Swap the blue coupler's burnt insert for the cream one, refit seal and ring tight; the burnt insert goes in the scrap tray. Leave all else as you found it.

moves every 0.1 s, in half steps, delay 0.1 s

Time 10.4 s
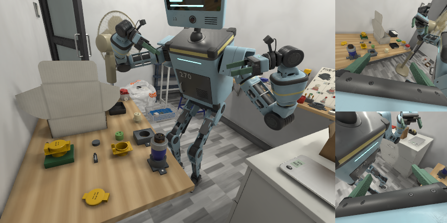C526 R490528482584548477483483403110e428557545 L567532421408535517517495598110e644584424

hold
R500494500 L500494500
R502480501e506488492 L502480501e503480502
R502462501499500502500e510474490 L502464501499500502500e504464505
R502450501e510462490 L502450501e504452501
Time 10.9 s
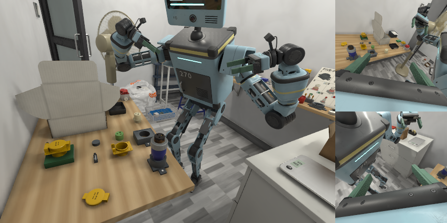C526 R490523482584549476483482403110e429554543 L568527421408534517517496598110e645580424

R502448501e510458490 L502446501e505446496
R500450500e511456495 L500450500e506448499
R500454500e510456500 L500454500e504454505
R500458500e512458504 L500458500e502458507
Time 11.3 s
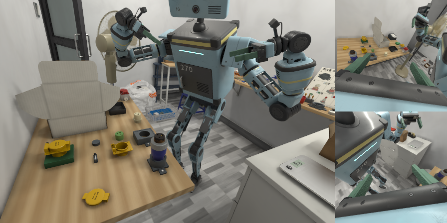C526 R490512482584549476483482403110e431545542 L568516422408534517517496598110e646568423

R500462500e514460505 L500462500e503458510
R498474499e516468509 L498474499e503468517
R498490496501500498500e513484509 L498490496501500498500e503482520
R498502496e506500505 L498502496
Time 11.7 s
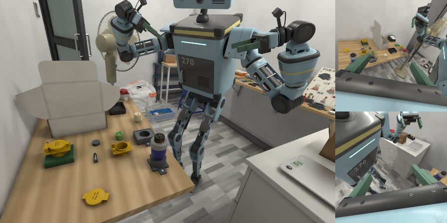C526 R490506482584548476483482403110e434538544 L568510421408535517517496598110e646561426

hold
hold
hold
hold
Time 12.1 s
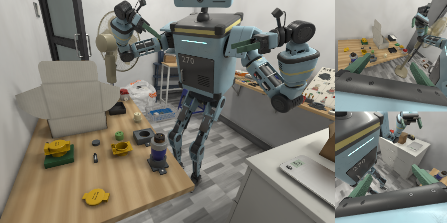C526 R490506481585548477483483403110e434539543 L568511421408535518517496598110e647561427

hold
L497498500
L491498498502502501500
L487500498503504502500
L484500495502504504500
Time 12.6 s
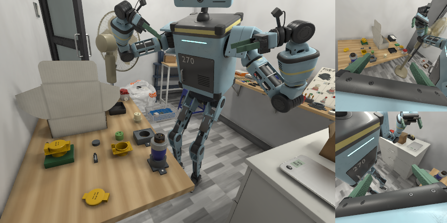C526 R490506481584548477483483403110e434538543 L566511421408534519519494598110e646561426

L479498495502504504500e485504494
L474500495504506505500e480504490
L468500494504508505500e481504489
L463502493506508505500e479502487
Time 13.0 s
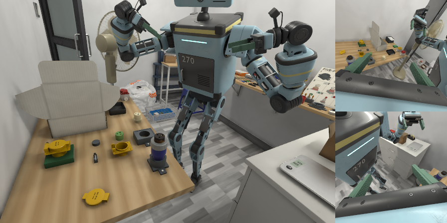C526 R490506481584548477483483403110e434539544 L560511420408530524523493597110e643562424

L459502492506508505500e478500486
L455504494505508506500e476502485
L449506495505508506500e475502484
L445508497505510504500e470500483
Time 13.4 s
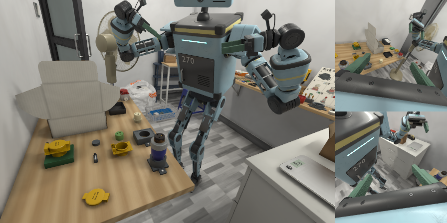C526 R490506481584548477483483403110e434539543 L550512419409525532530490595110e638562421

L440510498505510504500e467498484
L434512501505510504500e470498483
L432518505505508504500e467500484
L431520506503508502500e467498484
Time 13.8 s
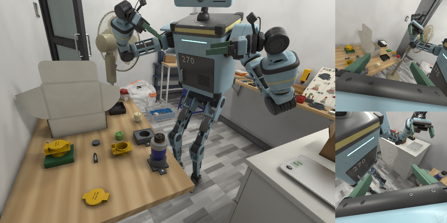C526 R490506481584548477483483403110e434538544 L538514419411522539537487592110e631562417

L428524509503510500500e466496482
L427528511503508500500e466492482
L427534515501508498500e467494484
L429538519498508499500e467492484
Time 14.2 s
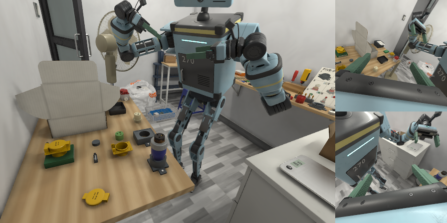C526 R490506481584548477483483403110e434538543 L521521422414522546544485589110e623560413

L429542522497508498500e467490484
L431546523496506495500e467488484
L434550526496506495500e469486485
L440552528494506495500e471486486
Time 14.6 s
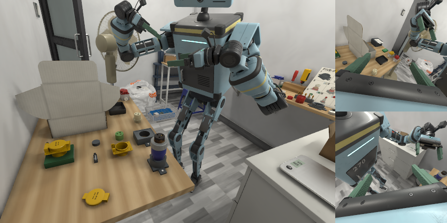C526 R490506481584548477483483403110e434538543 L507529426417525550548486587110e615558410

L445556527492506494500e472486487
L450558528492506494500e472486487
L455560524490504493500e474484488
L461560523490504493500e475484489
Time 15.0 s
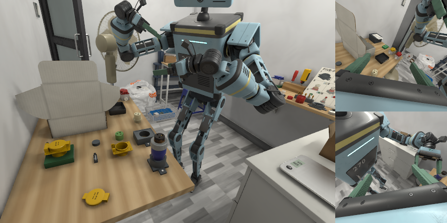C526 R490506481584548477483483403110e434538543 L494544433421532553552489585110e609555407

L467556521489504495500e477484491
L471558519488504493500e480486490
L475554517488504493500e480486490
L481552513489504495500e482486491
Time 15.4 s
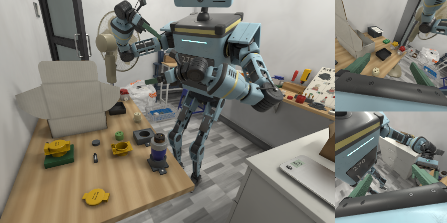C526 R490506481584548477483483403110e434538543 L488556438425540552555494584110e604552405

L486546512491504496500e485486494
L488542509491502496500e486488495
L491538506491502496500e489490495
L494534505494502495500e491492496
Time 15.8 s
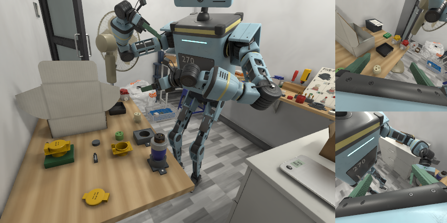C526 R490506481584548477483483403110e434538543 L485564440427546551556498583110e602549404

L495524504495502496500e492492497
L498518503494502498500e494494498
L499512502e497496498
L500506500
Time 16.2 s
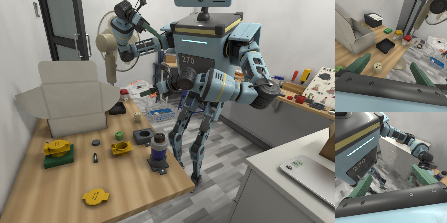C526 R490506481584548477483483403110e434538544 L485569441429549550558500582110e600548403

hold
L500500500
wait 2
B501501501
B503504503
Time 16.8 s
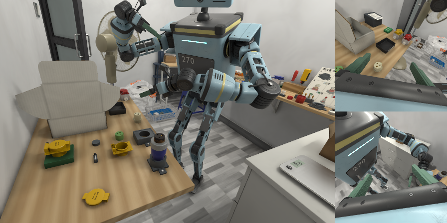C526 R490506481584548477483483403110e434538543 L485570440429549550558500582110e601548403

B506509507
B509515511
B512520515
B514524518
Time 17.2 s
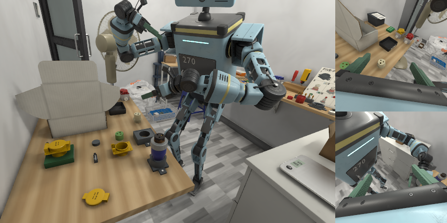C526 R494506471585548480487483402110e435538533 L490570429427549547554500584110e606548397

B517527521
B519531523
B521534525
B522536527
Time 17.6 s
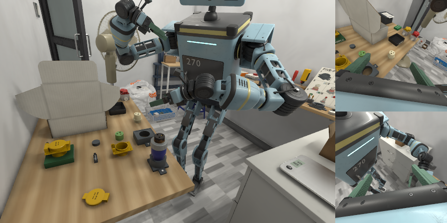C526 R501506453586548485493483402110e440538509 L500570412424549543549500587110e620548386

B522537528
B522538528
B523537528
B522536528
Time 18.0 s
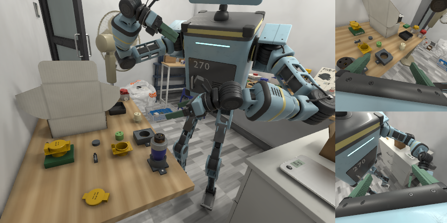C526 R514506430587548493501483402110e448538480 L517570389421549536542500591110e637548373

B521535527
B520533524
R500500503 B518529522
B516525519
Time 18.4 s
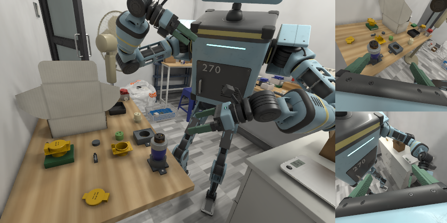C526 R527506410588548499509483402110e457538456 L532570369418549530535500594110e654548363

B513521517
B510517513
B507512509
B504507505
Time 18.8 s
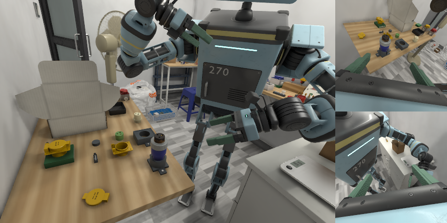C526 R534506400588548503513483402110e462538443 L541570359417549527531500595110e663548358

hold
hold
R495508496503508502500 L493524492500500500491
R492516487509516504497 L487552481500500500478
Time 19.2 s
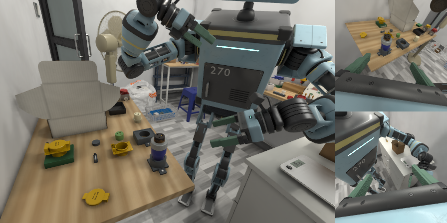C526 R534507399587549500509485402110e462538443 L541574358417549527531500595100e663549358

R490524480515524506500 L483576473
R487528478517528507500 L481582471500498500489
R485530477518530509500 L484568478
R484530478518532509497 L489544485
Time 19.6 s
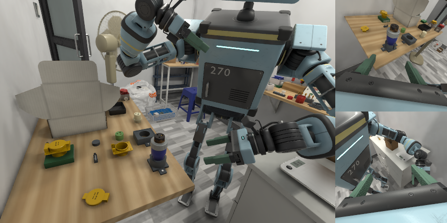C526 R531513394584554491492496400107e460538447 L538587353417549526530500595082e657557361

R485530477517532510500 L494522491
R485532477517532510500
R484530478517530507500
R482530477518530509496
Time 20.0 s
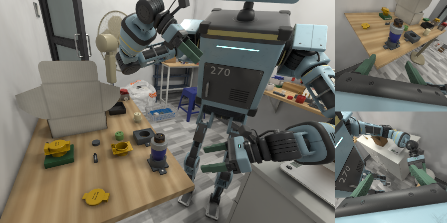C526 R528519389576561479468508405104e457536451 L537590352417549526530500595082e656558362

R482530477518532509500
R484530478517532510500
R484532478517532510500
R484532478518532509497
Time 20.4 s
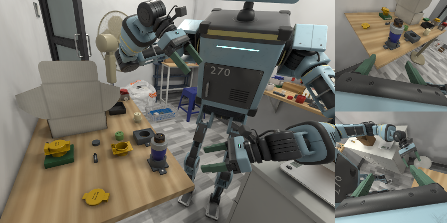C526 R524527384565571471443518420097e456534452 L537590352417549526530500595082e656558361

R483532480518532509500
R483530480518530509500
R483530480517530510500
R483532480517532510496
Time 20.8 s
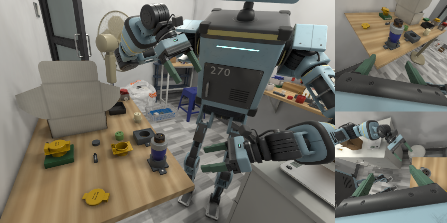C526 R520533380554578468427524435097e456532452 L537590352417549526530500595082e656558361

R483530480518532509500
R481530481518530509500
R481530481518530509500
R481530481518532509497
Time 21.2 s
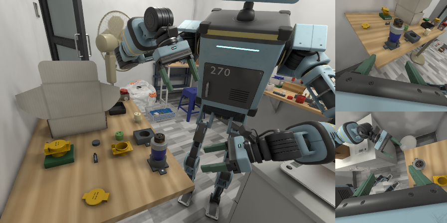C526 R516539376541585468413526458093e456531449 L537590352417549526530500595082e656558361

R483532483517532510500
R483532483517532510500
R483530483518530509500
R481528481518530509496
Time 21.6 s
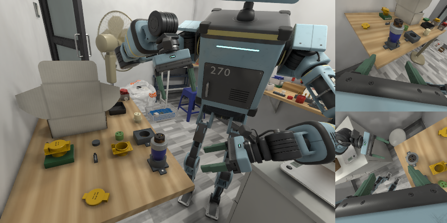C526 R513546372528592472404524484090e458530444 L537590352417549526530500595082e656558361

R483530483517532510500
R482530484517532510500
R482530484518532509500
R483530483518532509497
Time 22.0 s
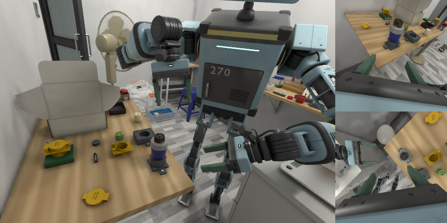C526 R508553368514597481402517513083e462529439 L537590352417549526530500595082e656558361

R485530484518530509500
R483528485517530510500
R483528485517532510500e513480475
R485532484516532509497e512476477
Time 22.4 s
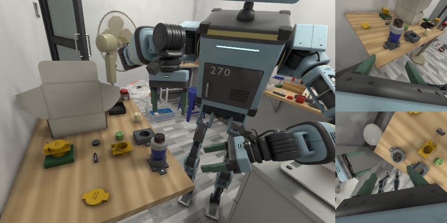C526 R505559365505599491406508534083e465527433 L537590352417549526530500595082e656558361

R485548487514528508500
R490562490512520507500
R492558494508512503500 L500502500
R497544498
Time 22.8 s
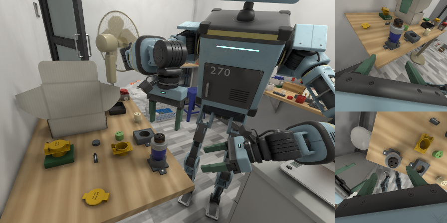C526 R503570363500600500413500549080e468529430 L537590352417549526530500595082e656558361

R500522500
R502508501500500500500
hold
R500500500
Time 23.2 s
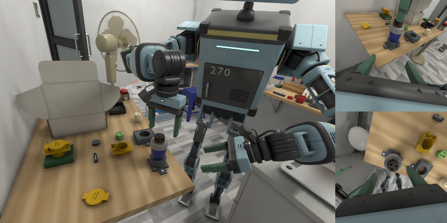C526 R503573363500600500413500550080e468530430 L537590352417549526530500595082e656558362

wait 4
R501500498 L501500498
hold
hold
hold
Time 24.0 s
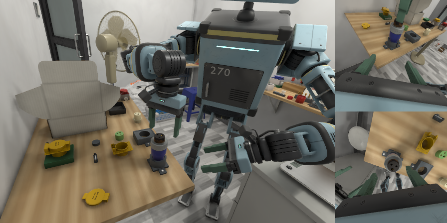C526 R503573362500600500413500550080e469530430 L537590352417549526530500595082e656558362

R491518498500500500497
R485538497500500500496
R485548497 L500500500
R492546497
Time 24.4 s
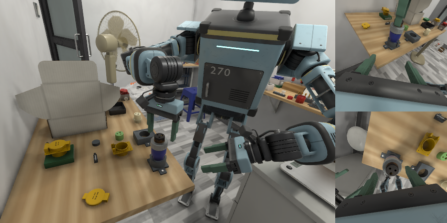C526 R500581362500600500413500550076e469533431 L537590352417549526530500595082e656558362

R497540498
R500530500
R500516500
R500506500
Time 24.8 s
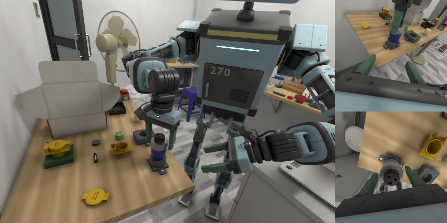C526 R500587362500600500413500550076e469536432 L537590352417549526530500595082e656558361

hold
R500500500500500500460
R500500500500500500460
R500500500500500500460
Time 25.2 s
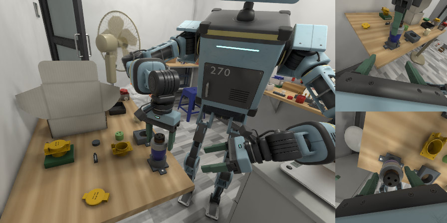C526 R500587362500600500413500550058e469536432 L537590352417549526530500595082e656558361

R500500500500500500460
R500500500500500500490
R500500500500500500490
R500500500500500500490
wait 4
R500498500500458500500
R500498500500416500500
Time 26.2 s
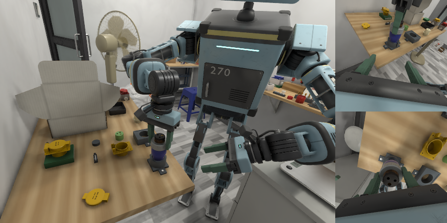C526 R500587362500600500408500539057e469536432 L537590352417549526530500595082e656558361

R500498500500402500500
R500498500499398502500
R500498500499398502500
R500500500500398500500
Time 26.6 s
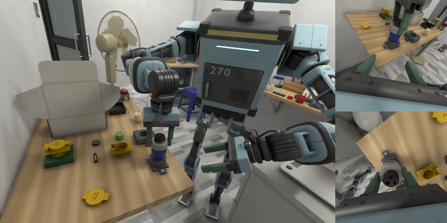C526 R500586362500600500406500467057e468533431 L537590352417549526530500595082e656558361

R500500500500400500500
R500500500500400500500
R500500500500400500500
R500500500500398500500
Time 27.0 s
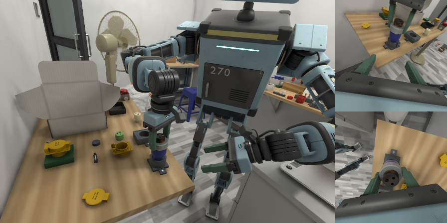C526 R500586362500600500462500407057e468531431 L537590352417549526530500595082e656558361

R502500501500400500500
R502500501500400500500
R502500501500400500500
R500500500500398500500
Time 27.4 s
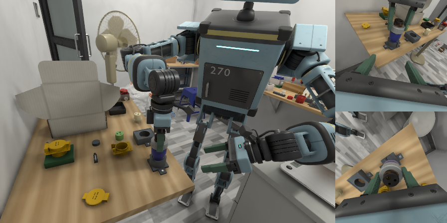C526 R500586362499600500535500406057e468529431 L537590352417549526530500595082e656558361

R500500500500398500500
R500500500500400500500
R502500501500400500500
R502500501501400498500
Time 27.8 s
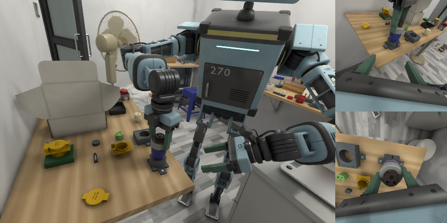C526 R500586362499600500585501448057e467527431 L537590352417549526530500595082e656558362

R502500501501400498500
R502500501501406498500
R502500501500440500500
hold
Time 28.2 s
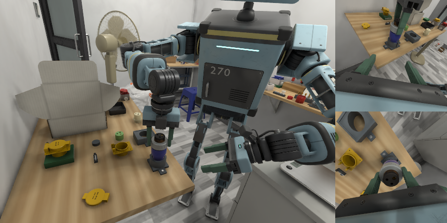C526 R500586362499600500600501507057e467526431 L537590352417549526530500595082e656558361

R500500500501496498500
hold
hold
R502500501500500500511
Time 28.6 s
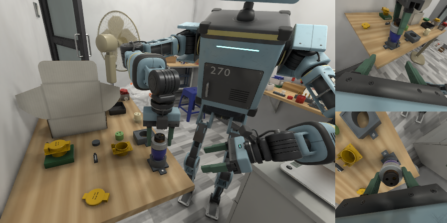C526 R500586362500600500600500509057e467526430 L537590352417549526530500595082e656558361

hold
hold
hold
R498500499500508500500
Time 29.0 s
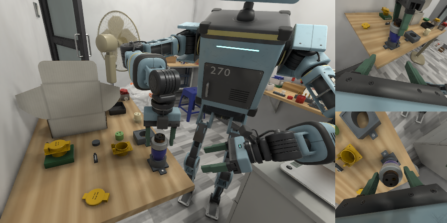C526 R500586362500600500600500509068e467526430 L537590352417549526530500595082e656558361

R500500500500544500500
R500500500500582500500
R500500500498600499500
R500500500498602499500
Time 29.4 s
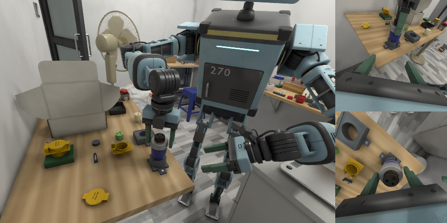C526 R500586362500600500592500460068e467527431 L537590352417549526530500595082e656558361

R500500500501604498500
R500500500501604498500
R500500500500604500500
R500500500500604500500e499502502
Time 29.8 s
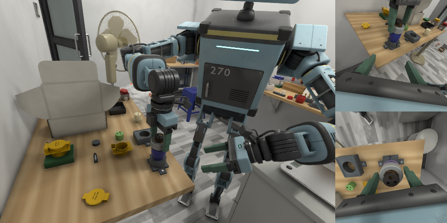C526 R500586362500600500528500404068e468529431 L537590352417549526530500595082e656558361

R500500500500602500500
R500500500500602500500
R500500500500604500500
R500500500500604500500
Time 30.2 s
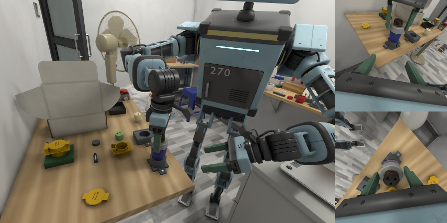C526 R500586362500600500462500407068e468530431 L537590352417549526530500595082e656558361

R500500500498604499500
R500502500498604499500
R500500500500604500500
R500500500500604500500
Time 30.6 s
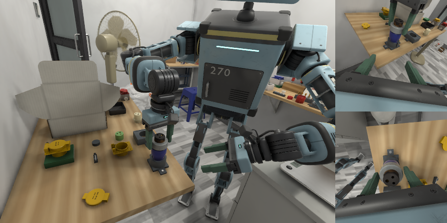C526 R500586362500600500408500460068e468533431 L537590352417549526530500595082e656558361

R501500498500604500500
R502500501501602498500
R500498500501602498500
R500500500500604500500
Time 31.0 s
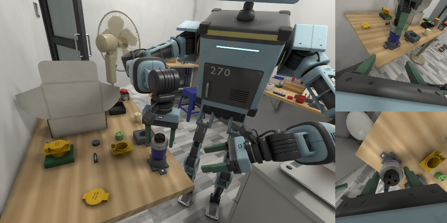C526 R500586362500600500406500535068e469536432 L537590352417549526530500595082e656558361

R501500498500604500500
R500500500500604500500
R500500500500604500500e503506502
R500502500500602500500
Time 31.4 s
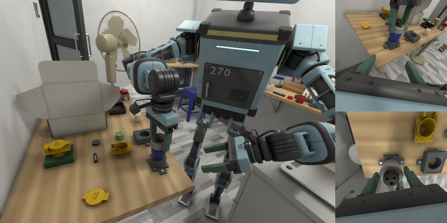C526 R500586362500600500458500591068e470538432 L537590352417549526530500595082e656558361

R500500500500604500500
R500502500501604498500
R500498500500604500500
R500500500500596500500
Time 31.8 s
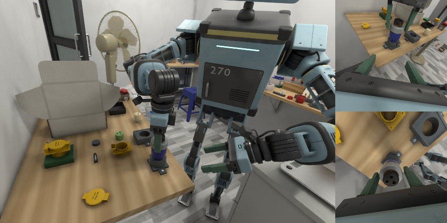C526 R500586362500600500533500594068e471541432 L537590352417549526530500595082e656558362

R500500500500560500500
R500500500500522500500
hold
R500500500500500500460
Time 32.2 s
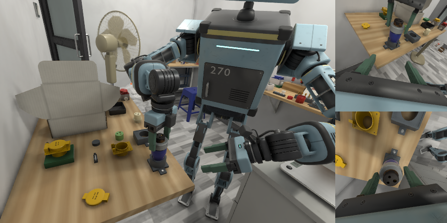C526 R500586362500600500557500582068e472542432 L537590352417549526530500595082e656558362

R500500500500500500460
R500500500500500500460
R500500500500498500490
R500500500500492500490
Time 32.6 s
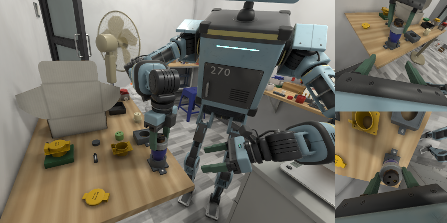C526 R500586362500600500557500582057e472542432 L537590352417549526530500595082e656558362

R500500500500456500490
R500500500500418500500
R500500500500400500500
R500500500500396500500
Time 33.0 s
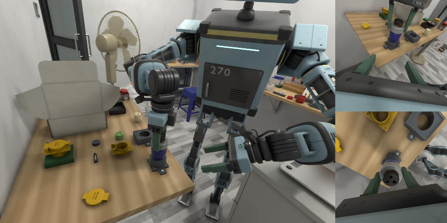C526 R500586362500600500511500599057e471540432 L537590352417549526530500595082e656558362

R500500500500396500500
R500500500499396502500
R500500500499396502500
R500500500500396500500
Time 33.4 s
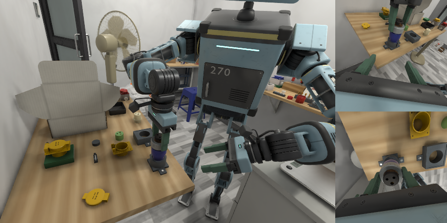C526 R500586362500600500438500578057e470537432 L537590352417549526530500595082e656558362

R500500500500396500500
R500500500500396500500
R500500500500394500500
R500500500500396500500
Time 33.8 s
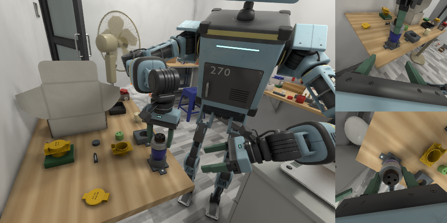C526 R500586362500600500400500502057e469534431 L537590352417549526530500595082e656558362

R500500500500396500500
R500500500500396500500
R500500500498396499500
R500500500498396499500
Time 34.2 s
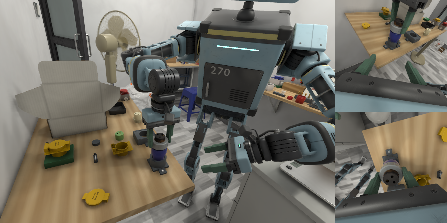C526 R500586362500600500421500439057e468532431 L537590352417549526530500595082e656558362

R503500500500394500500
R503500500500396500500
R502502501500396500500
R502502501500396500500
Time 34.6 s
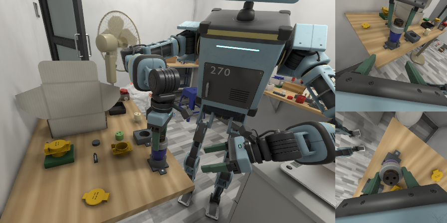C526 R500585362499600500486500401057e468529431 L537590352417549526530500595082e656558362

R502502501500396500500
R500502500501394498500
R500502500501396498500
R502502501500396500500
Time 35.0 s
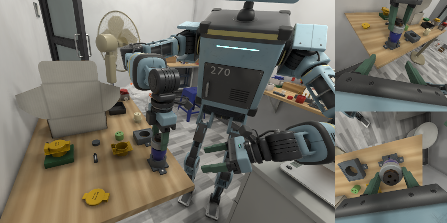C526 R500585362500600500559500420057e467528431 L537590352417549526530500595082e656558362

R502502501500394500500
R502502501501396498500
R502502501501396498500
R502502501500404500500
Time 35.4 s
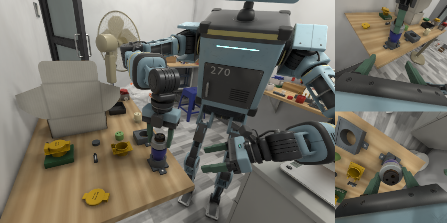C526 R500585361500600500599500485057e467526431 L537590352417549526530500595082e656558362

R500502503500438500500
hold
hold
hold
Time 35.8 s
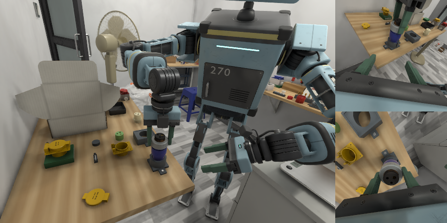C526 R500585362499600499599501513057e467525431 L537590352417549526530500595082e656558362

R500500500500500500500
hold
hold
hold
R500500500500500500511
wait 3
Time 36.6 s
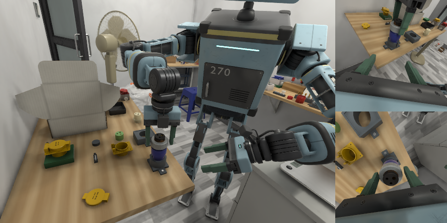C526 R500585362499600499599501513068e467525431 L537590352417549526530500595082e656558362

R500500500501518498500
R500502500501558498500
R501502498501590498500
R501502498500602500500
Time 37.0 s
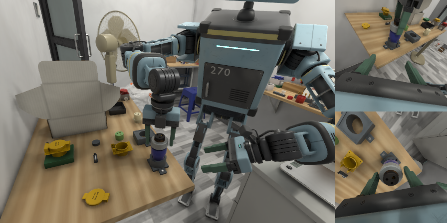C526 R500585361500600500597500475068e467526431 L537590352417549526530500595082e656558362

R500500500500602500500
R502500501500604500500
R500500500500604500500
R500500500498604499500
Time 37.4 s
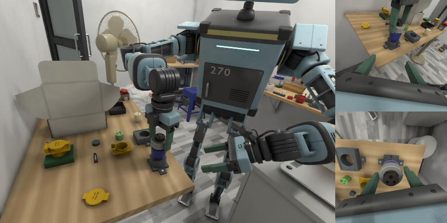C526 R500585362500600500552500415068e468528431 L537590352417549526530500595082e656558362

R500500500498604499500
R500500500501604498500
R500500500501604498500
R500500500500604500500
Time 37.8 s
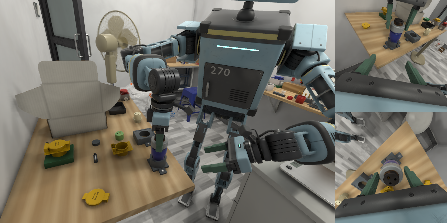C526 R500585361500600500477500403068e468531431 L537590352417549526530500595082e656558362

R500500500500604500500
R500500500500604500500
R500500500500604500500e500504500
R501500498500604500500
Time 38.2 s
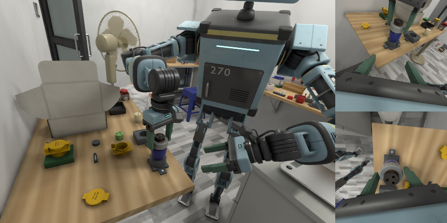C526 R500585362500600500415500447068e468532431 L537590352417549526530500595082e656558362

R500500500500604500500
R500500500500602500500
R500502500500604500500
R500500500500604500500
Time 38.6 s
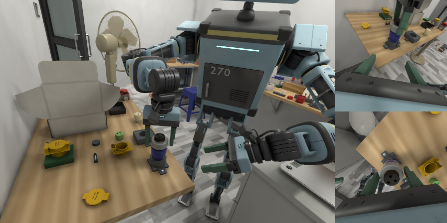C526 R500585361500600500402500521068e469535431 L537590352417549526530500595082e656558361

R500500500500604500500
R500500500500604500500
R500500500500604500500
R500500500500604500500
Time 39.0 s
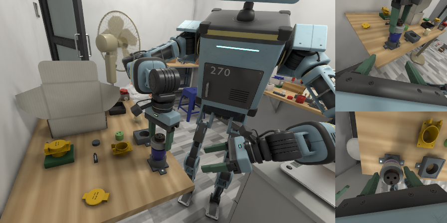C526 R500585361500600500445500584068e470538431 L537590352417549526530500595082e656558361

R500500500500604500500
R500500500500604500500
R500500500498604499500
R500500500498602499500
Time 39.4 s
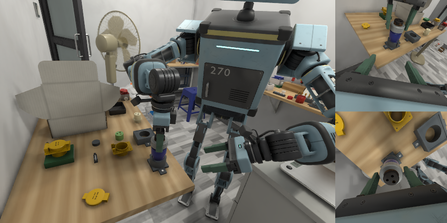C526 R500585361500600500519500598068e471541432 L537590352417549526530500595082e656558361

R500500500500586500500
R501500498501548498500
R500500500500516500500
R500500500500502500500
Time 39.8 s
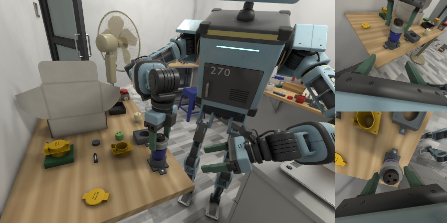C526 R500585361500600500557500582068e472543432 L537590352417549526530500595082e656558361

R500500500500500500460
R500500500500500500460
R500500500500498500460
R500500500500498500490
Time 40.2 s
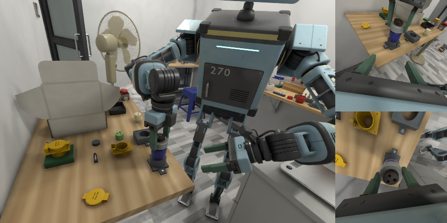C526 R500585361500600500556500583058e472543432 L537590352417549526530500595082e656558361

R500500500500484500490
R500500500500444500490
R500500500500410500500
R500500500500398500500
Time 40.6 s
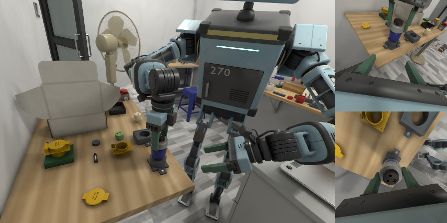C526 R500585361500600500523500597058e471541432 L537590352417549526530500595082e656558361

R500500500499396502500
R500500500499396502500
R500500500499396502500
R498502499499396502500
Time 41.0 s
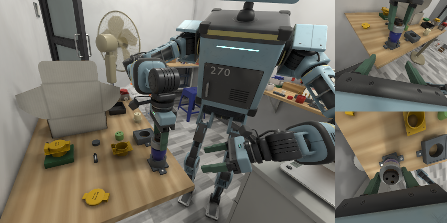C526 R500585362501600500448500586058e470538432 L537590352417549526530500595082e656558361

R500502497499396502500
R500502497499396502500
R500502497499394502500
R500502497497396500500
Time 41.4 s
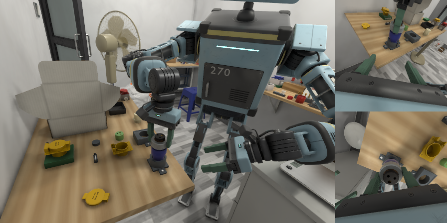C526 R500585362500600501403500524058e469535431 L537590352417549526530500595082e656558362

R501502498497396500500
R502502497497396500500
R502502497500396500500
R502502497500396500500
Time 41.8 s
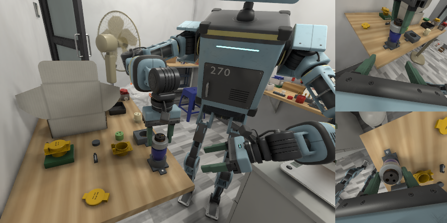C526 R500585362500600501413500450058e468532431 L537590352417549526530500595082e656558361

R502502497498394499500
R504502498498394499500
R504502498498396499500
R504502498498396499500
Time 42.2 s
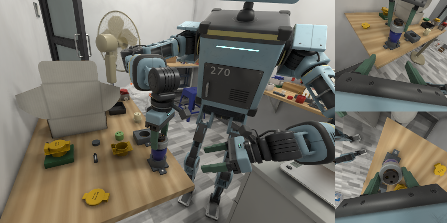C526 R500585362499600500473500404058e468530431 L537590352417549526530500595082e656558361

R503502500498394499500
R503502500498394499500
R503502500500396500500
R503502500501396498500
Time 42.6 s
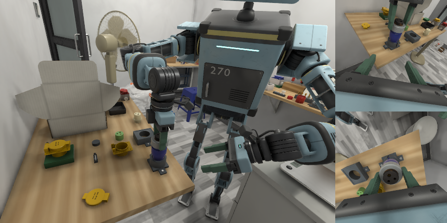C526 R500585362499600500549500413058e467528431 L537590352417549526530500595082e656558361

R503502500501396498500
R504502501501396498500
R504502501501396498500
R503502502501394498500
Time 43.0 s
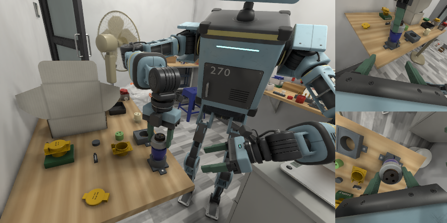C526 R500584361499600500596501472058e467526430 L537590352417549526530500595082e656558361

R502502501501412498500
R502502501501452498500
hold
hold
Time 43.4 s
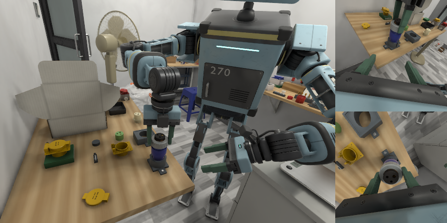C526 R500584361499600500599501513058e467526430 L537590352417549526530500595082e656558361

R502502501500500497511
hold
R500502503500500500500
R500500500
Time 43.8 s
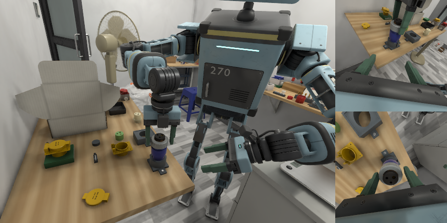C526 R500585362500600500599500513069e467526430 L537590352417549526530500595082e656558361

R498500499500504500500
R498500499500536500500
R500500500500578500500
R500500500500600500500
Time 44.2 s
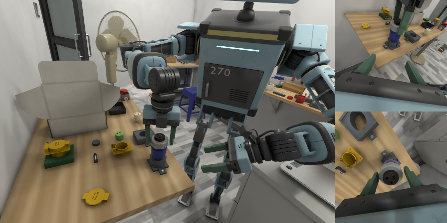C526 R500585361500600500599500485069e467526430 L537590352417549526530500595082e656558361

R500500500500606500500
R502500501500606497500e500502503
R502500501498606499500
R500500500500606500500
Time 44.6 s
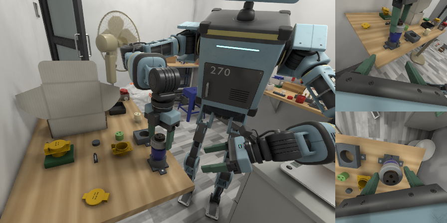C526 R500584361500600499559500419069e467527431 L537590351417549526530500595082e656557362

R500502500501606498500
R500500497500608500500
R500500500500608500500
R502500501500606500500
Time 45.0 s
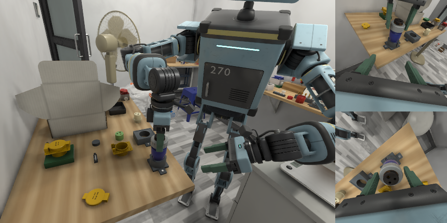C526 R500585361500600500483500401069e468530431 L537590352417549526530500595082e656557362

R500500500500606500500
R500500500500606500500
R500500500500606500500
R500500500498606499500
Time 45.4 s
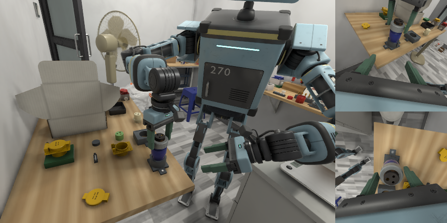C526 R500585362500600500413500451069e469532431 L537590352417549526530500595082e656557362

R500500500498606499500
R500500500500606500500
R501500498500606500500
R500500500500608500500e501506498
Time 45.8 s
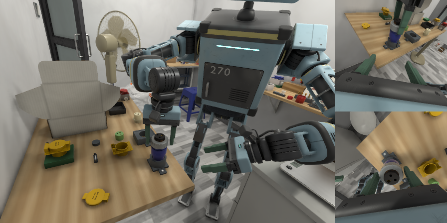C526 R500585361500600500402500518069e469535431 L537590352417549526530500595082e656557362

R500500500501608498500
R500500500501606498500
R500500500500606500500
R500500500500606500500
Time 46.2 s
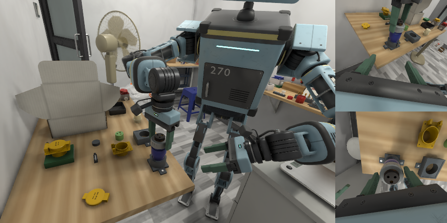C526 R500585361500600500445500583069e470537431 L537590352417549526530500595082e656558362

R500500500500604500500
R500500500500572500500
R500500500500528500500
hold
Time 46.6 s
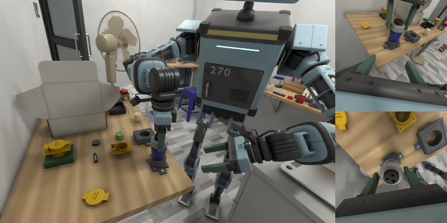C526 R500585361500600500493500600069e471539432 L537590352417549526530500595082e656558362

R500500500500500500460
R500500500500500500460
R500500500500500500460
R500500500500500500490
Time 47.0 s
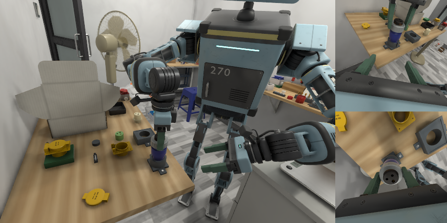C526 R500585362500600500493500600057e471539432 L537590352417549526530500595082e656558362

R500500500500496500490
R500500500500464500490
R500500500500422500500
R500500500500400500500
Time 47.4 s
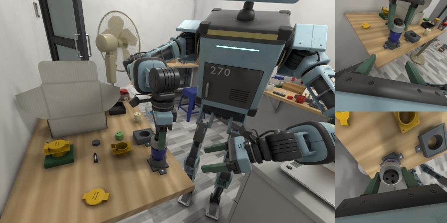C526 R500585362500600500466500594057e470538432 L537590352417549526530500595082e656558362

R500500500500394500500
R500500500499394502500
R500500500499394502500
R501500498499392502500
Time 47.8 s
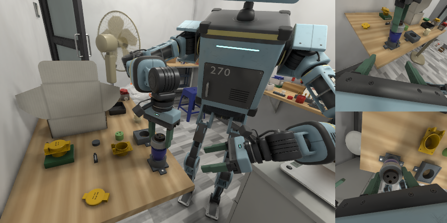C526 R500585362500600500409500542057e469535431 L537590352417549526530500595082e656558362

R501500498500392500500
R501500498500394500500
R501502498498394499500
R501502498498392499500
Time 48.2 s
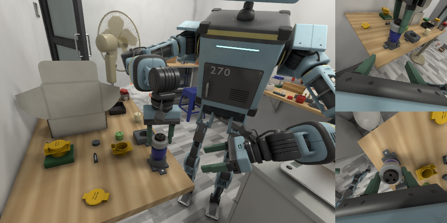C526 R500584362500600500407500464057e468532431 L537590352417549526530500595082e656558362

R501502498500392500500
R501502498500394500500
R501502498498394499500
R501502498498392499500
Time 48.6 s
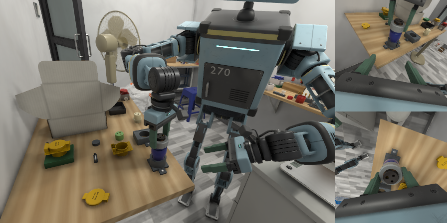C526 R500584362500600501460501408057e468530431 L537590352417549526530500595082e656558362

R503502500498392499500
R503502500498394499500
R503502500498394499500
R503502500498392499500
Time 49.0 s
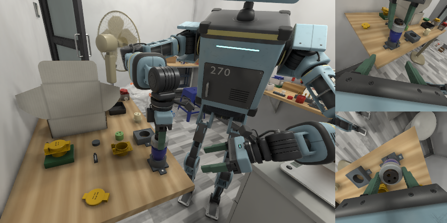C526 R500584362500600500546501411057e467528431 L537590352417549526530500595082e656558362

R503502500498392499500
R503502500498394499500
R503502500498394499500
R503502500500392497500
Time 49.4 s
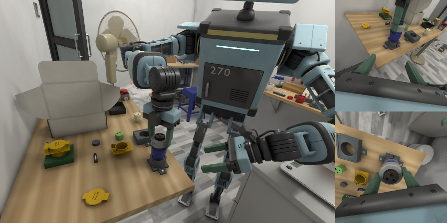C526 R500584362499600500592501461057e467526430 L537590352417549526530500595082e656558362

R503502500501394498500
R500500500500430500500
R500496500500472500500
R500494500
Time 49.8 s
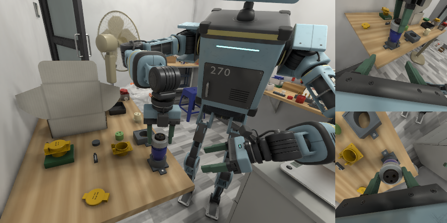C526 R500584361500600500599500513057e467525430 L537590352417549526530500595082e656558362

R500492500500500500500
hold
hold
hold
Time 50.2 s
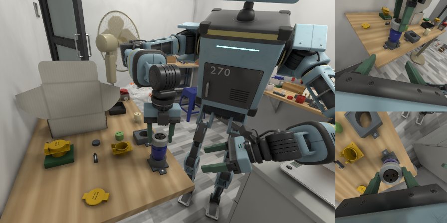C526 R500583361500600500599500513057e467525430 L537590352417549526530500595082e656558362

hold
hold
R499500502
hold
R499502502
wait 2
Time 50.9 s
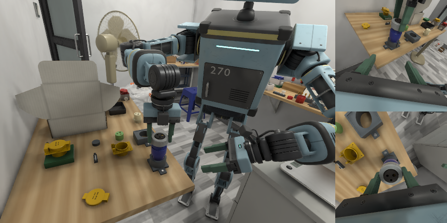C526 R500583362500600500599500513057e467525431 L537590352417549526530500595082e656558362

R500476500
R500450500
R497434498500504500500
R495440496500510500500
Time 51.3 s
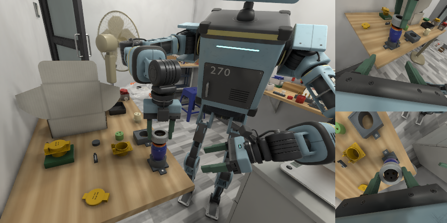C526 R500576362500600500599500512057e466521430 L537590352417549526530500595082e656558362

R492462491500520500500
R488486486500530500500
R486498482500536500500
R485500484500536500500
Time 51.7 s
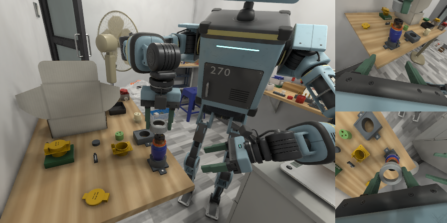C526 R498569360500600500600500495057e467518429 L537590352417549526530500595082e656558362

R485500484500536500500
R486500485500536500500 L497500500
R486500485500536500500 L481500509499494502500
R485500484499536502500 L460502518500488503500
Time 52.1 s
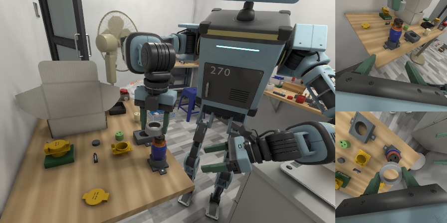C526 R494569356500600500594500465057e468518428 L535590352416549524528500596082e655558362

R485500484499536502500 L438504527501484506500
R485500484500536500500 L424506533501480508500
R485500484500534500500 L417506538503478510500
R485500484498534499500 L416506537501478508500
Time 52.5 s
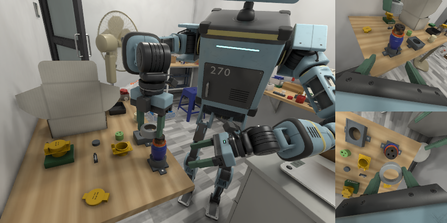C526 R491569353500600500583500444057e470518426 L522591358412545515517500599082e645562363

R485500484498536499500 L425506527501482506500
R486500485500536500500 L435506517502488504500
R486500485499536502500 L443508510500492503500
R485500484499536502500 L448508506
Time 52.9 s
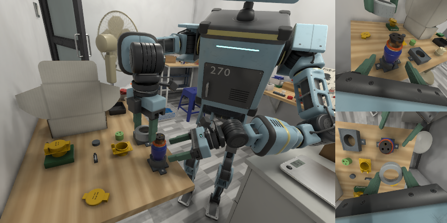C526 R488569349500600500565500424057e472518424 L507592364409541505506500600082e632568369

R485506484500536500500 L458506504
R486516482500536500500 L467504501
R487542483500534500500 L483504500
R486570485500532500500
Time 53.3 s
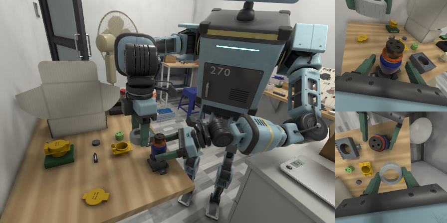C526 R485572346500600500541500409057e475520421 L498593364409541504504500600082e625567371

R487592488500526500500 L500500500
R488598489497518500500
R493594490497512500500
R495584494500510500500
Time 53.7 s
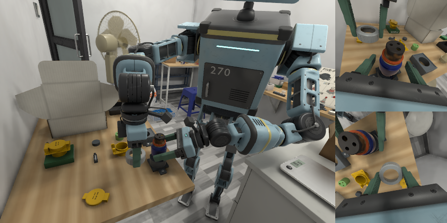C526 R482591343500600500525500403057e480530419 L498593364409541504504500600082e625567371

R498566496500508500500
R497550498
R498538499
R501530498
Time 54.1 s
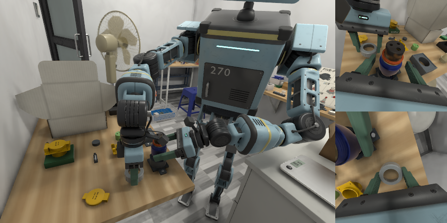C526 R481605342500600500520500402057e485535417 L498593364409541504504500600082e625567371

R503516500
R500506500500500500517
hold
hold
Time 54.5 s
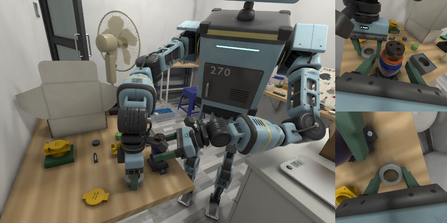C526 R482608342500600500520500402066e486536417 L498593364409541504504500600082e625567371

hold
hold
R500498500
hold
hold
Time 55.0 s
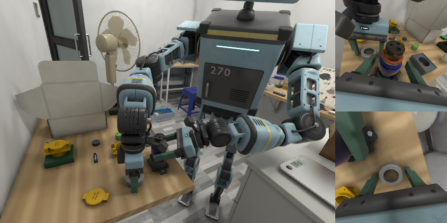C526 R482608342500600500520500402074e486536417 L498593364409541504504500600082e625567371

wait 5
R500476500 L496500499500500500494
R500448500 L494498498500500500484
R500426503 L495496496
R505420506 L498498499500500500491
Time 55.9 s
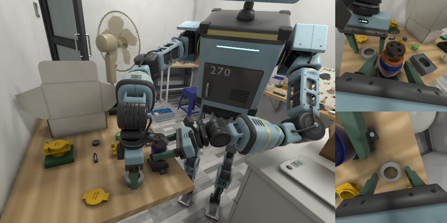C526 R482600342500600500520500402074e482532418 L497593364409541504504500600066e624567371

R509408512
R515402516500502500500 L500500500500500500460
R521406523500512500500 L500500500500500500460
R521420525501520498497 L500500500500500500490
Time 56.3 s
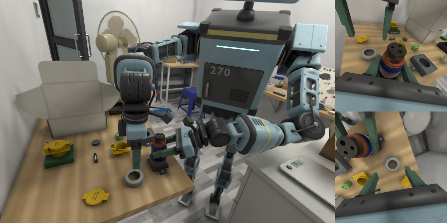C526 R485578346500600499517499401074e475523422 L497593364409541504504500600053e624567371

R519450521501528498500 L500500500500500500490
R515482516501534498500 L500500500500500500490
R515498513500536500500
R514500515500538500497
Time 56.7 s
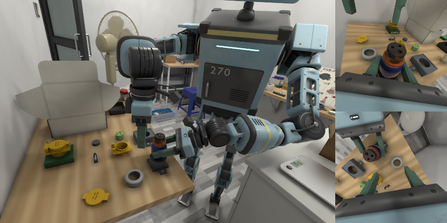C526 R488572349500600500497500400071e471520425 L497593364409541504504500600053e624567371

R514500515500538500500
R512500514501536498500e492496507
R512500514501536498500
R512500514500538500497
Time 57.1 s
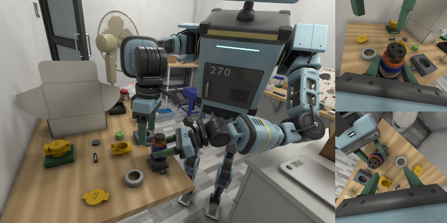C526 R491571352500600500469500405068e470520426 L497593364409541504504500600053e624567371

R514500515500538500500
R514500515500536500500
R514500515500536500500
R514500515500536500497
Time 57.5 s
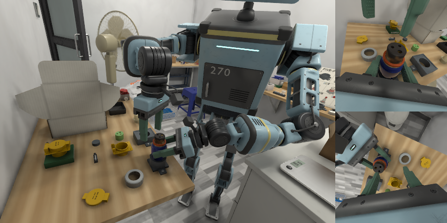C526 R494571356500600500441500419065e468521428 L497593364409541504504500600053e624567371

R512500514500536500500
R512502514501536498500
R514502515501536498500
R515500513500536500496
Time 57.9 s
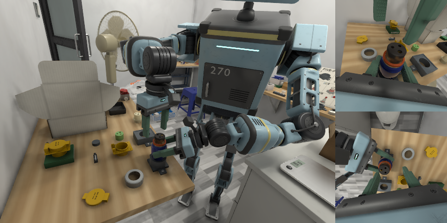C526 R497572359500600500424500435062e467522430 L497593364409541504504500600053e624567371

R513498512500536500500
R512502511500534500500
R508522509500524500500
R505540506500514500500
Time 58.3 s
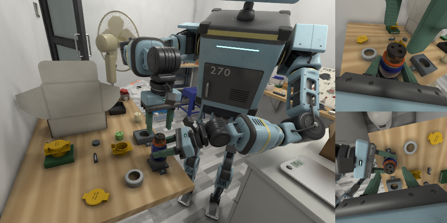C526 R500573362500600500409500458058e467524430 L497593364409541504504500600053e624567371

R502546504
R500538500500500500497
R500532500
R500524500
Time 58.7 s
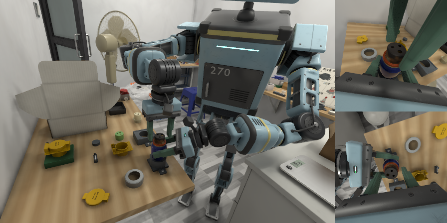C526 R500581362500600500408500460055e467528431 L497593364409541504504500600053e624567371

R500514500
hold
hold
hold
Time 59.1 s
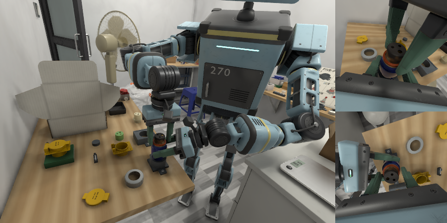C526 R500584362500600500408500460055e467529431 L497593364409541504504500600053e624567371

hold
R500502500500500500497 L500502500
R500504500500500500487 L500504500
L500506500
R500502500500500500495
R500496500
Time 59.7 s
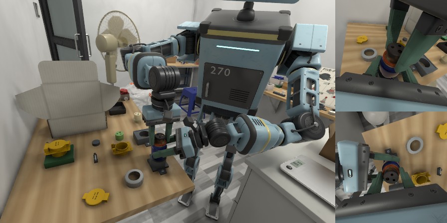C526 R500584362500600500408500460045e467529431 L497593364409540504504500600053e624567371

R500488500
R500480500
R498476499
R498478499
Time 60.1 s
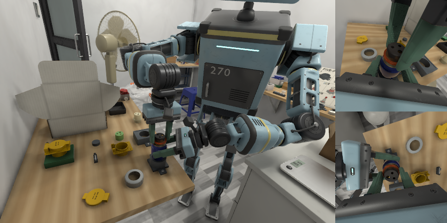C526 R500581362500600500408500460045e467528431 L497593364409540504504500600053e624567371

R498480499
R500484500
R500488500
R500492500
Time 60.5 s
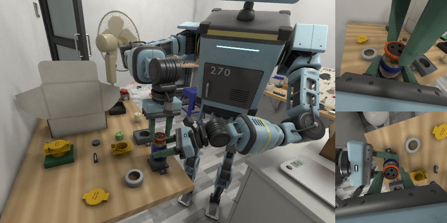C526 R500578362500600500408500460045e467526431 L497593364409540504504500600053e624567371

R500492500
hold
R500502500
hold
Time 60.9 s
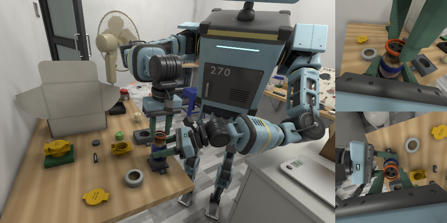C526 R500577362500600500408500460040e467526431 L497593364409540504504500600053e624567371

hold
L500500500500500500500
R500500500
hold
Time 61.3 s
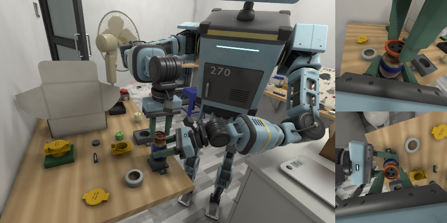C526 R500577362500600500408500460040e467526431 L497593364409540504504500600053e624567371

hold
hold
hold
hold
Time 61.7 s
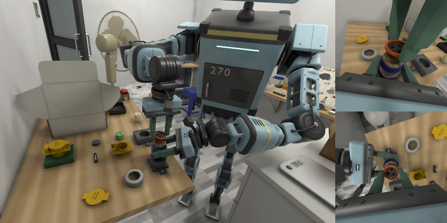C526 R500577362500600500408500460040e467526431 L497593364409540504504500600053e624567371

R500498500
R500498500500500500490
R500500500500500500460
hold
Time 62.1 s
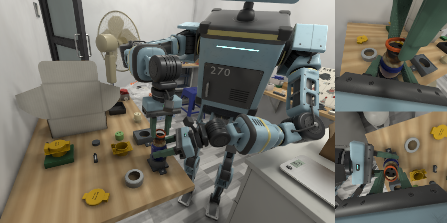C526 R500577362500600500408500460023e467526431 L497593364409540504504500600053e624567371

hold
hold
hold
R494480498
R482464494
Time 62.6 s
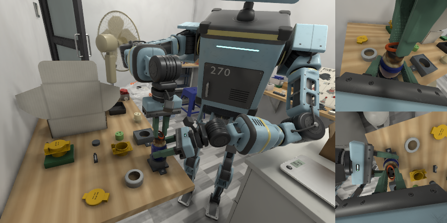C526 R500577362500600500408500460020e467525431 L497593364409540504504500600053e624567371

R452472484
R425492477
R407504471
R404512469
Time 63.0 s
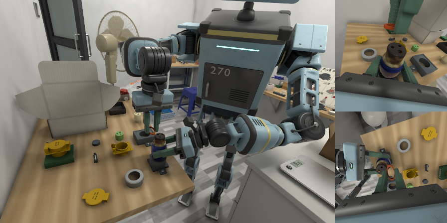C526 R488572358500600500408500460020e466522431 L497593364409540504504500600053e624567371

R411534472
R423558476
R447582484
R470596490
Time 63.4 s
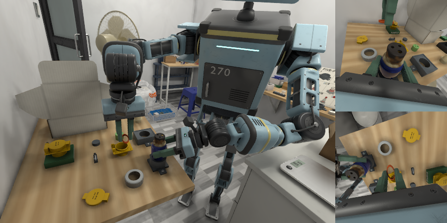C526 R470581353501600500408501460020e468526429 L497593364409540504504500600053e624567371

R486596495
R492588497
R497568498
R498550499
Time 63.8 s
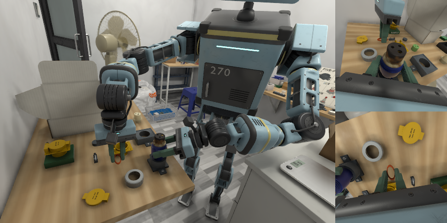C526 R467601352500600500408500460020e472534427 L497593364409540504504500600053e624567371

R500536500
R499528502
R500514500
R500506500500500500536
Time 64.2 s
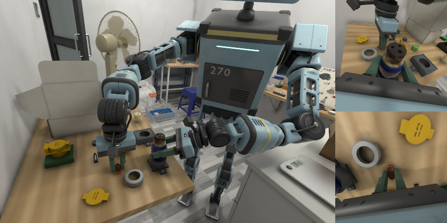C526 R466608352500600500408500460020e474537427 L497593364409540504504500600053e624567371

hold
hold
hold
hold
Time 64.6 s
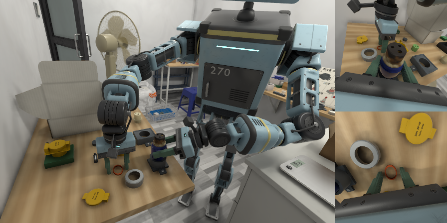C526 R466608352500600500408500460056e474537427 L497593364409540504504500600053e624567371

hold
hold
hold
R500474500
R502444501
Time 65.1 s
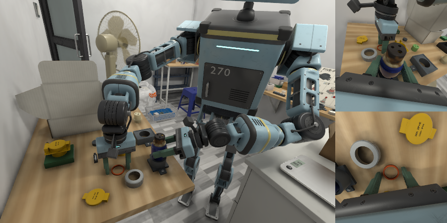C526 R467604352500600500408500460056e474536427 L497593364409540504504500600053e624567371

R506416502
R514402505
R521396508
R529400511497502498500
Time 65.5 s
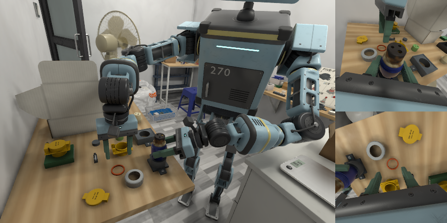C526 R469586353500600499408500460056e468527430 L497593364409540504504500600053e624567371

R539420511485504494500
R547446510473504490500
R547474510468504486500
R546490509466506485500
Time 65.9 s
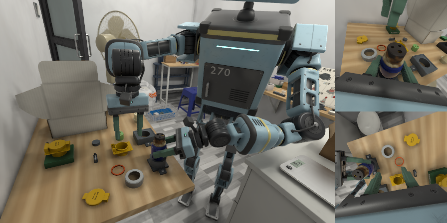C526 R480573355507598479407498464056e460525440 L497593364409540504504500600053e624567371

R544498508466506485500
R544498508465506487500
R544498508463506486500
R544496508463504486500
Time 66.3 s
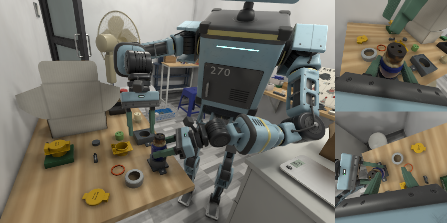C526 R488573357513589456405498468056e455531452 L497593364409540504504500600053e624567371

R543496509465504487500
R543494509465506487503
R541498508468506486500
R537504507471504489500
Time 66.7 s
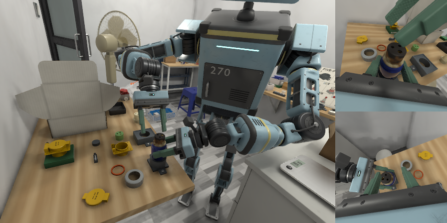C526 R497572358518574435404499472059e453536463 L497593364409540504504500600053e624567371

R525520506480502493500e501522526
R515538503489500495500e504520515
R504542501
R500538500
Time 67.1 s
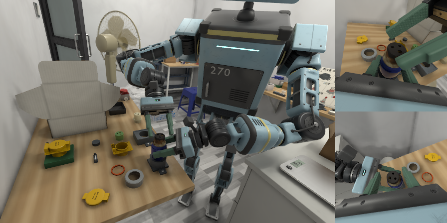C526 R501579359520566428404500473059e454541467 L497593364409540504504500600053e624567371

R500522500
hold
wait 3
R498502499
R497504498500502500460
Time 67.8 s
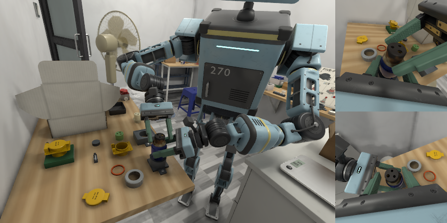C526 R501581359520566428404500473059e454542467 L497593364409540504504500600053e624567371

R497504498500502500460
R498500499500500500460
R501500498500498500460
R500500500500500500490
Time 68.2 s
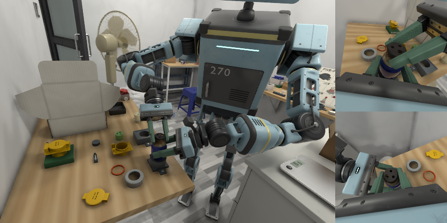C526 R500582359520566428404500474034e454543467 L497593364409540504504500600053e624567371

R502498501500500500490
R500498500500500500490 L500502500
R500488500 L501510498
R500478500 L503518500
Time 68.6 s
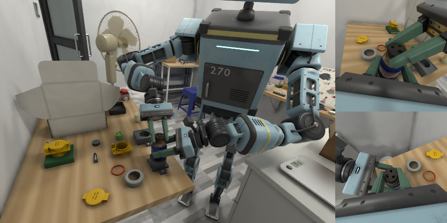C526 R500582359520566428403500474034e454543466 L497593364408540504504500600053e624567371

R500468500 L504522498
R500458500
R501454498
R500456500 L504524498502498494500
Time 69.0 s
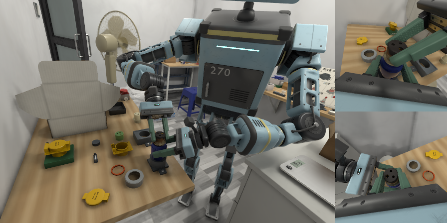C526 R500577359520567428403500474034e454541466 L497593364408539504505500600053e624567371

R499472502
R499500502500500500500
hold
hold
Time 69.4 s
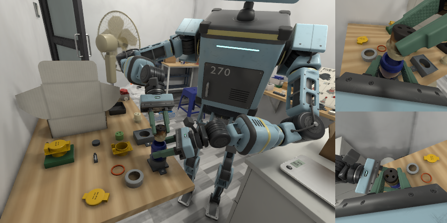C526 R500574359520566427404500474034e453540466 L497593364408539504504500600053e624567371

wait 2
R497500498
hold
R498500496
hold
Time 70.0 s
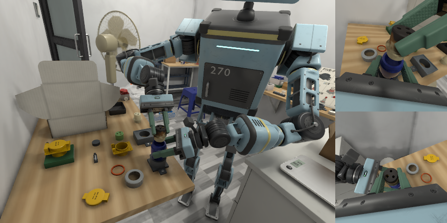C526 R500574359520566427404500474034e453540466 L497593364408539504504500600053e624567371

hold
hold
R497480510500498500500 L504514501
R494466525500496500500 L504508501
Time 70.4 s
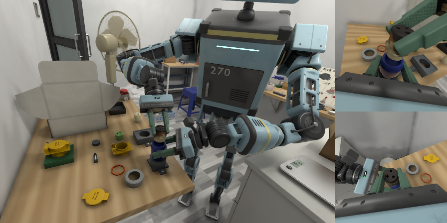C526 R500571360520566427404500473034e453539467 L497593364408540504504500600053e624567371

R488474553500494500500 L504506501
R486494577500490500500e479464576
R482504589500488500500
R484506590500488500500
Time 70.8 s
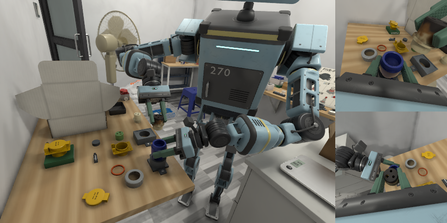C526 R497570374525566429406500467034e449532482 L497593364408540504504500600053e624567371

R484508590501488498500
R482508589501488498500
R483508587500488500500
R485510588500488500500
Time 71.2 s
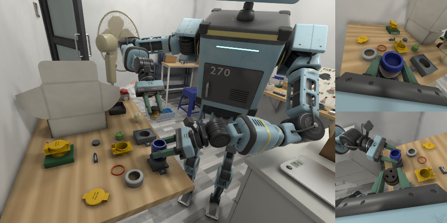C526 R493571393531566431409500459034e449522502 L497593364408540504504500600053e624567371

R482510589500488500500
R479508589500490500500
R474510585500492500500
R470512585
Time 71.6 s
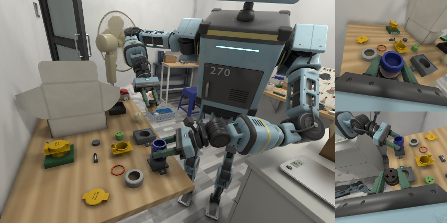C526 R489573413536566433412500452034e454509519 L497593364408540504504500600053e624567371

R462514582
R458514578502500501500e541468562
R447516575502506501500e545484563
R439518577500510500500
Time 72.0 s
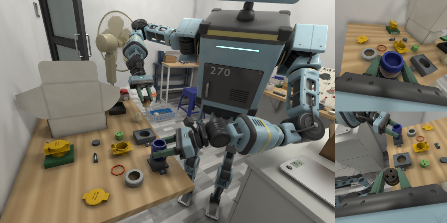C526 R478576432534566433411500455034e463501533 L497593364408540504504500600053e624567371

R431522573500514500500
R425522569500518500500
R418524564502524501500
R415524559502526501500
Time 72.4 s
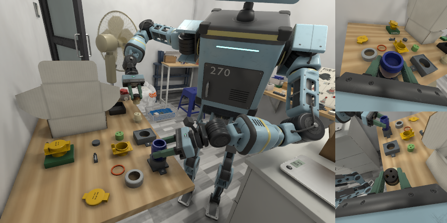C526 R463580446525565429406500467034e473501543 L497593364408540504504500600053e624567371

R413524558502528501500
R413524558500528500500
R418524554500526500500
R424520549502524501500e514522515
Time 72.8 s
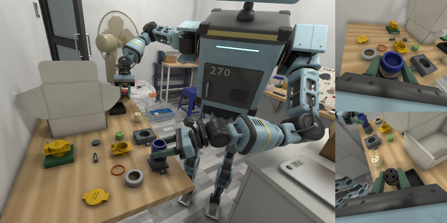C526 R443586459509565425401500489034e477504548 L497593364408540504504500600053e624567371

R443516537502518501500e508516509
R462510524502512501500e502510501
R482506511
R495500504500502500500
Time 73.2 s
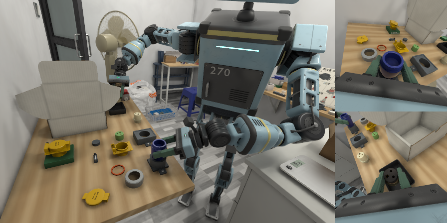C526 R436588464503566425400500496034e478507549 L497593364408540504504500600053e624567371

hold
R501500498
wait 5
R502498501
hold
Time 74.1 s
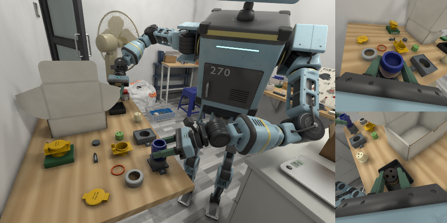C526 R436588464503566425400500496034e479507549 L497593364408540504504500600053e624567371

hold
hold
R502510484
R503520470
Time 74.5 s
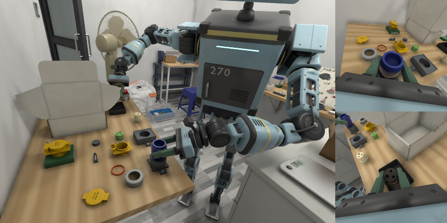C526 R436589463503566425400500496034e478507549 L497593364408540504504500600053e624567371

R502528467
R501530476
R501530488
R501530496
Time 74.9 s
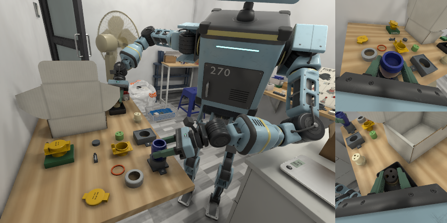C526 R437595458503566425400500496034e473511545 L497593364408540504504500600053e624567371

R501528498
R500524500
R500514500
R500504500500500500513
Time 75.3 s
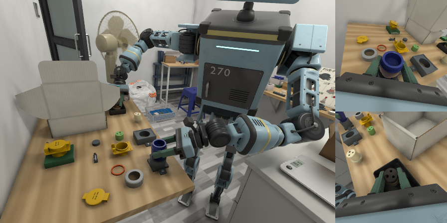C526 R437600457503566425400500496034e472514544 L497593364408540504504500600053e624567371

hold
hold
hold
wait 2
R500476500
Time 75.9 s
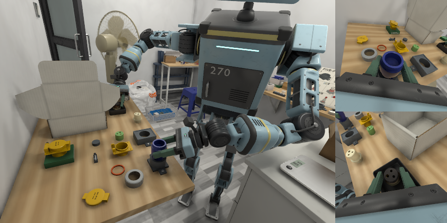C526 R437599457503566425400500496047e472514544 L497593364408540504504500600053e624567371

R501450498
R509434494500496500500
R522434487500492500504
R550454470500480500500
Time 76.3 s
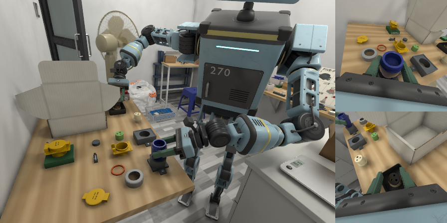C526 R440586456506566425400500492051e475506546 L497593364408540504504500600053e624567371

R577478452500470500505
R591492443498464499500
R594498443498462499503
R589502446500462500500
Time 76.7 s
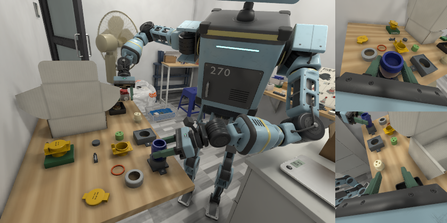C526 R460585444526566429406500465058e470504541 L497593364408540504504500600053e624567371

R582508453500466500500
R554520470498478499500
R525528486
R505520496500498500500
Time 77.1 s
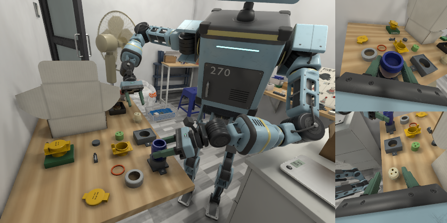C526 R469589438535566433412500453058e464506534 L497593364408540504504500600053e624567371

hold
hold
R500500500
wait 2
R506514482
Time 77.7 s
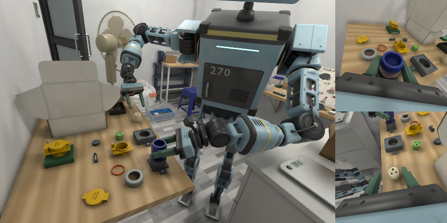C526 R469589438535566434412500453058e463507534 L497593364408540504504500600053e624567371

R510528465
R510538470
R505540484
R502536494
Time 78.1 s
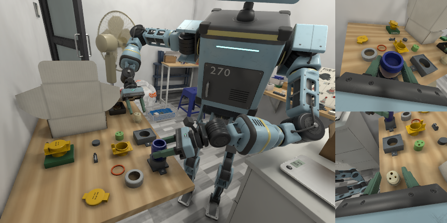C526 R471597432536566434412500453058e458511527 L497593364408540504504500600053e624567371

R500532497
R500520500
hold
hold
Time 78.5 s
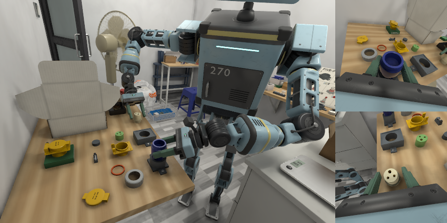C526 R471601432535566433412500453058e457513524 L497593364408540504504500600053e624567371

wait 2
R500500500500500500460
R500500500500500500460
R500500500500500500460
R500500500500500500461
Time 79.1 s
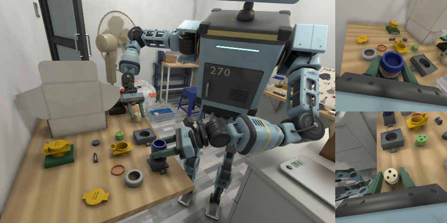C526 R471601432535566433412500453035e457513524 L497593364408540504504500600053e624567371

hold
hold
R500486500
R500462500
R510442493500498500500
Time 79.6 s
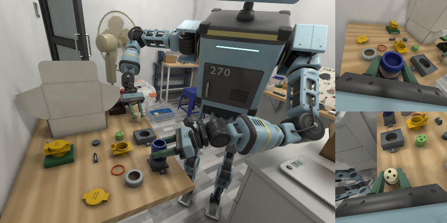C526 R471597432535566433412500453034e458511526 L497593364408540504504500600053e624567371

R527430483500496500500e513480519
R545432473500494500500
R558442465498492499500
R562452456
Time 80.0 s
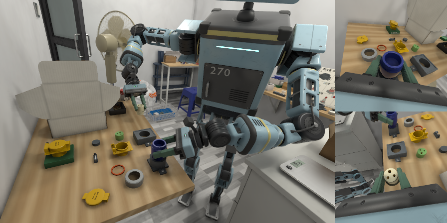C526 R478585428537566435413500450034e459507528 L497593364408540504504500600053e624567371

R559458447498496499500
R551464434500500500500
R539472420501504498500
R528480411500510497500
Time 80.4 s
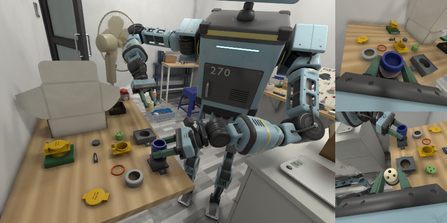C526 R491576413538566436414500449034e454511518 L497593364408540504504500600053e624567371

R522486407498512499500
R517488406500514500500
R514490406500514500500e482542410
R516490407500514500500e487534406
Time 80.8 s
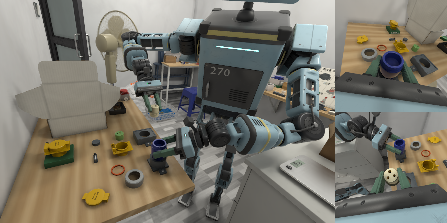C526 R495573393533566432410500457034e449522500 L497593364408540504504500600053e624567371

R516490407500514500500
R514492406500514500500
R514490406500514500500
R515492409500514500500
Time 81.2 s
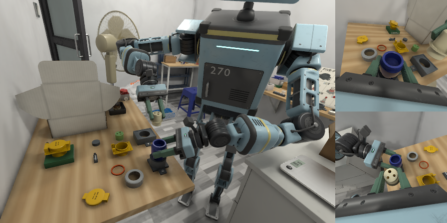C526 R498571372526566429406500466034e448529479 L497593364408540504504500600053e624567371

R516500415500514500500
R511512434500510500500e516520435
R505526466
R502524491499502502500
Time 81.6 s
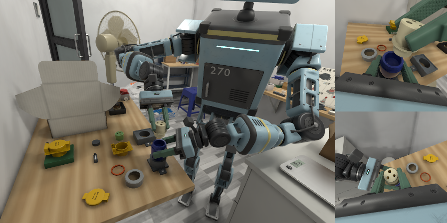C526 R500572359521566428404501473034e452534465 L497593364408540504504500600053e624567371

R500514500
hold
hold
hold
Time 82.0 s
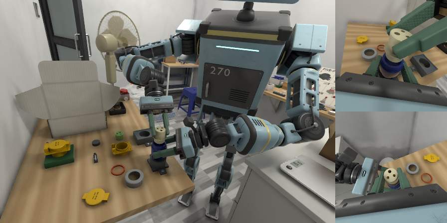C526 R500575358520566427404500474034e452535465 L497593364408540504504500600053e624567371

hold
R500502500
R500506500
R500510500
R500512500
R502512501
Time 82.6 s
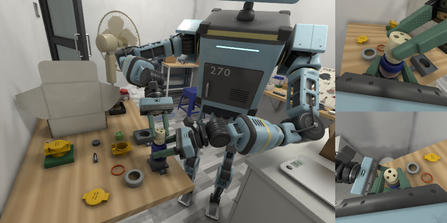C526 R500577358520566427404500474034e452536465 L497593364408540504504500600053e624567371

R502512501
R500510500503500500500
R500512500
R500516500
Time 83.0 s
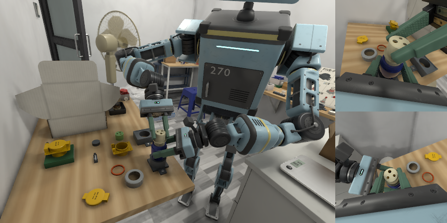C526 R500578359520566428404500473034e452537465 L497593364408540504504500600053e624567371

R500520500
R500520500
R500524500
R500528500
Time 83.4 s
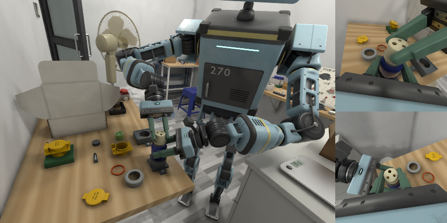C526 R500580358520565427404500473034e453538465 L497593364409540504504500600053e624567371

R500528500504500501500
R500530500
R500532500
R500532500
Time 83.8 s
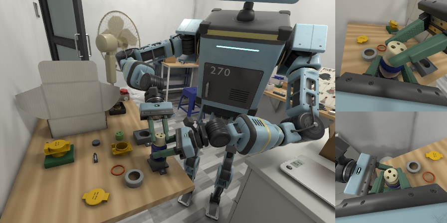C526 R500582358520566427404500473034e453539465 L497593364408540504504500600053e624567371

R500532500507500500500
R500534500
hold
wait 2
R499524502503502500500 L503508500
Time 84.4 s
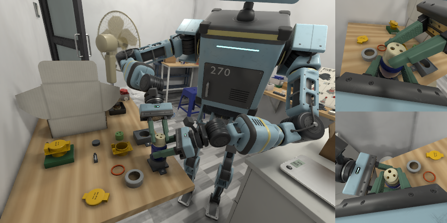C526 R500582358520566427404500473034e453539465 L497593364408540503504500600053e624567371

R499516502501502498500 L503510500
R499510502
R499504502
R500500500
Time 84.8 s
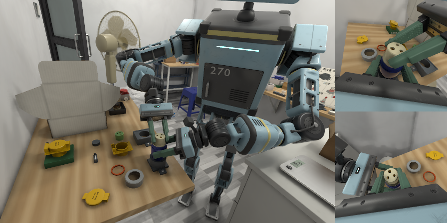C526 R500582358520565427404500474034e453539465 L497593364408540504504500600053e624567371

R500496500e498490499
Re498488496
R499496502500500500500
hold
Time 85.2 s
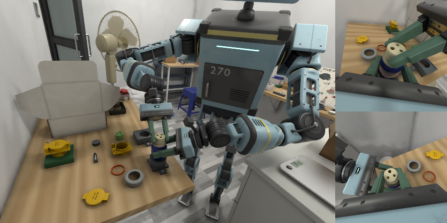C526 R500582358520566427403500474034e453538465 L497593364408540504504500600053e624567371

hold
hold
R500498500500500500522 L501508498
R499496502 L501506498
R500478503
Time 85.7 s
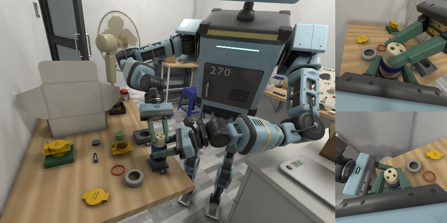C526 R500581358520565427403500474048e453538465 L497593364409540504504500600053e624567371

R497458500502500501500
R490452497508498503500
R482460494515498506500
R470480490524496508500
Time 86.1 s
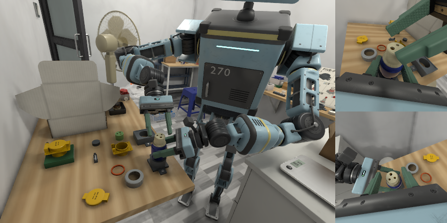C526 R499573358519568430404499473056e451532463 L497593364408540504504500600053e624567371

R458504489530494510500
R453514490533494512500
R454514491535496513500
R455512490535496513500
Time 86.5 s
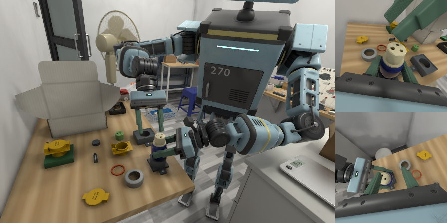C526 R490572357516583447405499469056e453527455 L497593364408540504504500600053e624567371

R454514488535494513500
R453512490533494512500
R454512491532496514500
R453514493534496515500
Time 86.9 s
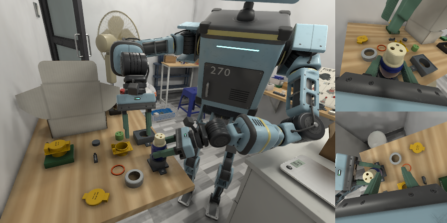C526 R481575355510595471406499465056e458523443 L497593364408540504504500600053e624567371

R453522490535494513503
R453546490529494511500
R457572491525496511500
R468588494517498507500
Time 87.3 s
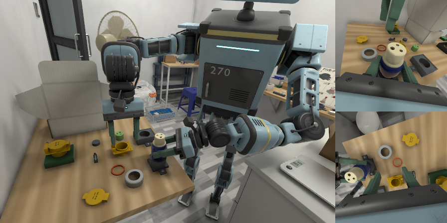C526 R471582353503600494408500461059e466524431 L497593364408540504504500600053e624567371

R480586493508500503500
R488568496
R492544497
R496520499499500502500
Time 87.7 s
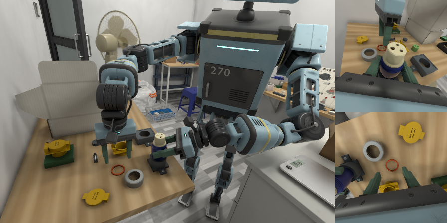C526 R467599352501600500408501461059e471530427 L497593364408540504504500600053e624567371

hold
hold
hold
hold
R500522500500500500497
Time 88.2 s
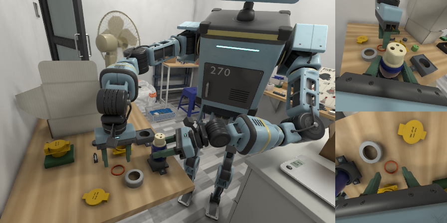C526 R467600352500600500408500460059e471530427 L497593364408540504504500600053e624567371

R500540500
R502542501
R501530498
R500516500
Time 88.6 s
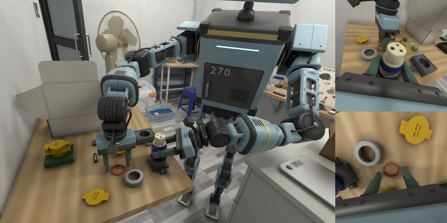C526 R467607352500600500408500460056e474534426 L497593364408540504504500600053e624567371

R500506500
hold
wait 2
R498500499
R497502498500500500460
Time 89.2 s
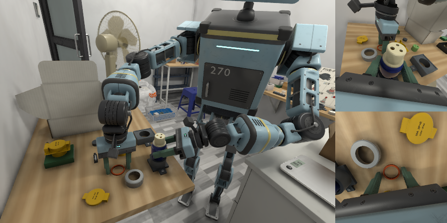C526 R467608352500600500408500460056e474535426 L497593364408540504504500600053e624567371

R500502497500500500460
R501500498500500500460
R500500500500500500490
R500500500500500500490
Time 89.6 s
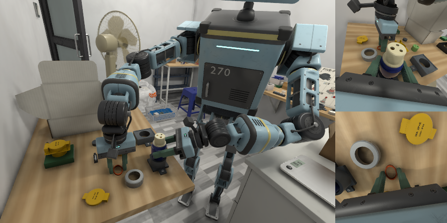C526 R467608352500600500408500461021e474535426 L497593364408540504504500600053e624567371

R498502499500500500490
R498502499500500500474
hold
hold
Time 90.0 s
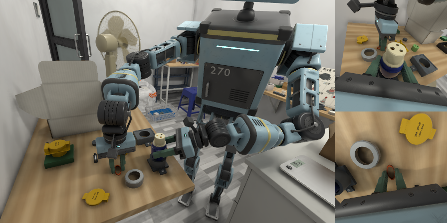C526 R466608352500600500408500461020e474535426 L497593364408540504504500600053e624567371

hold
R500476500
R500448500
R503418500
R508404503
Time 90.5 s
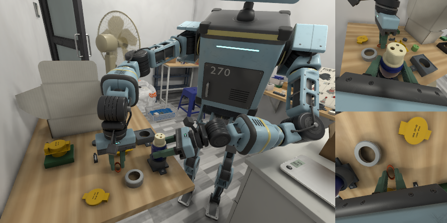C526 R467598352500600500408500460020e471530427 L497593364409540504504500600053e624567371

R515396503
R522400507e481446509
R541410512
R561424518
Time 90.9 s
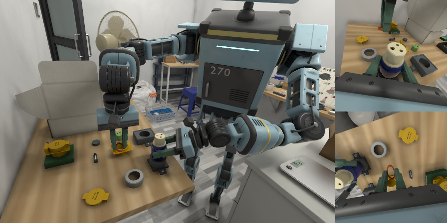C526 R471579353500600499408499460020e466519430 L497593364408540504504500600053e624567371

R582450523
R594472524
R595490525
R587500524
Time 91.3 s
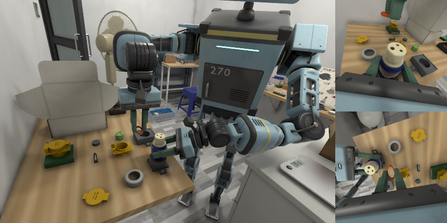C526 R489569358499600500408499460020e466516431 L497593364408540504504500600053e624567371

R558514515
R528524509
R508520503
hold
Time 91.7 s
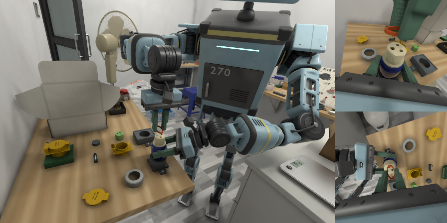C526 R500572361500600500408500460020e466518430 L497593364409540504504500600053e624567371

hold
hold
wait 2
R502512501
R505520504
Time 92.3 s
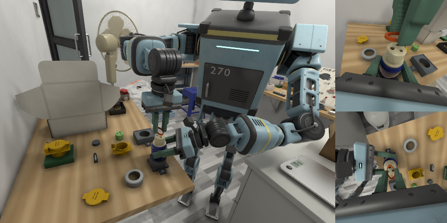C526 R500572361500600500408500460020e466519430 L497593364408540504504500600053e624567371

R503522502
R500516500
hold
hold
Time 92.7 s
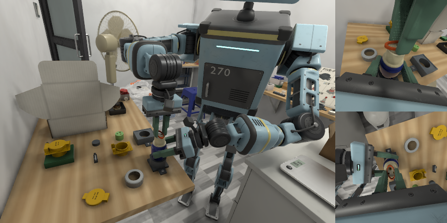C526 R500577362500600500408500460020e466520430 L497593364408540504504500600053e624567371

hold
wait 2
R500500500500500500529
hold
hold
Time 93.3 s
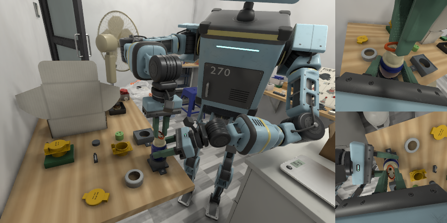C526 R500577362500600500408500460028e466520430 L497593364408540504504500600053e624567371

hold
hold
hold
hold
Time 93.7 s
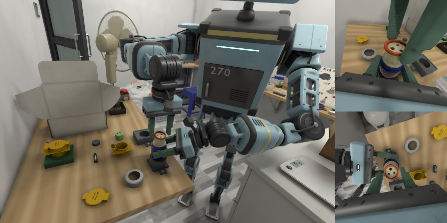C526 R500577362500600500408500460049e466520430 L497593364408540504504500600053e624567371

hold
R501498498
R501494498
R500490500
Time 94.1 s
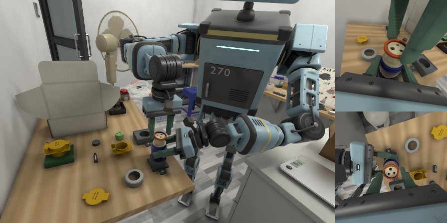C526 R500576361500600500408500460049e467520430 L497593364408540504504500600053e624567371

R500490500
R498494499
hold
R500500500
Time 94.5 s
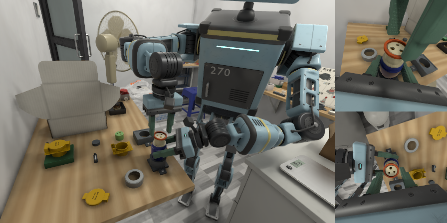C526 R500574361500600500408500460049e466519430 L497593364408540504504500600053e624567371

hold
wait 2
R499500502500500500475
R496500505
R496502505
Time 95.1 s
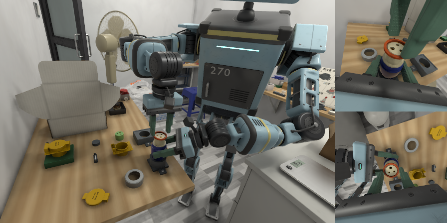C526 R500574362500600500408500460024e466519430 L497593364409540504504500600053e624567371

R499506504
R502512501
R500514500
R500512500
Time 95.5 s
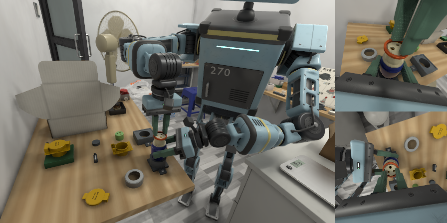C526 R500576362500600500408500460024e466520431 L497593364409540504504500600053e624567371

R500510500
R500510500
hold
R500506500
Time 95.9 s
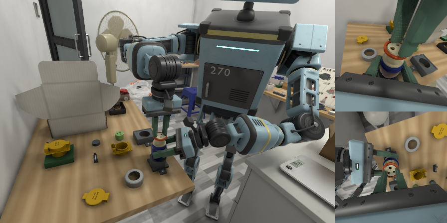C526 R500577363500600500408500460024e466521431 L497593364408540504504500600053e624567371

R500500500
R501496498
R501492498
R500490497500500500514
R500494497
R501500496
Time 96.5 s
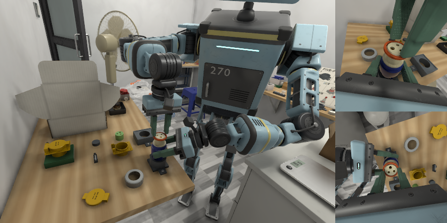C526 R500575362500600500408500460038e466520430 L497593364409540504504500600053e624567371

hold
R501504498
R500508500
R500512500
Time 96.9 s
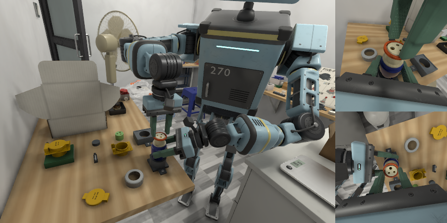C526 R500576362500600500408500460038e466520430 L497593364409540504504500600053e624567371

R498512499
R498510499
R498514499
R498518499
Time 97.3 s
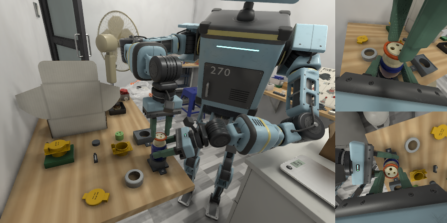C526 R500577362500600500408500460038e466521430 L497593364409540504504500600053e624567371

R500520500
R500520500
R500518500
R500518500
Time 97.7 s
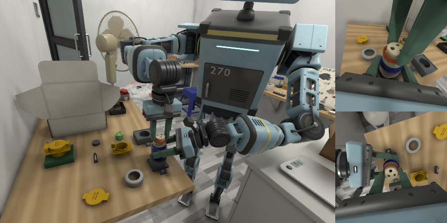C526 R500580362500600500408499460038e467522430 L497593364409540504504500600053e624567371

R500518500
R500520500
R500520500
R500520500
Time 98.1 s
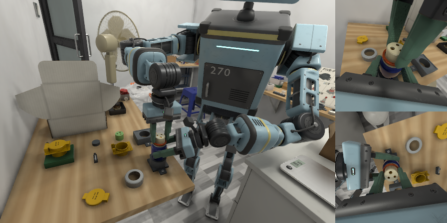C526 R500582362500600500408500460038e467523430 L497593364409540504504500600053e624567371

R500518500
R500522500
R500526500
R500528500
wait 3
R500506500500500500505 L503502500
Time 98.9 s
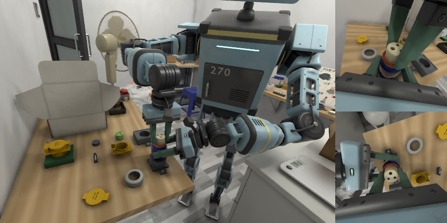C526 R500583362500600500408500460038e467524430 L497593364409540504504500600053e624567371

R500484500500500500518
R498450496500496500500
R496428495500492500503 L503500500500500500523
R492450491500480500500
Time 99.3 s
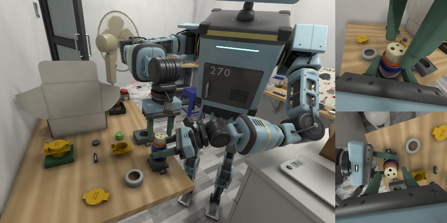C526 R500574361500600500409500458059e466519430 L497593364408540504504500600057e624567371

R488482486500470500503 L506500499498500499521
R486498482500464500500 L524500498
R485500484500464500500 L545496496501502498500
R486500485500464500500 L565494493501504498500
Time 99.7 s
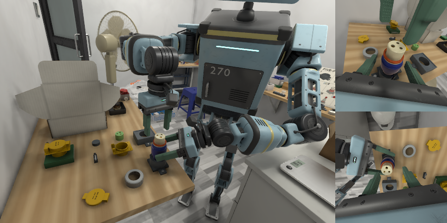C526 R497571358500600500423500437062e467518429 L502593363409541504504500600078e630568370

R486500482500464500505 L573490489500508497500
R486502482500464500500 L583492479499516494500
R485502484499464502500 L588494468499522492500
R485502484499464502500 L589494464497524490500
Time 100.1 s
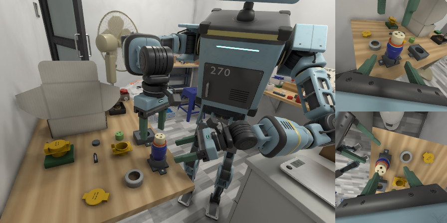C526 R494571354500600500443500418067e469517427 L520591359411545513515500599078e645561363

R485502484500464500504 L583494469499526492500
R485502484500464500500 L562494476500522493500
R485502484500464500503 L540498482501514496500
R485502484500464500500 L519500491500506497500
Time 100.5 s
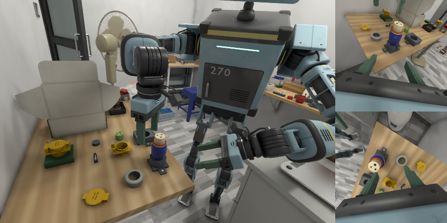C526 R490571351500600500467500406074e471517425 L534590353417549526529500596078e654557361

R485500484500466500500 L507502498
R485500484500464500500
R485502484502464501504
R485506484500464503500
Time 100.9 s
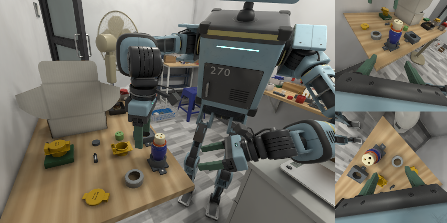C526 R487571347500600500493500400078e473517423 L535590353417550526530500595078e654557360

R486514482499464502500
R481542481500468500500
R481572481500474500500
R486588485500484500500
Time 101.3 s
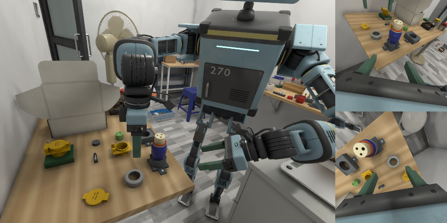C526 R483580344500600500517500401078e477521420 L535590353417550526530500595078e654557360

R491586488500492500503
R495566494
R498544496
R497520498
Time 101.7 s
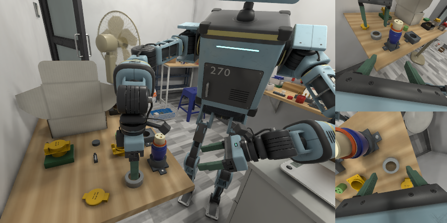C526 R482594342500600501520500402081e481528417 L535590353417550526530500595078e654557360

hold
R500500500
hold
hold
R502520501500500500496
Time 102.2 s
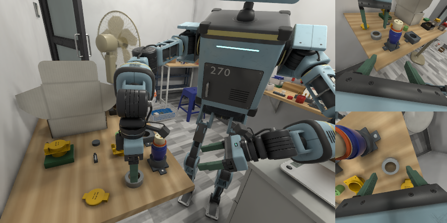C526 R482595342500600500520500402081e482528417 L535590353417550526530500595078e654557360

R502540501
R502546501
R501538498
R500534500
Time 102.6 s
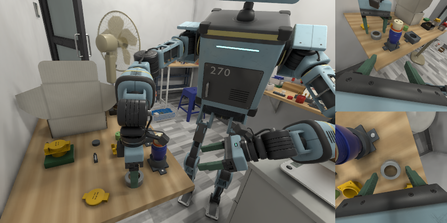C526 R482604342500600500520500402077e484532417 L535590353417550526530500595078e654557360

R500528500
R500516500
hold
hold
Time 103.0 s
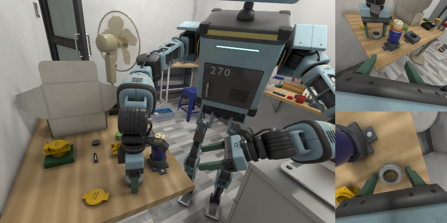C526 R482608342500600500520500402077e486534416 L535590353417550526530500595078e654557360

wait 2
R499502502
R499502502500500500460
R499502502500500500460
R500502500500500500460
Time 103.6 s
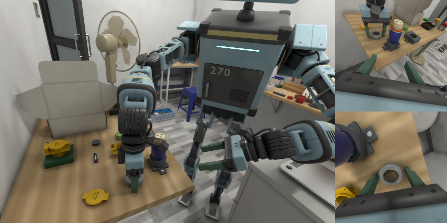C526 R482608342500600500520500402058e486534416 L535590353417550526530500595078e654557360

R500502500500500500460
R502498501500500500490
R502476501500500500490
R500448500500498500490
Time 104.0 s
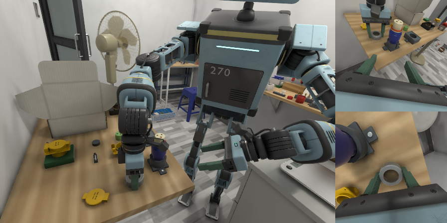C526 R482606342500600500520500402057e485533417 L535590353417550526530500595078e654557360

R500420503500492500500
R505404506500484500500
R507396510500474500500
R512400514501468498500
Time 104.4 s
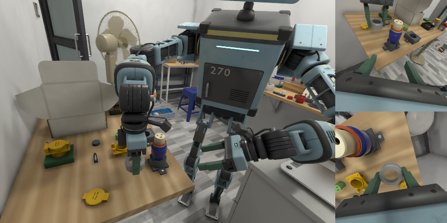C526 R483584344500600500535500406057e478524420 L535590353417550526530500595078e654557360

R514410515501466498500
R514426515500464500500
R515448516500462500500
R517468517503464500500
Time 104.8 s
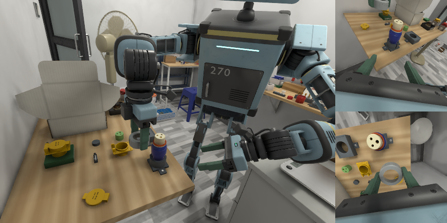C526 R486570347500600499556499417057e473516423 L535590353417550526530500595078e654557361

R517486520503464500500
R519498521500464500500
R519504521500464500500
R517504520500464500500e489494512
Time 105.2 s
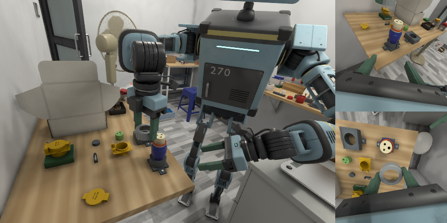C526 R490569351500600500576500435057e470515425 L535590353417550526530500595078e654557360

R519504519501464498500
R519502519501464498500
R519504521500462500500
R519502521500464500500
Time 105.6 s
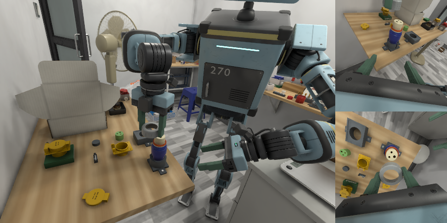C526 R494569355500600500591500459057e468515427 L535590353417550526530500595078e654557361

R519504521500464500500
R517504520500464500500
R517504520500466500500
R517506517501468498500
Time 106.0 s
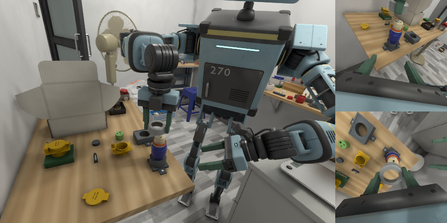C526 R498570360500600499599500485057e466515430 L535590353417550526530500595078e654557361

R512522511503476500500
R507536508500486500500
R503538502
R502532501
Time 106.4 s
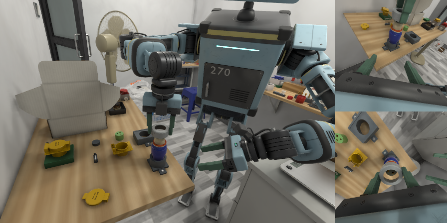C526 R500577362500600500600500497057e466518430 L535590353417550526530500595078e654557361

R500520500500500500500
hold
R500500500
hold
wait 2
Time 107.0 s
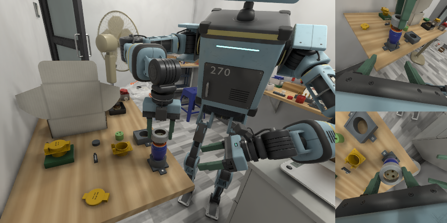C526 R500579362500600500600500497057e466520430 L535590353417550526530500595078e654557361

R500510497
R501520496
R501522498
R501518498
R500516500
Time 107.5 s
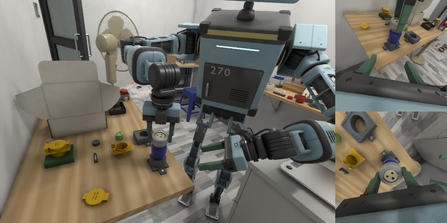C526 R500583361500600500600500497057e467522430 L535590353417550526530500595078e654557361

R500514500
R500508500
hold
hold
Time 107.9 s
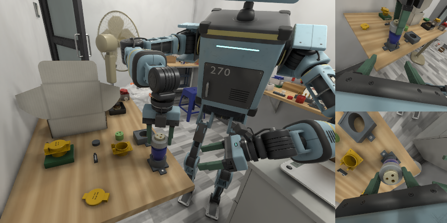C526 R500584361500600500600500497057e467522430 L535590353417550526530500595078e654557361

R501506498500542500500
R501506498500584500500
R501506498498600499500
R503506500498602499500
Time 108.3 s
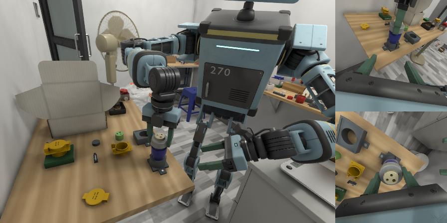C526 R500584361499600500587501451057e467523430 L535590353417550526530500595078e654557361

R503506500498602499500
R503506500500602497500e500502500
R503506500500602497500
R504506498498602499500
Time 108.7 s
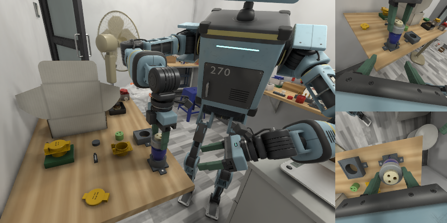C526 R500584361499600500530501404057e467524430 L535590353417550526530500595078e654557361

R504506498498602499500
R504506498498602499500
R504506498497602498500
R502506497497602498500
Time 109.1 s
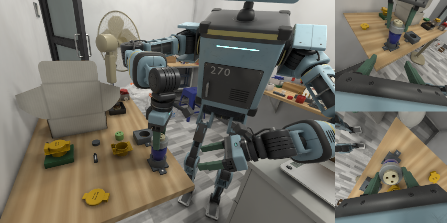C526 R500585362499600501456500410057e467525430 L535590353417550526530500595078e654557361

R504506495498602499500
R504506495498602499500
R502506497497602498500
R502506497496602499500
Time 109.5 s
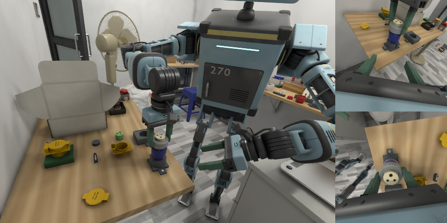C526 R500585362500600501404500473057e468527430 L535590353417550526530500595078e654557361

R504506495497602500500e499504502
R504506495498602499500
R501506496498602499500
R501506496497602500500
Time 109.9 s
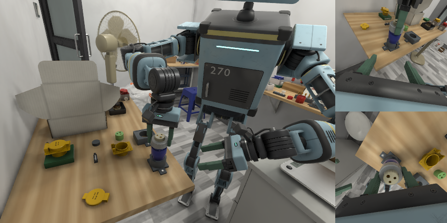C526 R500585362500600501407500538057e468529430 L535590353417550526530500595078e654557360

R501506496497604500500
R501506496497604500500
R501506496497602500500
R501506496497602500500
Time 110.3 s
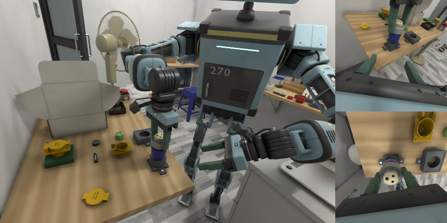C526 R500585362500600501459499591057e468531431 L535590353417550526530500595078e654557360

R500506497497602500500
R500506497498602499500
R500506497500602500500e502508501
R501506498500596500500
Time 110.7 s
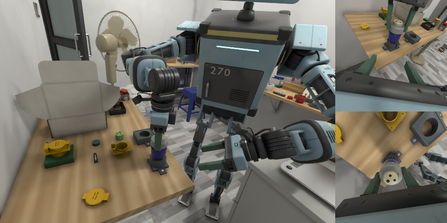C526 R500585361500600500532500595057e469533431 L535590353417550526530500595078e654557360

R501504498500562500500
hold
hold
hold
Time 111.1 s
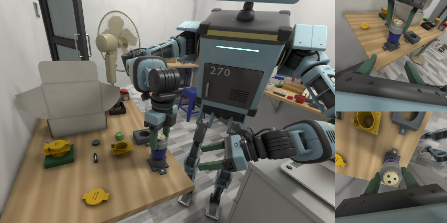C526 R500585361500600500556500583057e469534431 L535590353417550526530500595078e654557360

R500500500
hold
hold
hold
R500500500500500500511
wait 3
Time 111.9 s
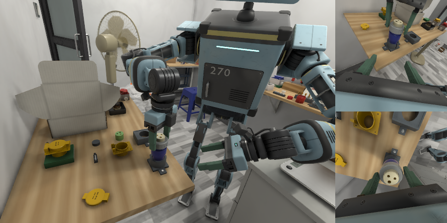C526 R500585361500600500556500583068e469534431 L535590353417550526530500595078e654557360

R500502500500484500500
R501504498500446500500
R500504500500412500500
R500502500500398500500
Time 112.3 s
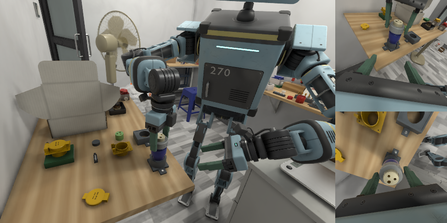C526 R500585361500600500532500595068e469533431 L535590353417550526530500595078e654557360

R500502500499396502500
R500500500499396502500
R500500500500396500500
R500500500500396500500
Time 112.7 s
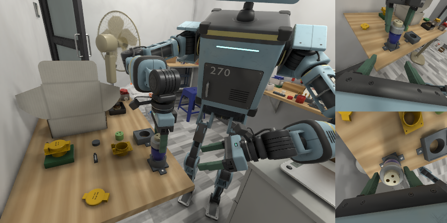C526 R500586361500600500449500586068e468531431 L535590353417550526530500595078e654557360

R500500500500396500500
R500500500500398500500
R500500500500398500500
R500500500500396500500
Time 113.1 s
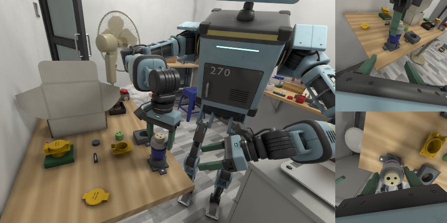C526 R500586361500600500403500526068e468529430 L535590353417550526530500595078e654557360

R500500500500396500500
R500500500500398500500
R500500500500396500500
R500500500500396500500
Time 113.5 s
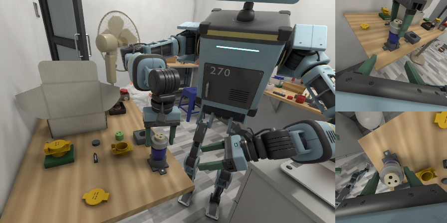C526 R500586361500600500408500460068e468528430 L535590353417550526530500595078e654557360

R500500500500396500500
R500500500500396500500
R500500500500396500500
R500500500500398500500
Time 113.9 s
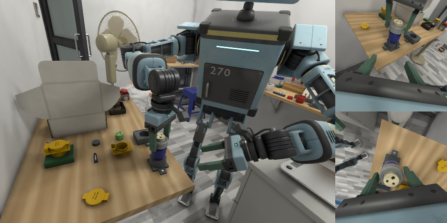C526 R500586361500600500463500407068e467526430 L535590353417550526530500595078e654557360

R500500500500398500500
R500500500500398500500e498486499
R500500500500396500500
R499500502500396500500
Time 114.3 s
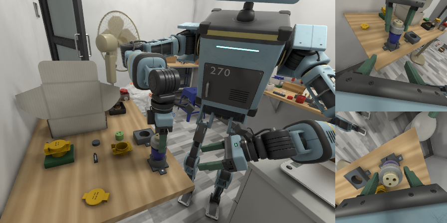C526 R500586361500600500538500407068e467524430 L535590353417550526530500595078e654557360

R500500500500396500500
R500500500500396500500
R500500500500398500500
R500500500500398500500
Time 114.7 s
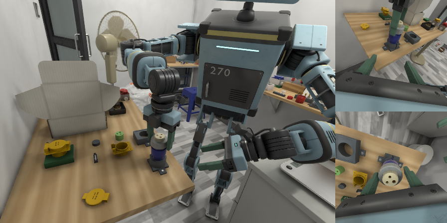C526 R500586361500600500592500460068e467523430 L535590353417550526530500595078e654557360

R500500500500412500500
R500502500500452500500
hold
hold
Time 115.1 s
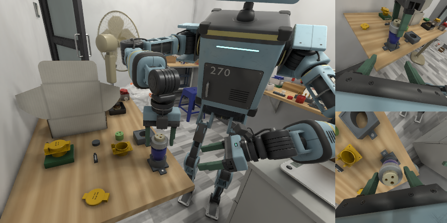C526 R500586361500600500600500509068e467523430 L535590353417550526530500595078e654557360

R500500500500500500460
R500500500500500500460
R500500500500500500460
R500500500500500500490
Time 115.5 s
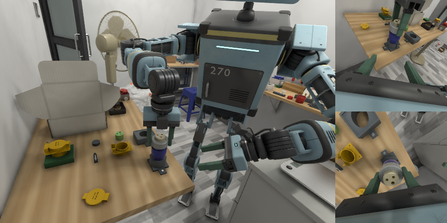C526 R500586361500600500600500509057e467523430 L535590353417550526530500595078e654557360

R500500500500516500490
R500500500500556500490
R500500500500590500500
R500500500500602500500
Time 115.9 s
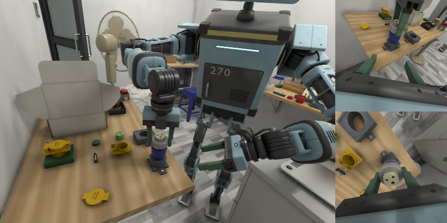C526 R500586361500600500598500482057e467524430 L535590353417550526530500595078e654557360

R501500498500604500500
R501500498500604500500e500500500
R503500500498604499500
R503500500498604499500
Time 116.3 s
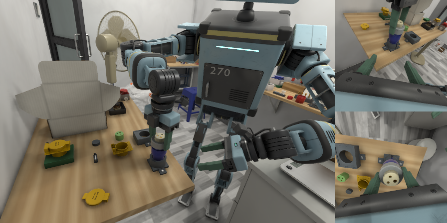C526 R500586361499600500558501418057e467524430 L535590353417550526530500595078e654557360

R503500500500604497500
R503500500500606497500
R503500500500604497500
R504500498498604499500
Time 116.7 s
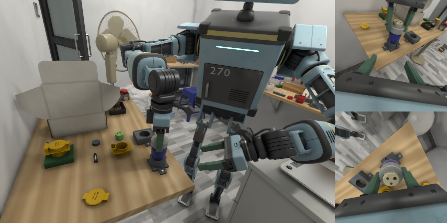C526 R500586361499600500484500401057e467526430 L534590353417550526530500595078e654557360

R504500498498604499500
R504500498497604498500e499502502
R504500498497604498500
R502500497497604498500
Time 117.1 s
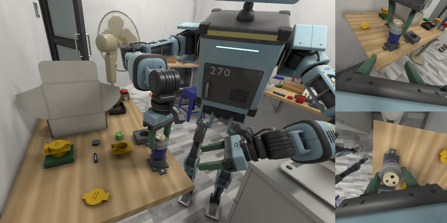C526 R500586362499600501414499449057e467527430 L535590353417550526530500595078e654557360

R502500497498604496500
R502500497497604498500
R504500495498604499500
R504500495498604499500
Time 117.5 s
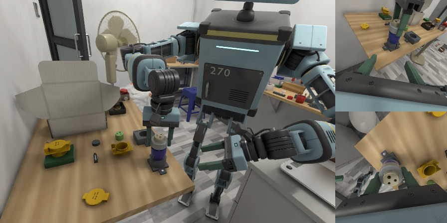C526 R500586362499600501401499514057e468529430 L535590353417550526530500595078e654557360

R504500495497604498500
R502500497496606499500
R502500497496606499500
R501498496497604498500e500504503
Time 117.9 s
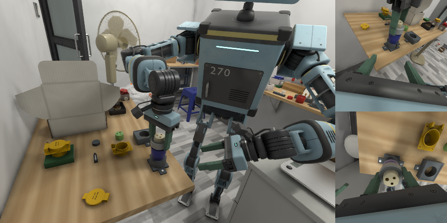C526 R500586362499600501440499580057e468532431 L535590353417550526530500595078e654557360

R501498496498604499500
R501500496497604500500
R502500497497604500500
R501500496496604499500
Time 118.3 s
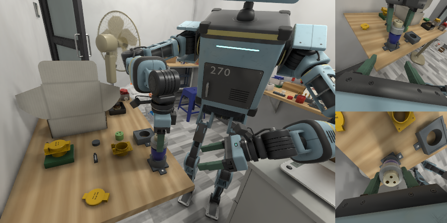C526 R500586361500600501513499599057e469533431 L535590353417550526530500595078e654557361

R500500497498588499500
R500498497498550499500
hold
hold
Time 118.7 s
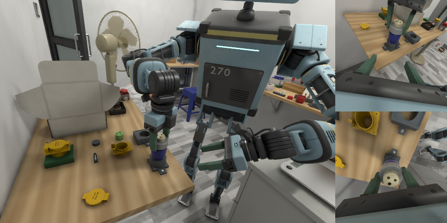C526 R500586361500600501560499580057e469535431 L535590353417550526530500595078e654557361

R501500498497500500511
hold
hold
hold
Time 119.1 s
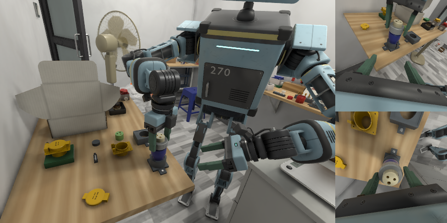C526 R500586361500600500560500580068e469535431 L535590353417550526530500595078e654557361

R499500502500496500500
R500500500500464500500
R500500500500424500500
R500500500500402500500
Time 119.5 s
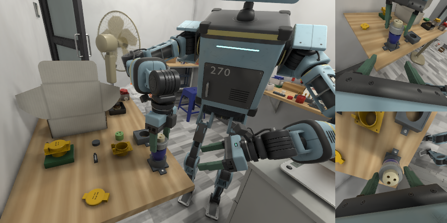C526 R500586361500600500535500594068e469534431 L535590353417550526530500595078e654557361

R500500500500398500500
R500500500500396500500
R500500500500394500500
R500498500500396500500
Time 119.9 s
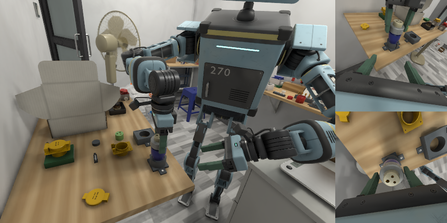C526 R500586361500600500451500587068e469532431 L535590353417550526530500595078e654557361

R500500500500396500500
R500500500499396502500
R500500500499396502500
R500500500500396500500
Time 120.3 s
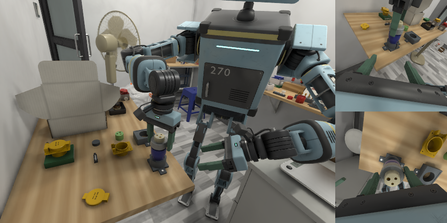C526 R500586361500600500404500528068e468530431 L535590353417550526530500595078e654557361

R500500500500396500500
R500500500500396500500
R500500500500396500500
R500500500500396500500
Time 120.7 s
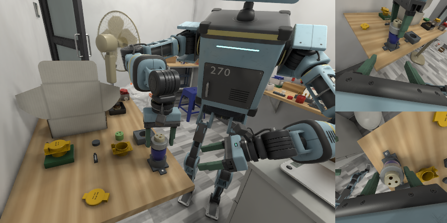C526 R500586361500600500408500462068e468528430 L535590353417550526530500595078e654557361

R500500500500396500500
R500500500500396500500e497486498
R500500500500396500500
R500500500500396500500
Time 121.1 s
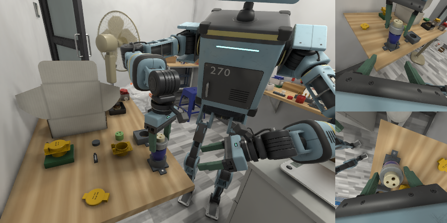C526 R500587361500600500461500408068e467526430 L535590353417550526530500595078e654557360

R500498500500396500500
R499500502500396500500
R499500502500396500500
R500500500500396500500
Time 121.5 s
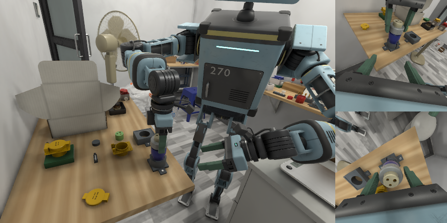C526 R500586361500600500537500407068e467525430 L535590353417550526530500595078e654557360

R500500500499396502500
R500500500499396502500
R498500499500396500500
R498500499500396500500
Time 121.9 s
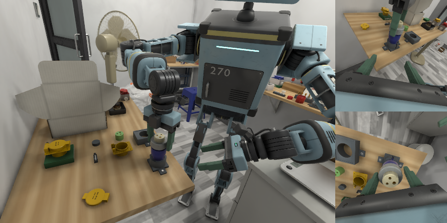C526 R500586361500600500595500469068e467524430 L535590353417550526530500595078e654557360

R500500500500398500500
R502500501502430501500
R500500500502472501500
hold
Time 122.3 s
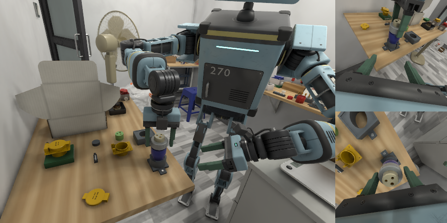C526 R500586361500600500600500509068e467523430 L535590353417550526530500595078e654557360

R500500500500500500460
R500500500500500500460
R500500500500500500460
R500500500500500500490
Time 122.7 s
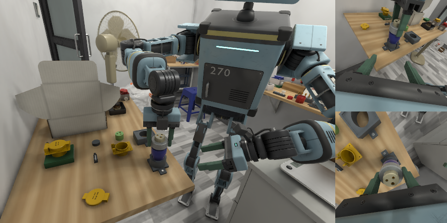C526 R500586361500600500600500509057e467523430 L535590353417550526530500595078e654557360

R500500500500504500490
R500500500500536500490
R500500500498576499500
R501500498498598499500e499500502
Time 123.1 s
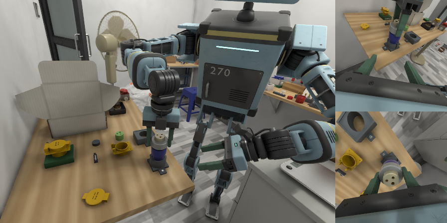C526 R500586361500600500598500482057e467524430 L535590353417550526530500595078e654557360

R501500498498604499500
R501500498500604500500
R503500500500604500500
R501500498498604499500
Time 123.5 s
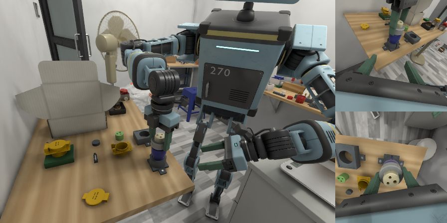C526 R500586361499600501557501418057e467524430 L535590353417550526530500595078e654557360

R501500498498604499500
R503500500498604499500
R504500498498604499500
R504500498498604499500e499502502
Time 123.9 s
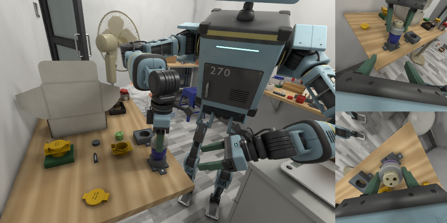C526 R500586361499600501474500403057e467526430 L535590353417550526530500595078e654557360

R502500497497604498500
R502500497497604498500
R501500498498606499500
R501500498498604499500
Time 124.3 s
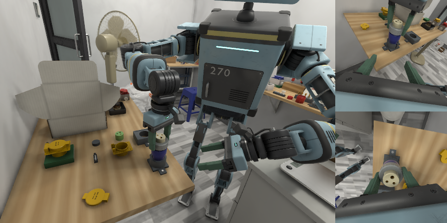C526 R500587361500600500419500441057e467527430 L535590353417550526530500595078e654557360

R501500498498604499500
R501500498498604499500
R502500497498606499500
R502500497498606499500
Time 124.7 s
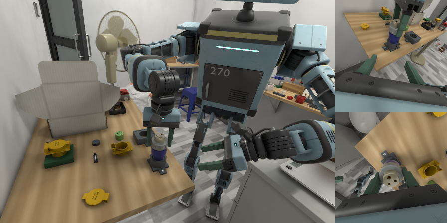C526 R500587361500600501401499515057e468530430 L535590353417550526530500595078e654557360

R502500497498604499500e502504501
R502500497498604499500
R502500497498604499500
R502500497498604499500
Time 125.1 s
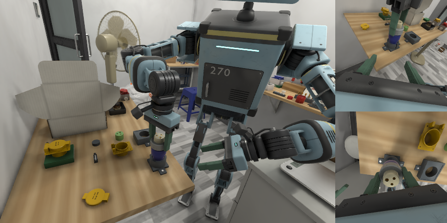C526 R500587361499600501440499580057e468531430 L535590353417550526530500595078e654557360

R502500497497604498500
R502500497497604498500
R502500497497604498500
R502500497498604499500
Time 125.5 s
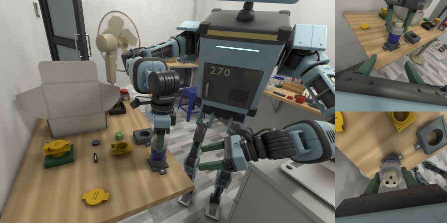C526 R500587361500600501513499599057e469534431 L535590353417550526530500595078e654557360

R502500497498600499500e500506503
R501500498497570500500
hold
R501500498498506499500
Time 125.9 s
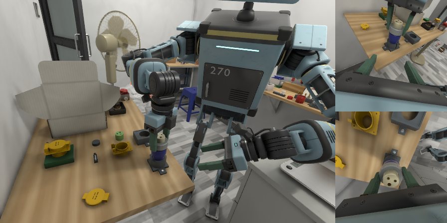C526 R500587361499600501559500581057e469535431 L535590353417550526530500595078e654557360

hold
R501500498498500499511
hold
hold
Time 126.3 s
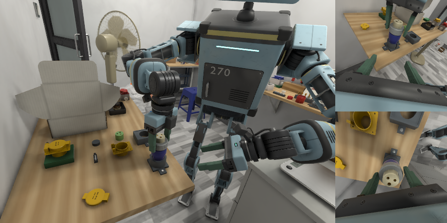C526 R500587361500600500560500580068e469535431 L535590353417550526530500595078e654557360

hold
R500500500500496500500
R500500500500464500500
R500500500500424500500
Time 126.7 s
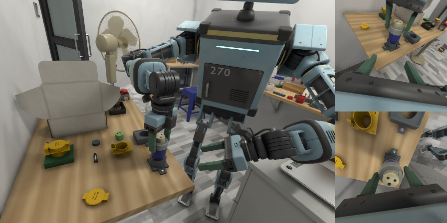C526 R500587361500600500551500586068e469534431 L535590353417550526530500595078e654557360

R498500499500402500500
R500500500500396500500
R499500502500394500500
R500500500500394500500
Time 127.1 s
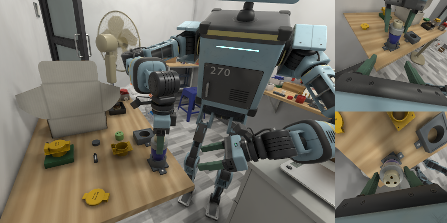C526 R500587361500600500468500595068e468532431 L535590353417550526530500595078e654557360

R500500500500394500500
R500500500500394500500
R500500500499396502500
R500500500499396502500
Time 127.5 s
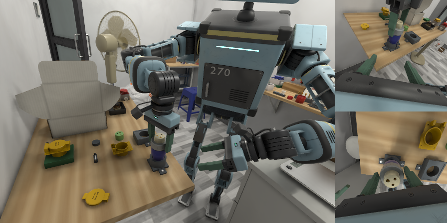C526 R500587361500600500416500553068e468530431 L535590353417550526530500595078e654557360

R500498500500394500500
R500500500500394500500
R500500500500396500500
R500500500500396500500
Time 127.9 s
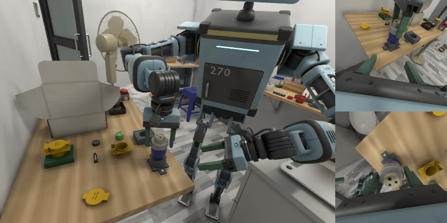C526 R500587361500600500405500469068e468529430 L535590353417550526530500595078e654557360

R500500500500396500500
R500500500500394500500
R500500500500394500500
R500500500500396500500
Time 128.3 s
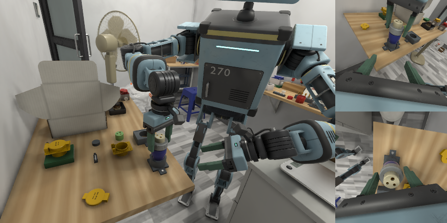C526 R500587361500600500455500411068e468527430 L535590353417550526530500595078e654557360

R500500500500396500500
R500500500500394500500
R500500500500394500500e500486497
R500500500500396500500
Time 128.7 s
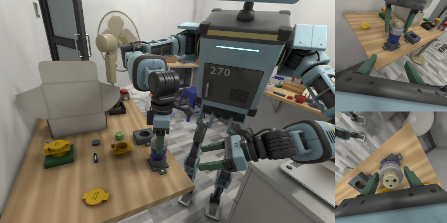C526 R500587361500600500531500405068e467525430 L535590353417550526530500595078e654557360

R500500500499394502500
R500502500499394502500
R498500499500396500500
R500498500502398501500
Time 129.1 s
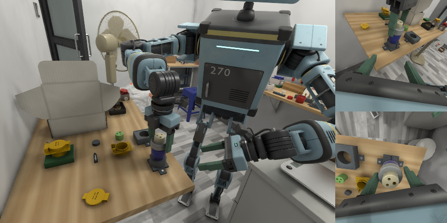C526 R500587361500600500584500446068e467524430 L535590353417550526530500595078e654557361

R500498500500430500500
R500500500500472500500
hold
R500500500500500500460
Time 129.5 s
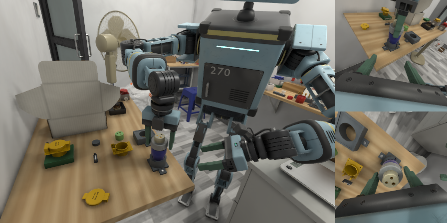C526 R500587361500600500597500475068e467523430 L535590353417550526530500595078e654557361

R500500500500500500460
R500500500500500500460
R502500501500500500490
R500500500500502500490
R500500500500532500490
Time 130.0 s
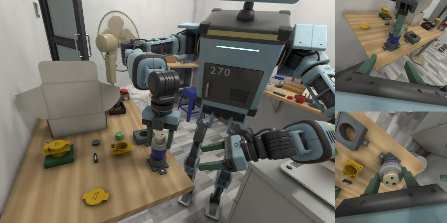C526 R500587361500600500597500475057e467523430 L535590353417550526530500595078e654557360

R500500500500572500500
R501500498500592500500
R501500498500596500500
R503500500498596499500
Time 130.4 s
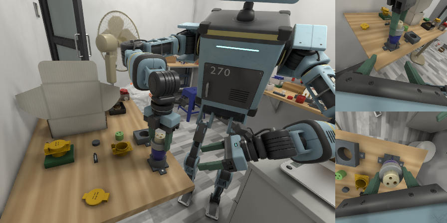C526 R500587361499600500565501424057e468525430 L535590353417550526530500595078e654557360

R503500500498596499500
R503500500500596497500e499500502
R503500500500596497500
R503500500498596499500
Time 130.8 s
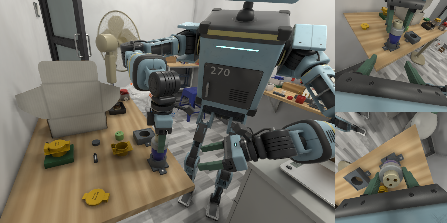C526 R500587361499600501499501400057e467525430 L535590353417550526530500595078e654557360

R501500498498596499500
R501500498498598499500
R501500498498598499500
R501500498498596499500
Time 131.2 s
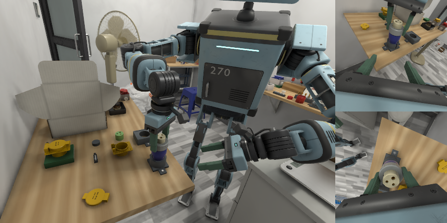C526 R500587361499600500426500432057e468527430 L535590353417550526530500595078e654557360

R501500498498596499500
R501500498498578499500
R504500498498556499500
R504500498500544497500
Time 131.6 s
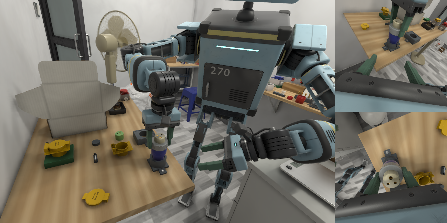C526 R500587362499600500403499478057e468529430 L534590353417550526530500595078e654557360

R504500498500542497500
R504500498500542497500
R504500495497542498500
R501500498500500500500
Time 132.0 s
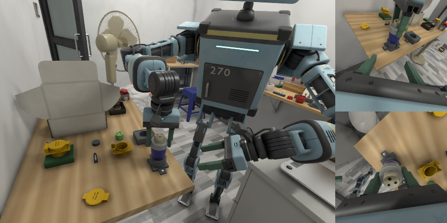C526 R500587361500600500400500501058e468529431 L535590353417550526530500595078e654557360

hold
hold
hold
hold
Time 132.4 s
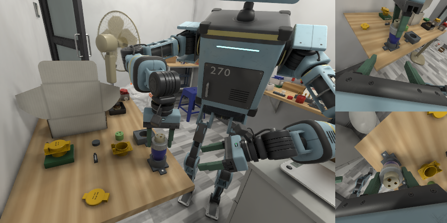C526 R500587361499600500400499494058e468529430 L535590353417550526530500595078e654557360

R500500503503500500515
hold
hold
hold
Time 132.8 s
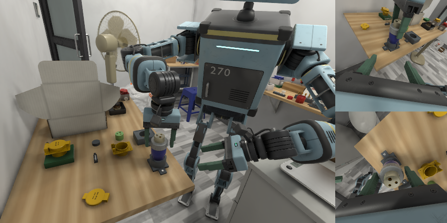C526 R500587362499600501400499494073e468529430 L535590353417550526530500595078e654557360

R498500499500500500503
R498486499
R500462500500500500504
R500440503497500500500
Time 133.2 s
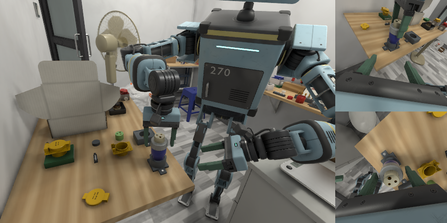C526 R500582362499600501400499494080e468528430 L535590353417550526530500595078e654557360

R501430506494502501500
R503438512487504501500
R506456522476508502500
R507476530470510503500
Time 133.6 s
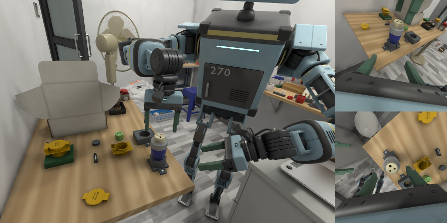C526 R501571364498599490400498498080e463523435 L535590353417550526530500595078e654557360

R508480533469512502500
R508482533469512502500
R510482534469510502500
R510480534467510501500
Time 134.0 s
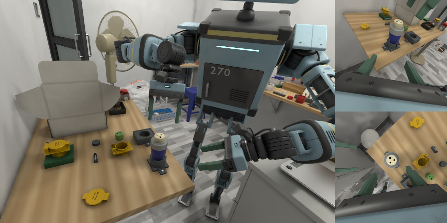C526 R503566372493593464400496508080e456524447 L535590353417550526530500595078e654557361

R510480534467512501500
R508480533469512502500
R508480533469510502500
R505480526469510502500e487504538
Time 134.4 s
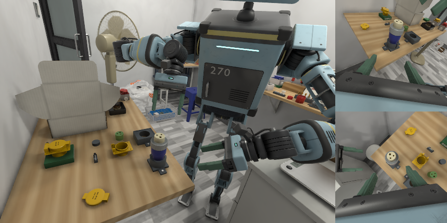C526 R504562380488582443402497517080e452525457 L535590353417550526530500595078e654557360

R504480515470510500500e493504527
R502484504474508501500
R500488500482506501500
R498492499490504500500
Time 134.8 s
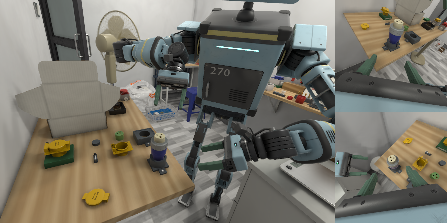C526 R505559381484571431403500523080e451527461 L535590353417550526530500595078e654557360

hold
hold
hold
hold
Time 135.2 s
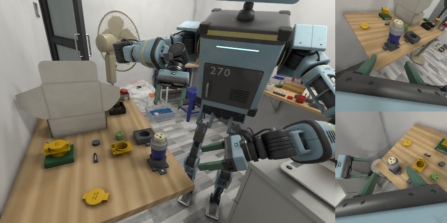C526 R505558381484570431403500523080e451527462 L535590353417550526530500595078e654557360

hold
hold
hold
hold
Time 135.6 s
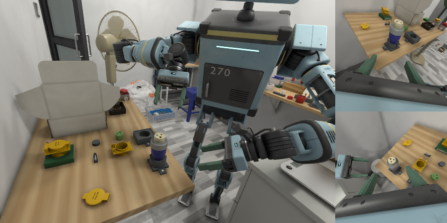C526 R505558381484570431403500523080e451527462 L535590353417550526530500595078e654557360

hold
hold
hold
hold
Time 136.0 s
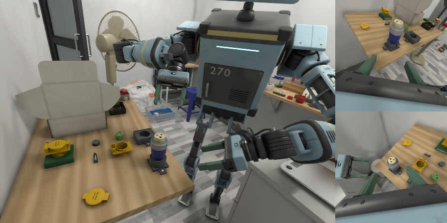C526 R505558381484570431403500523080e451527462 L535590353417550526530500595078e654557360

done
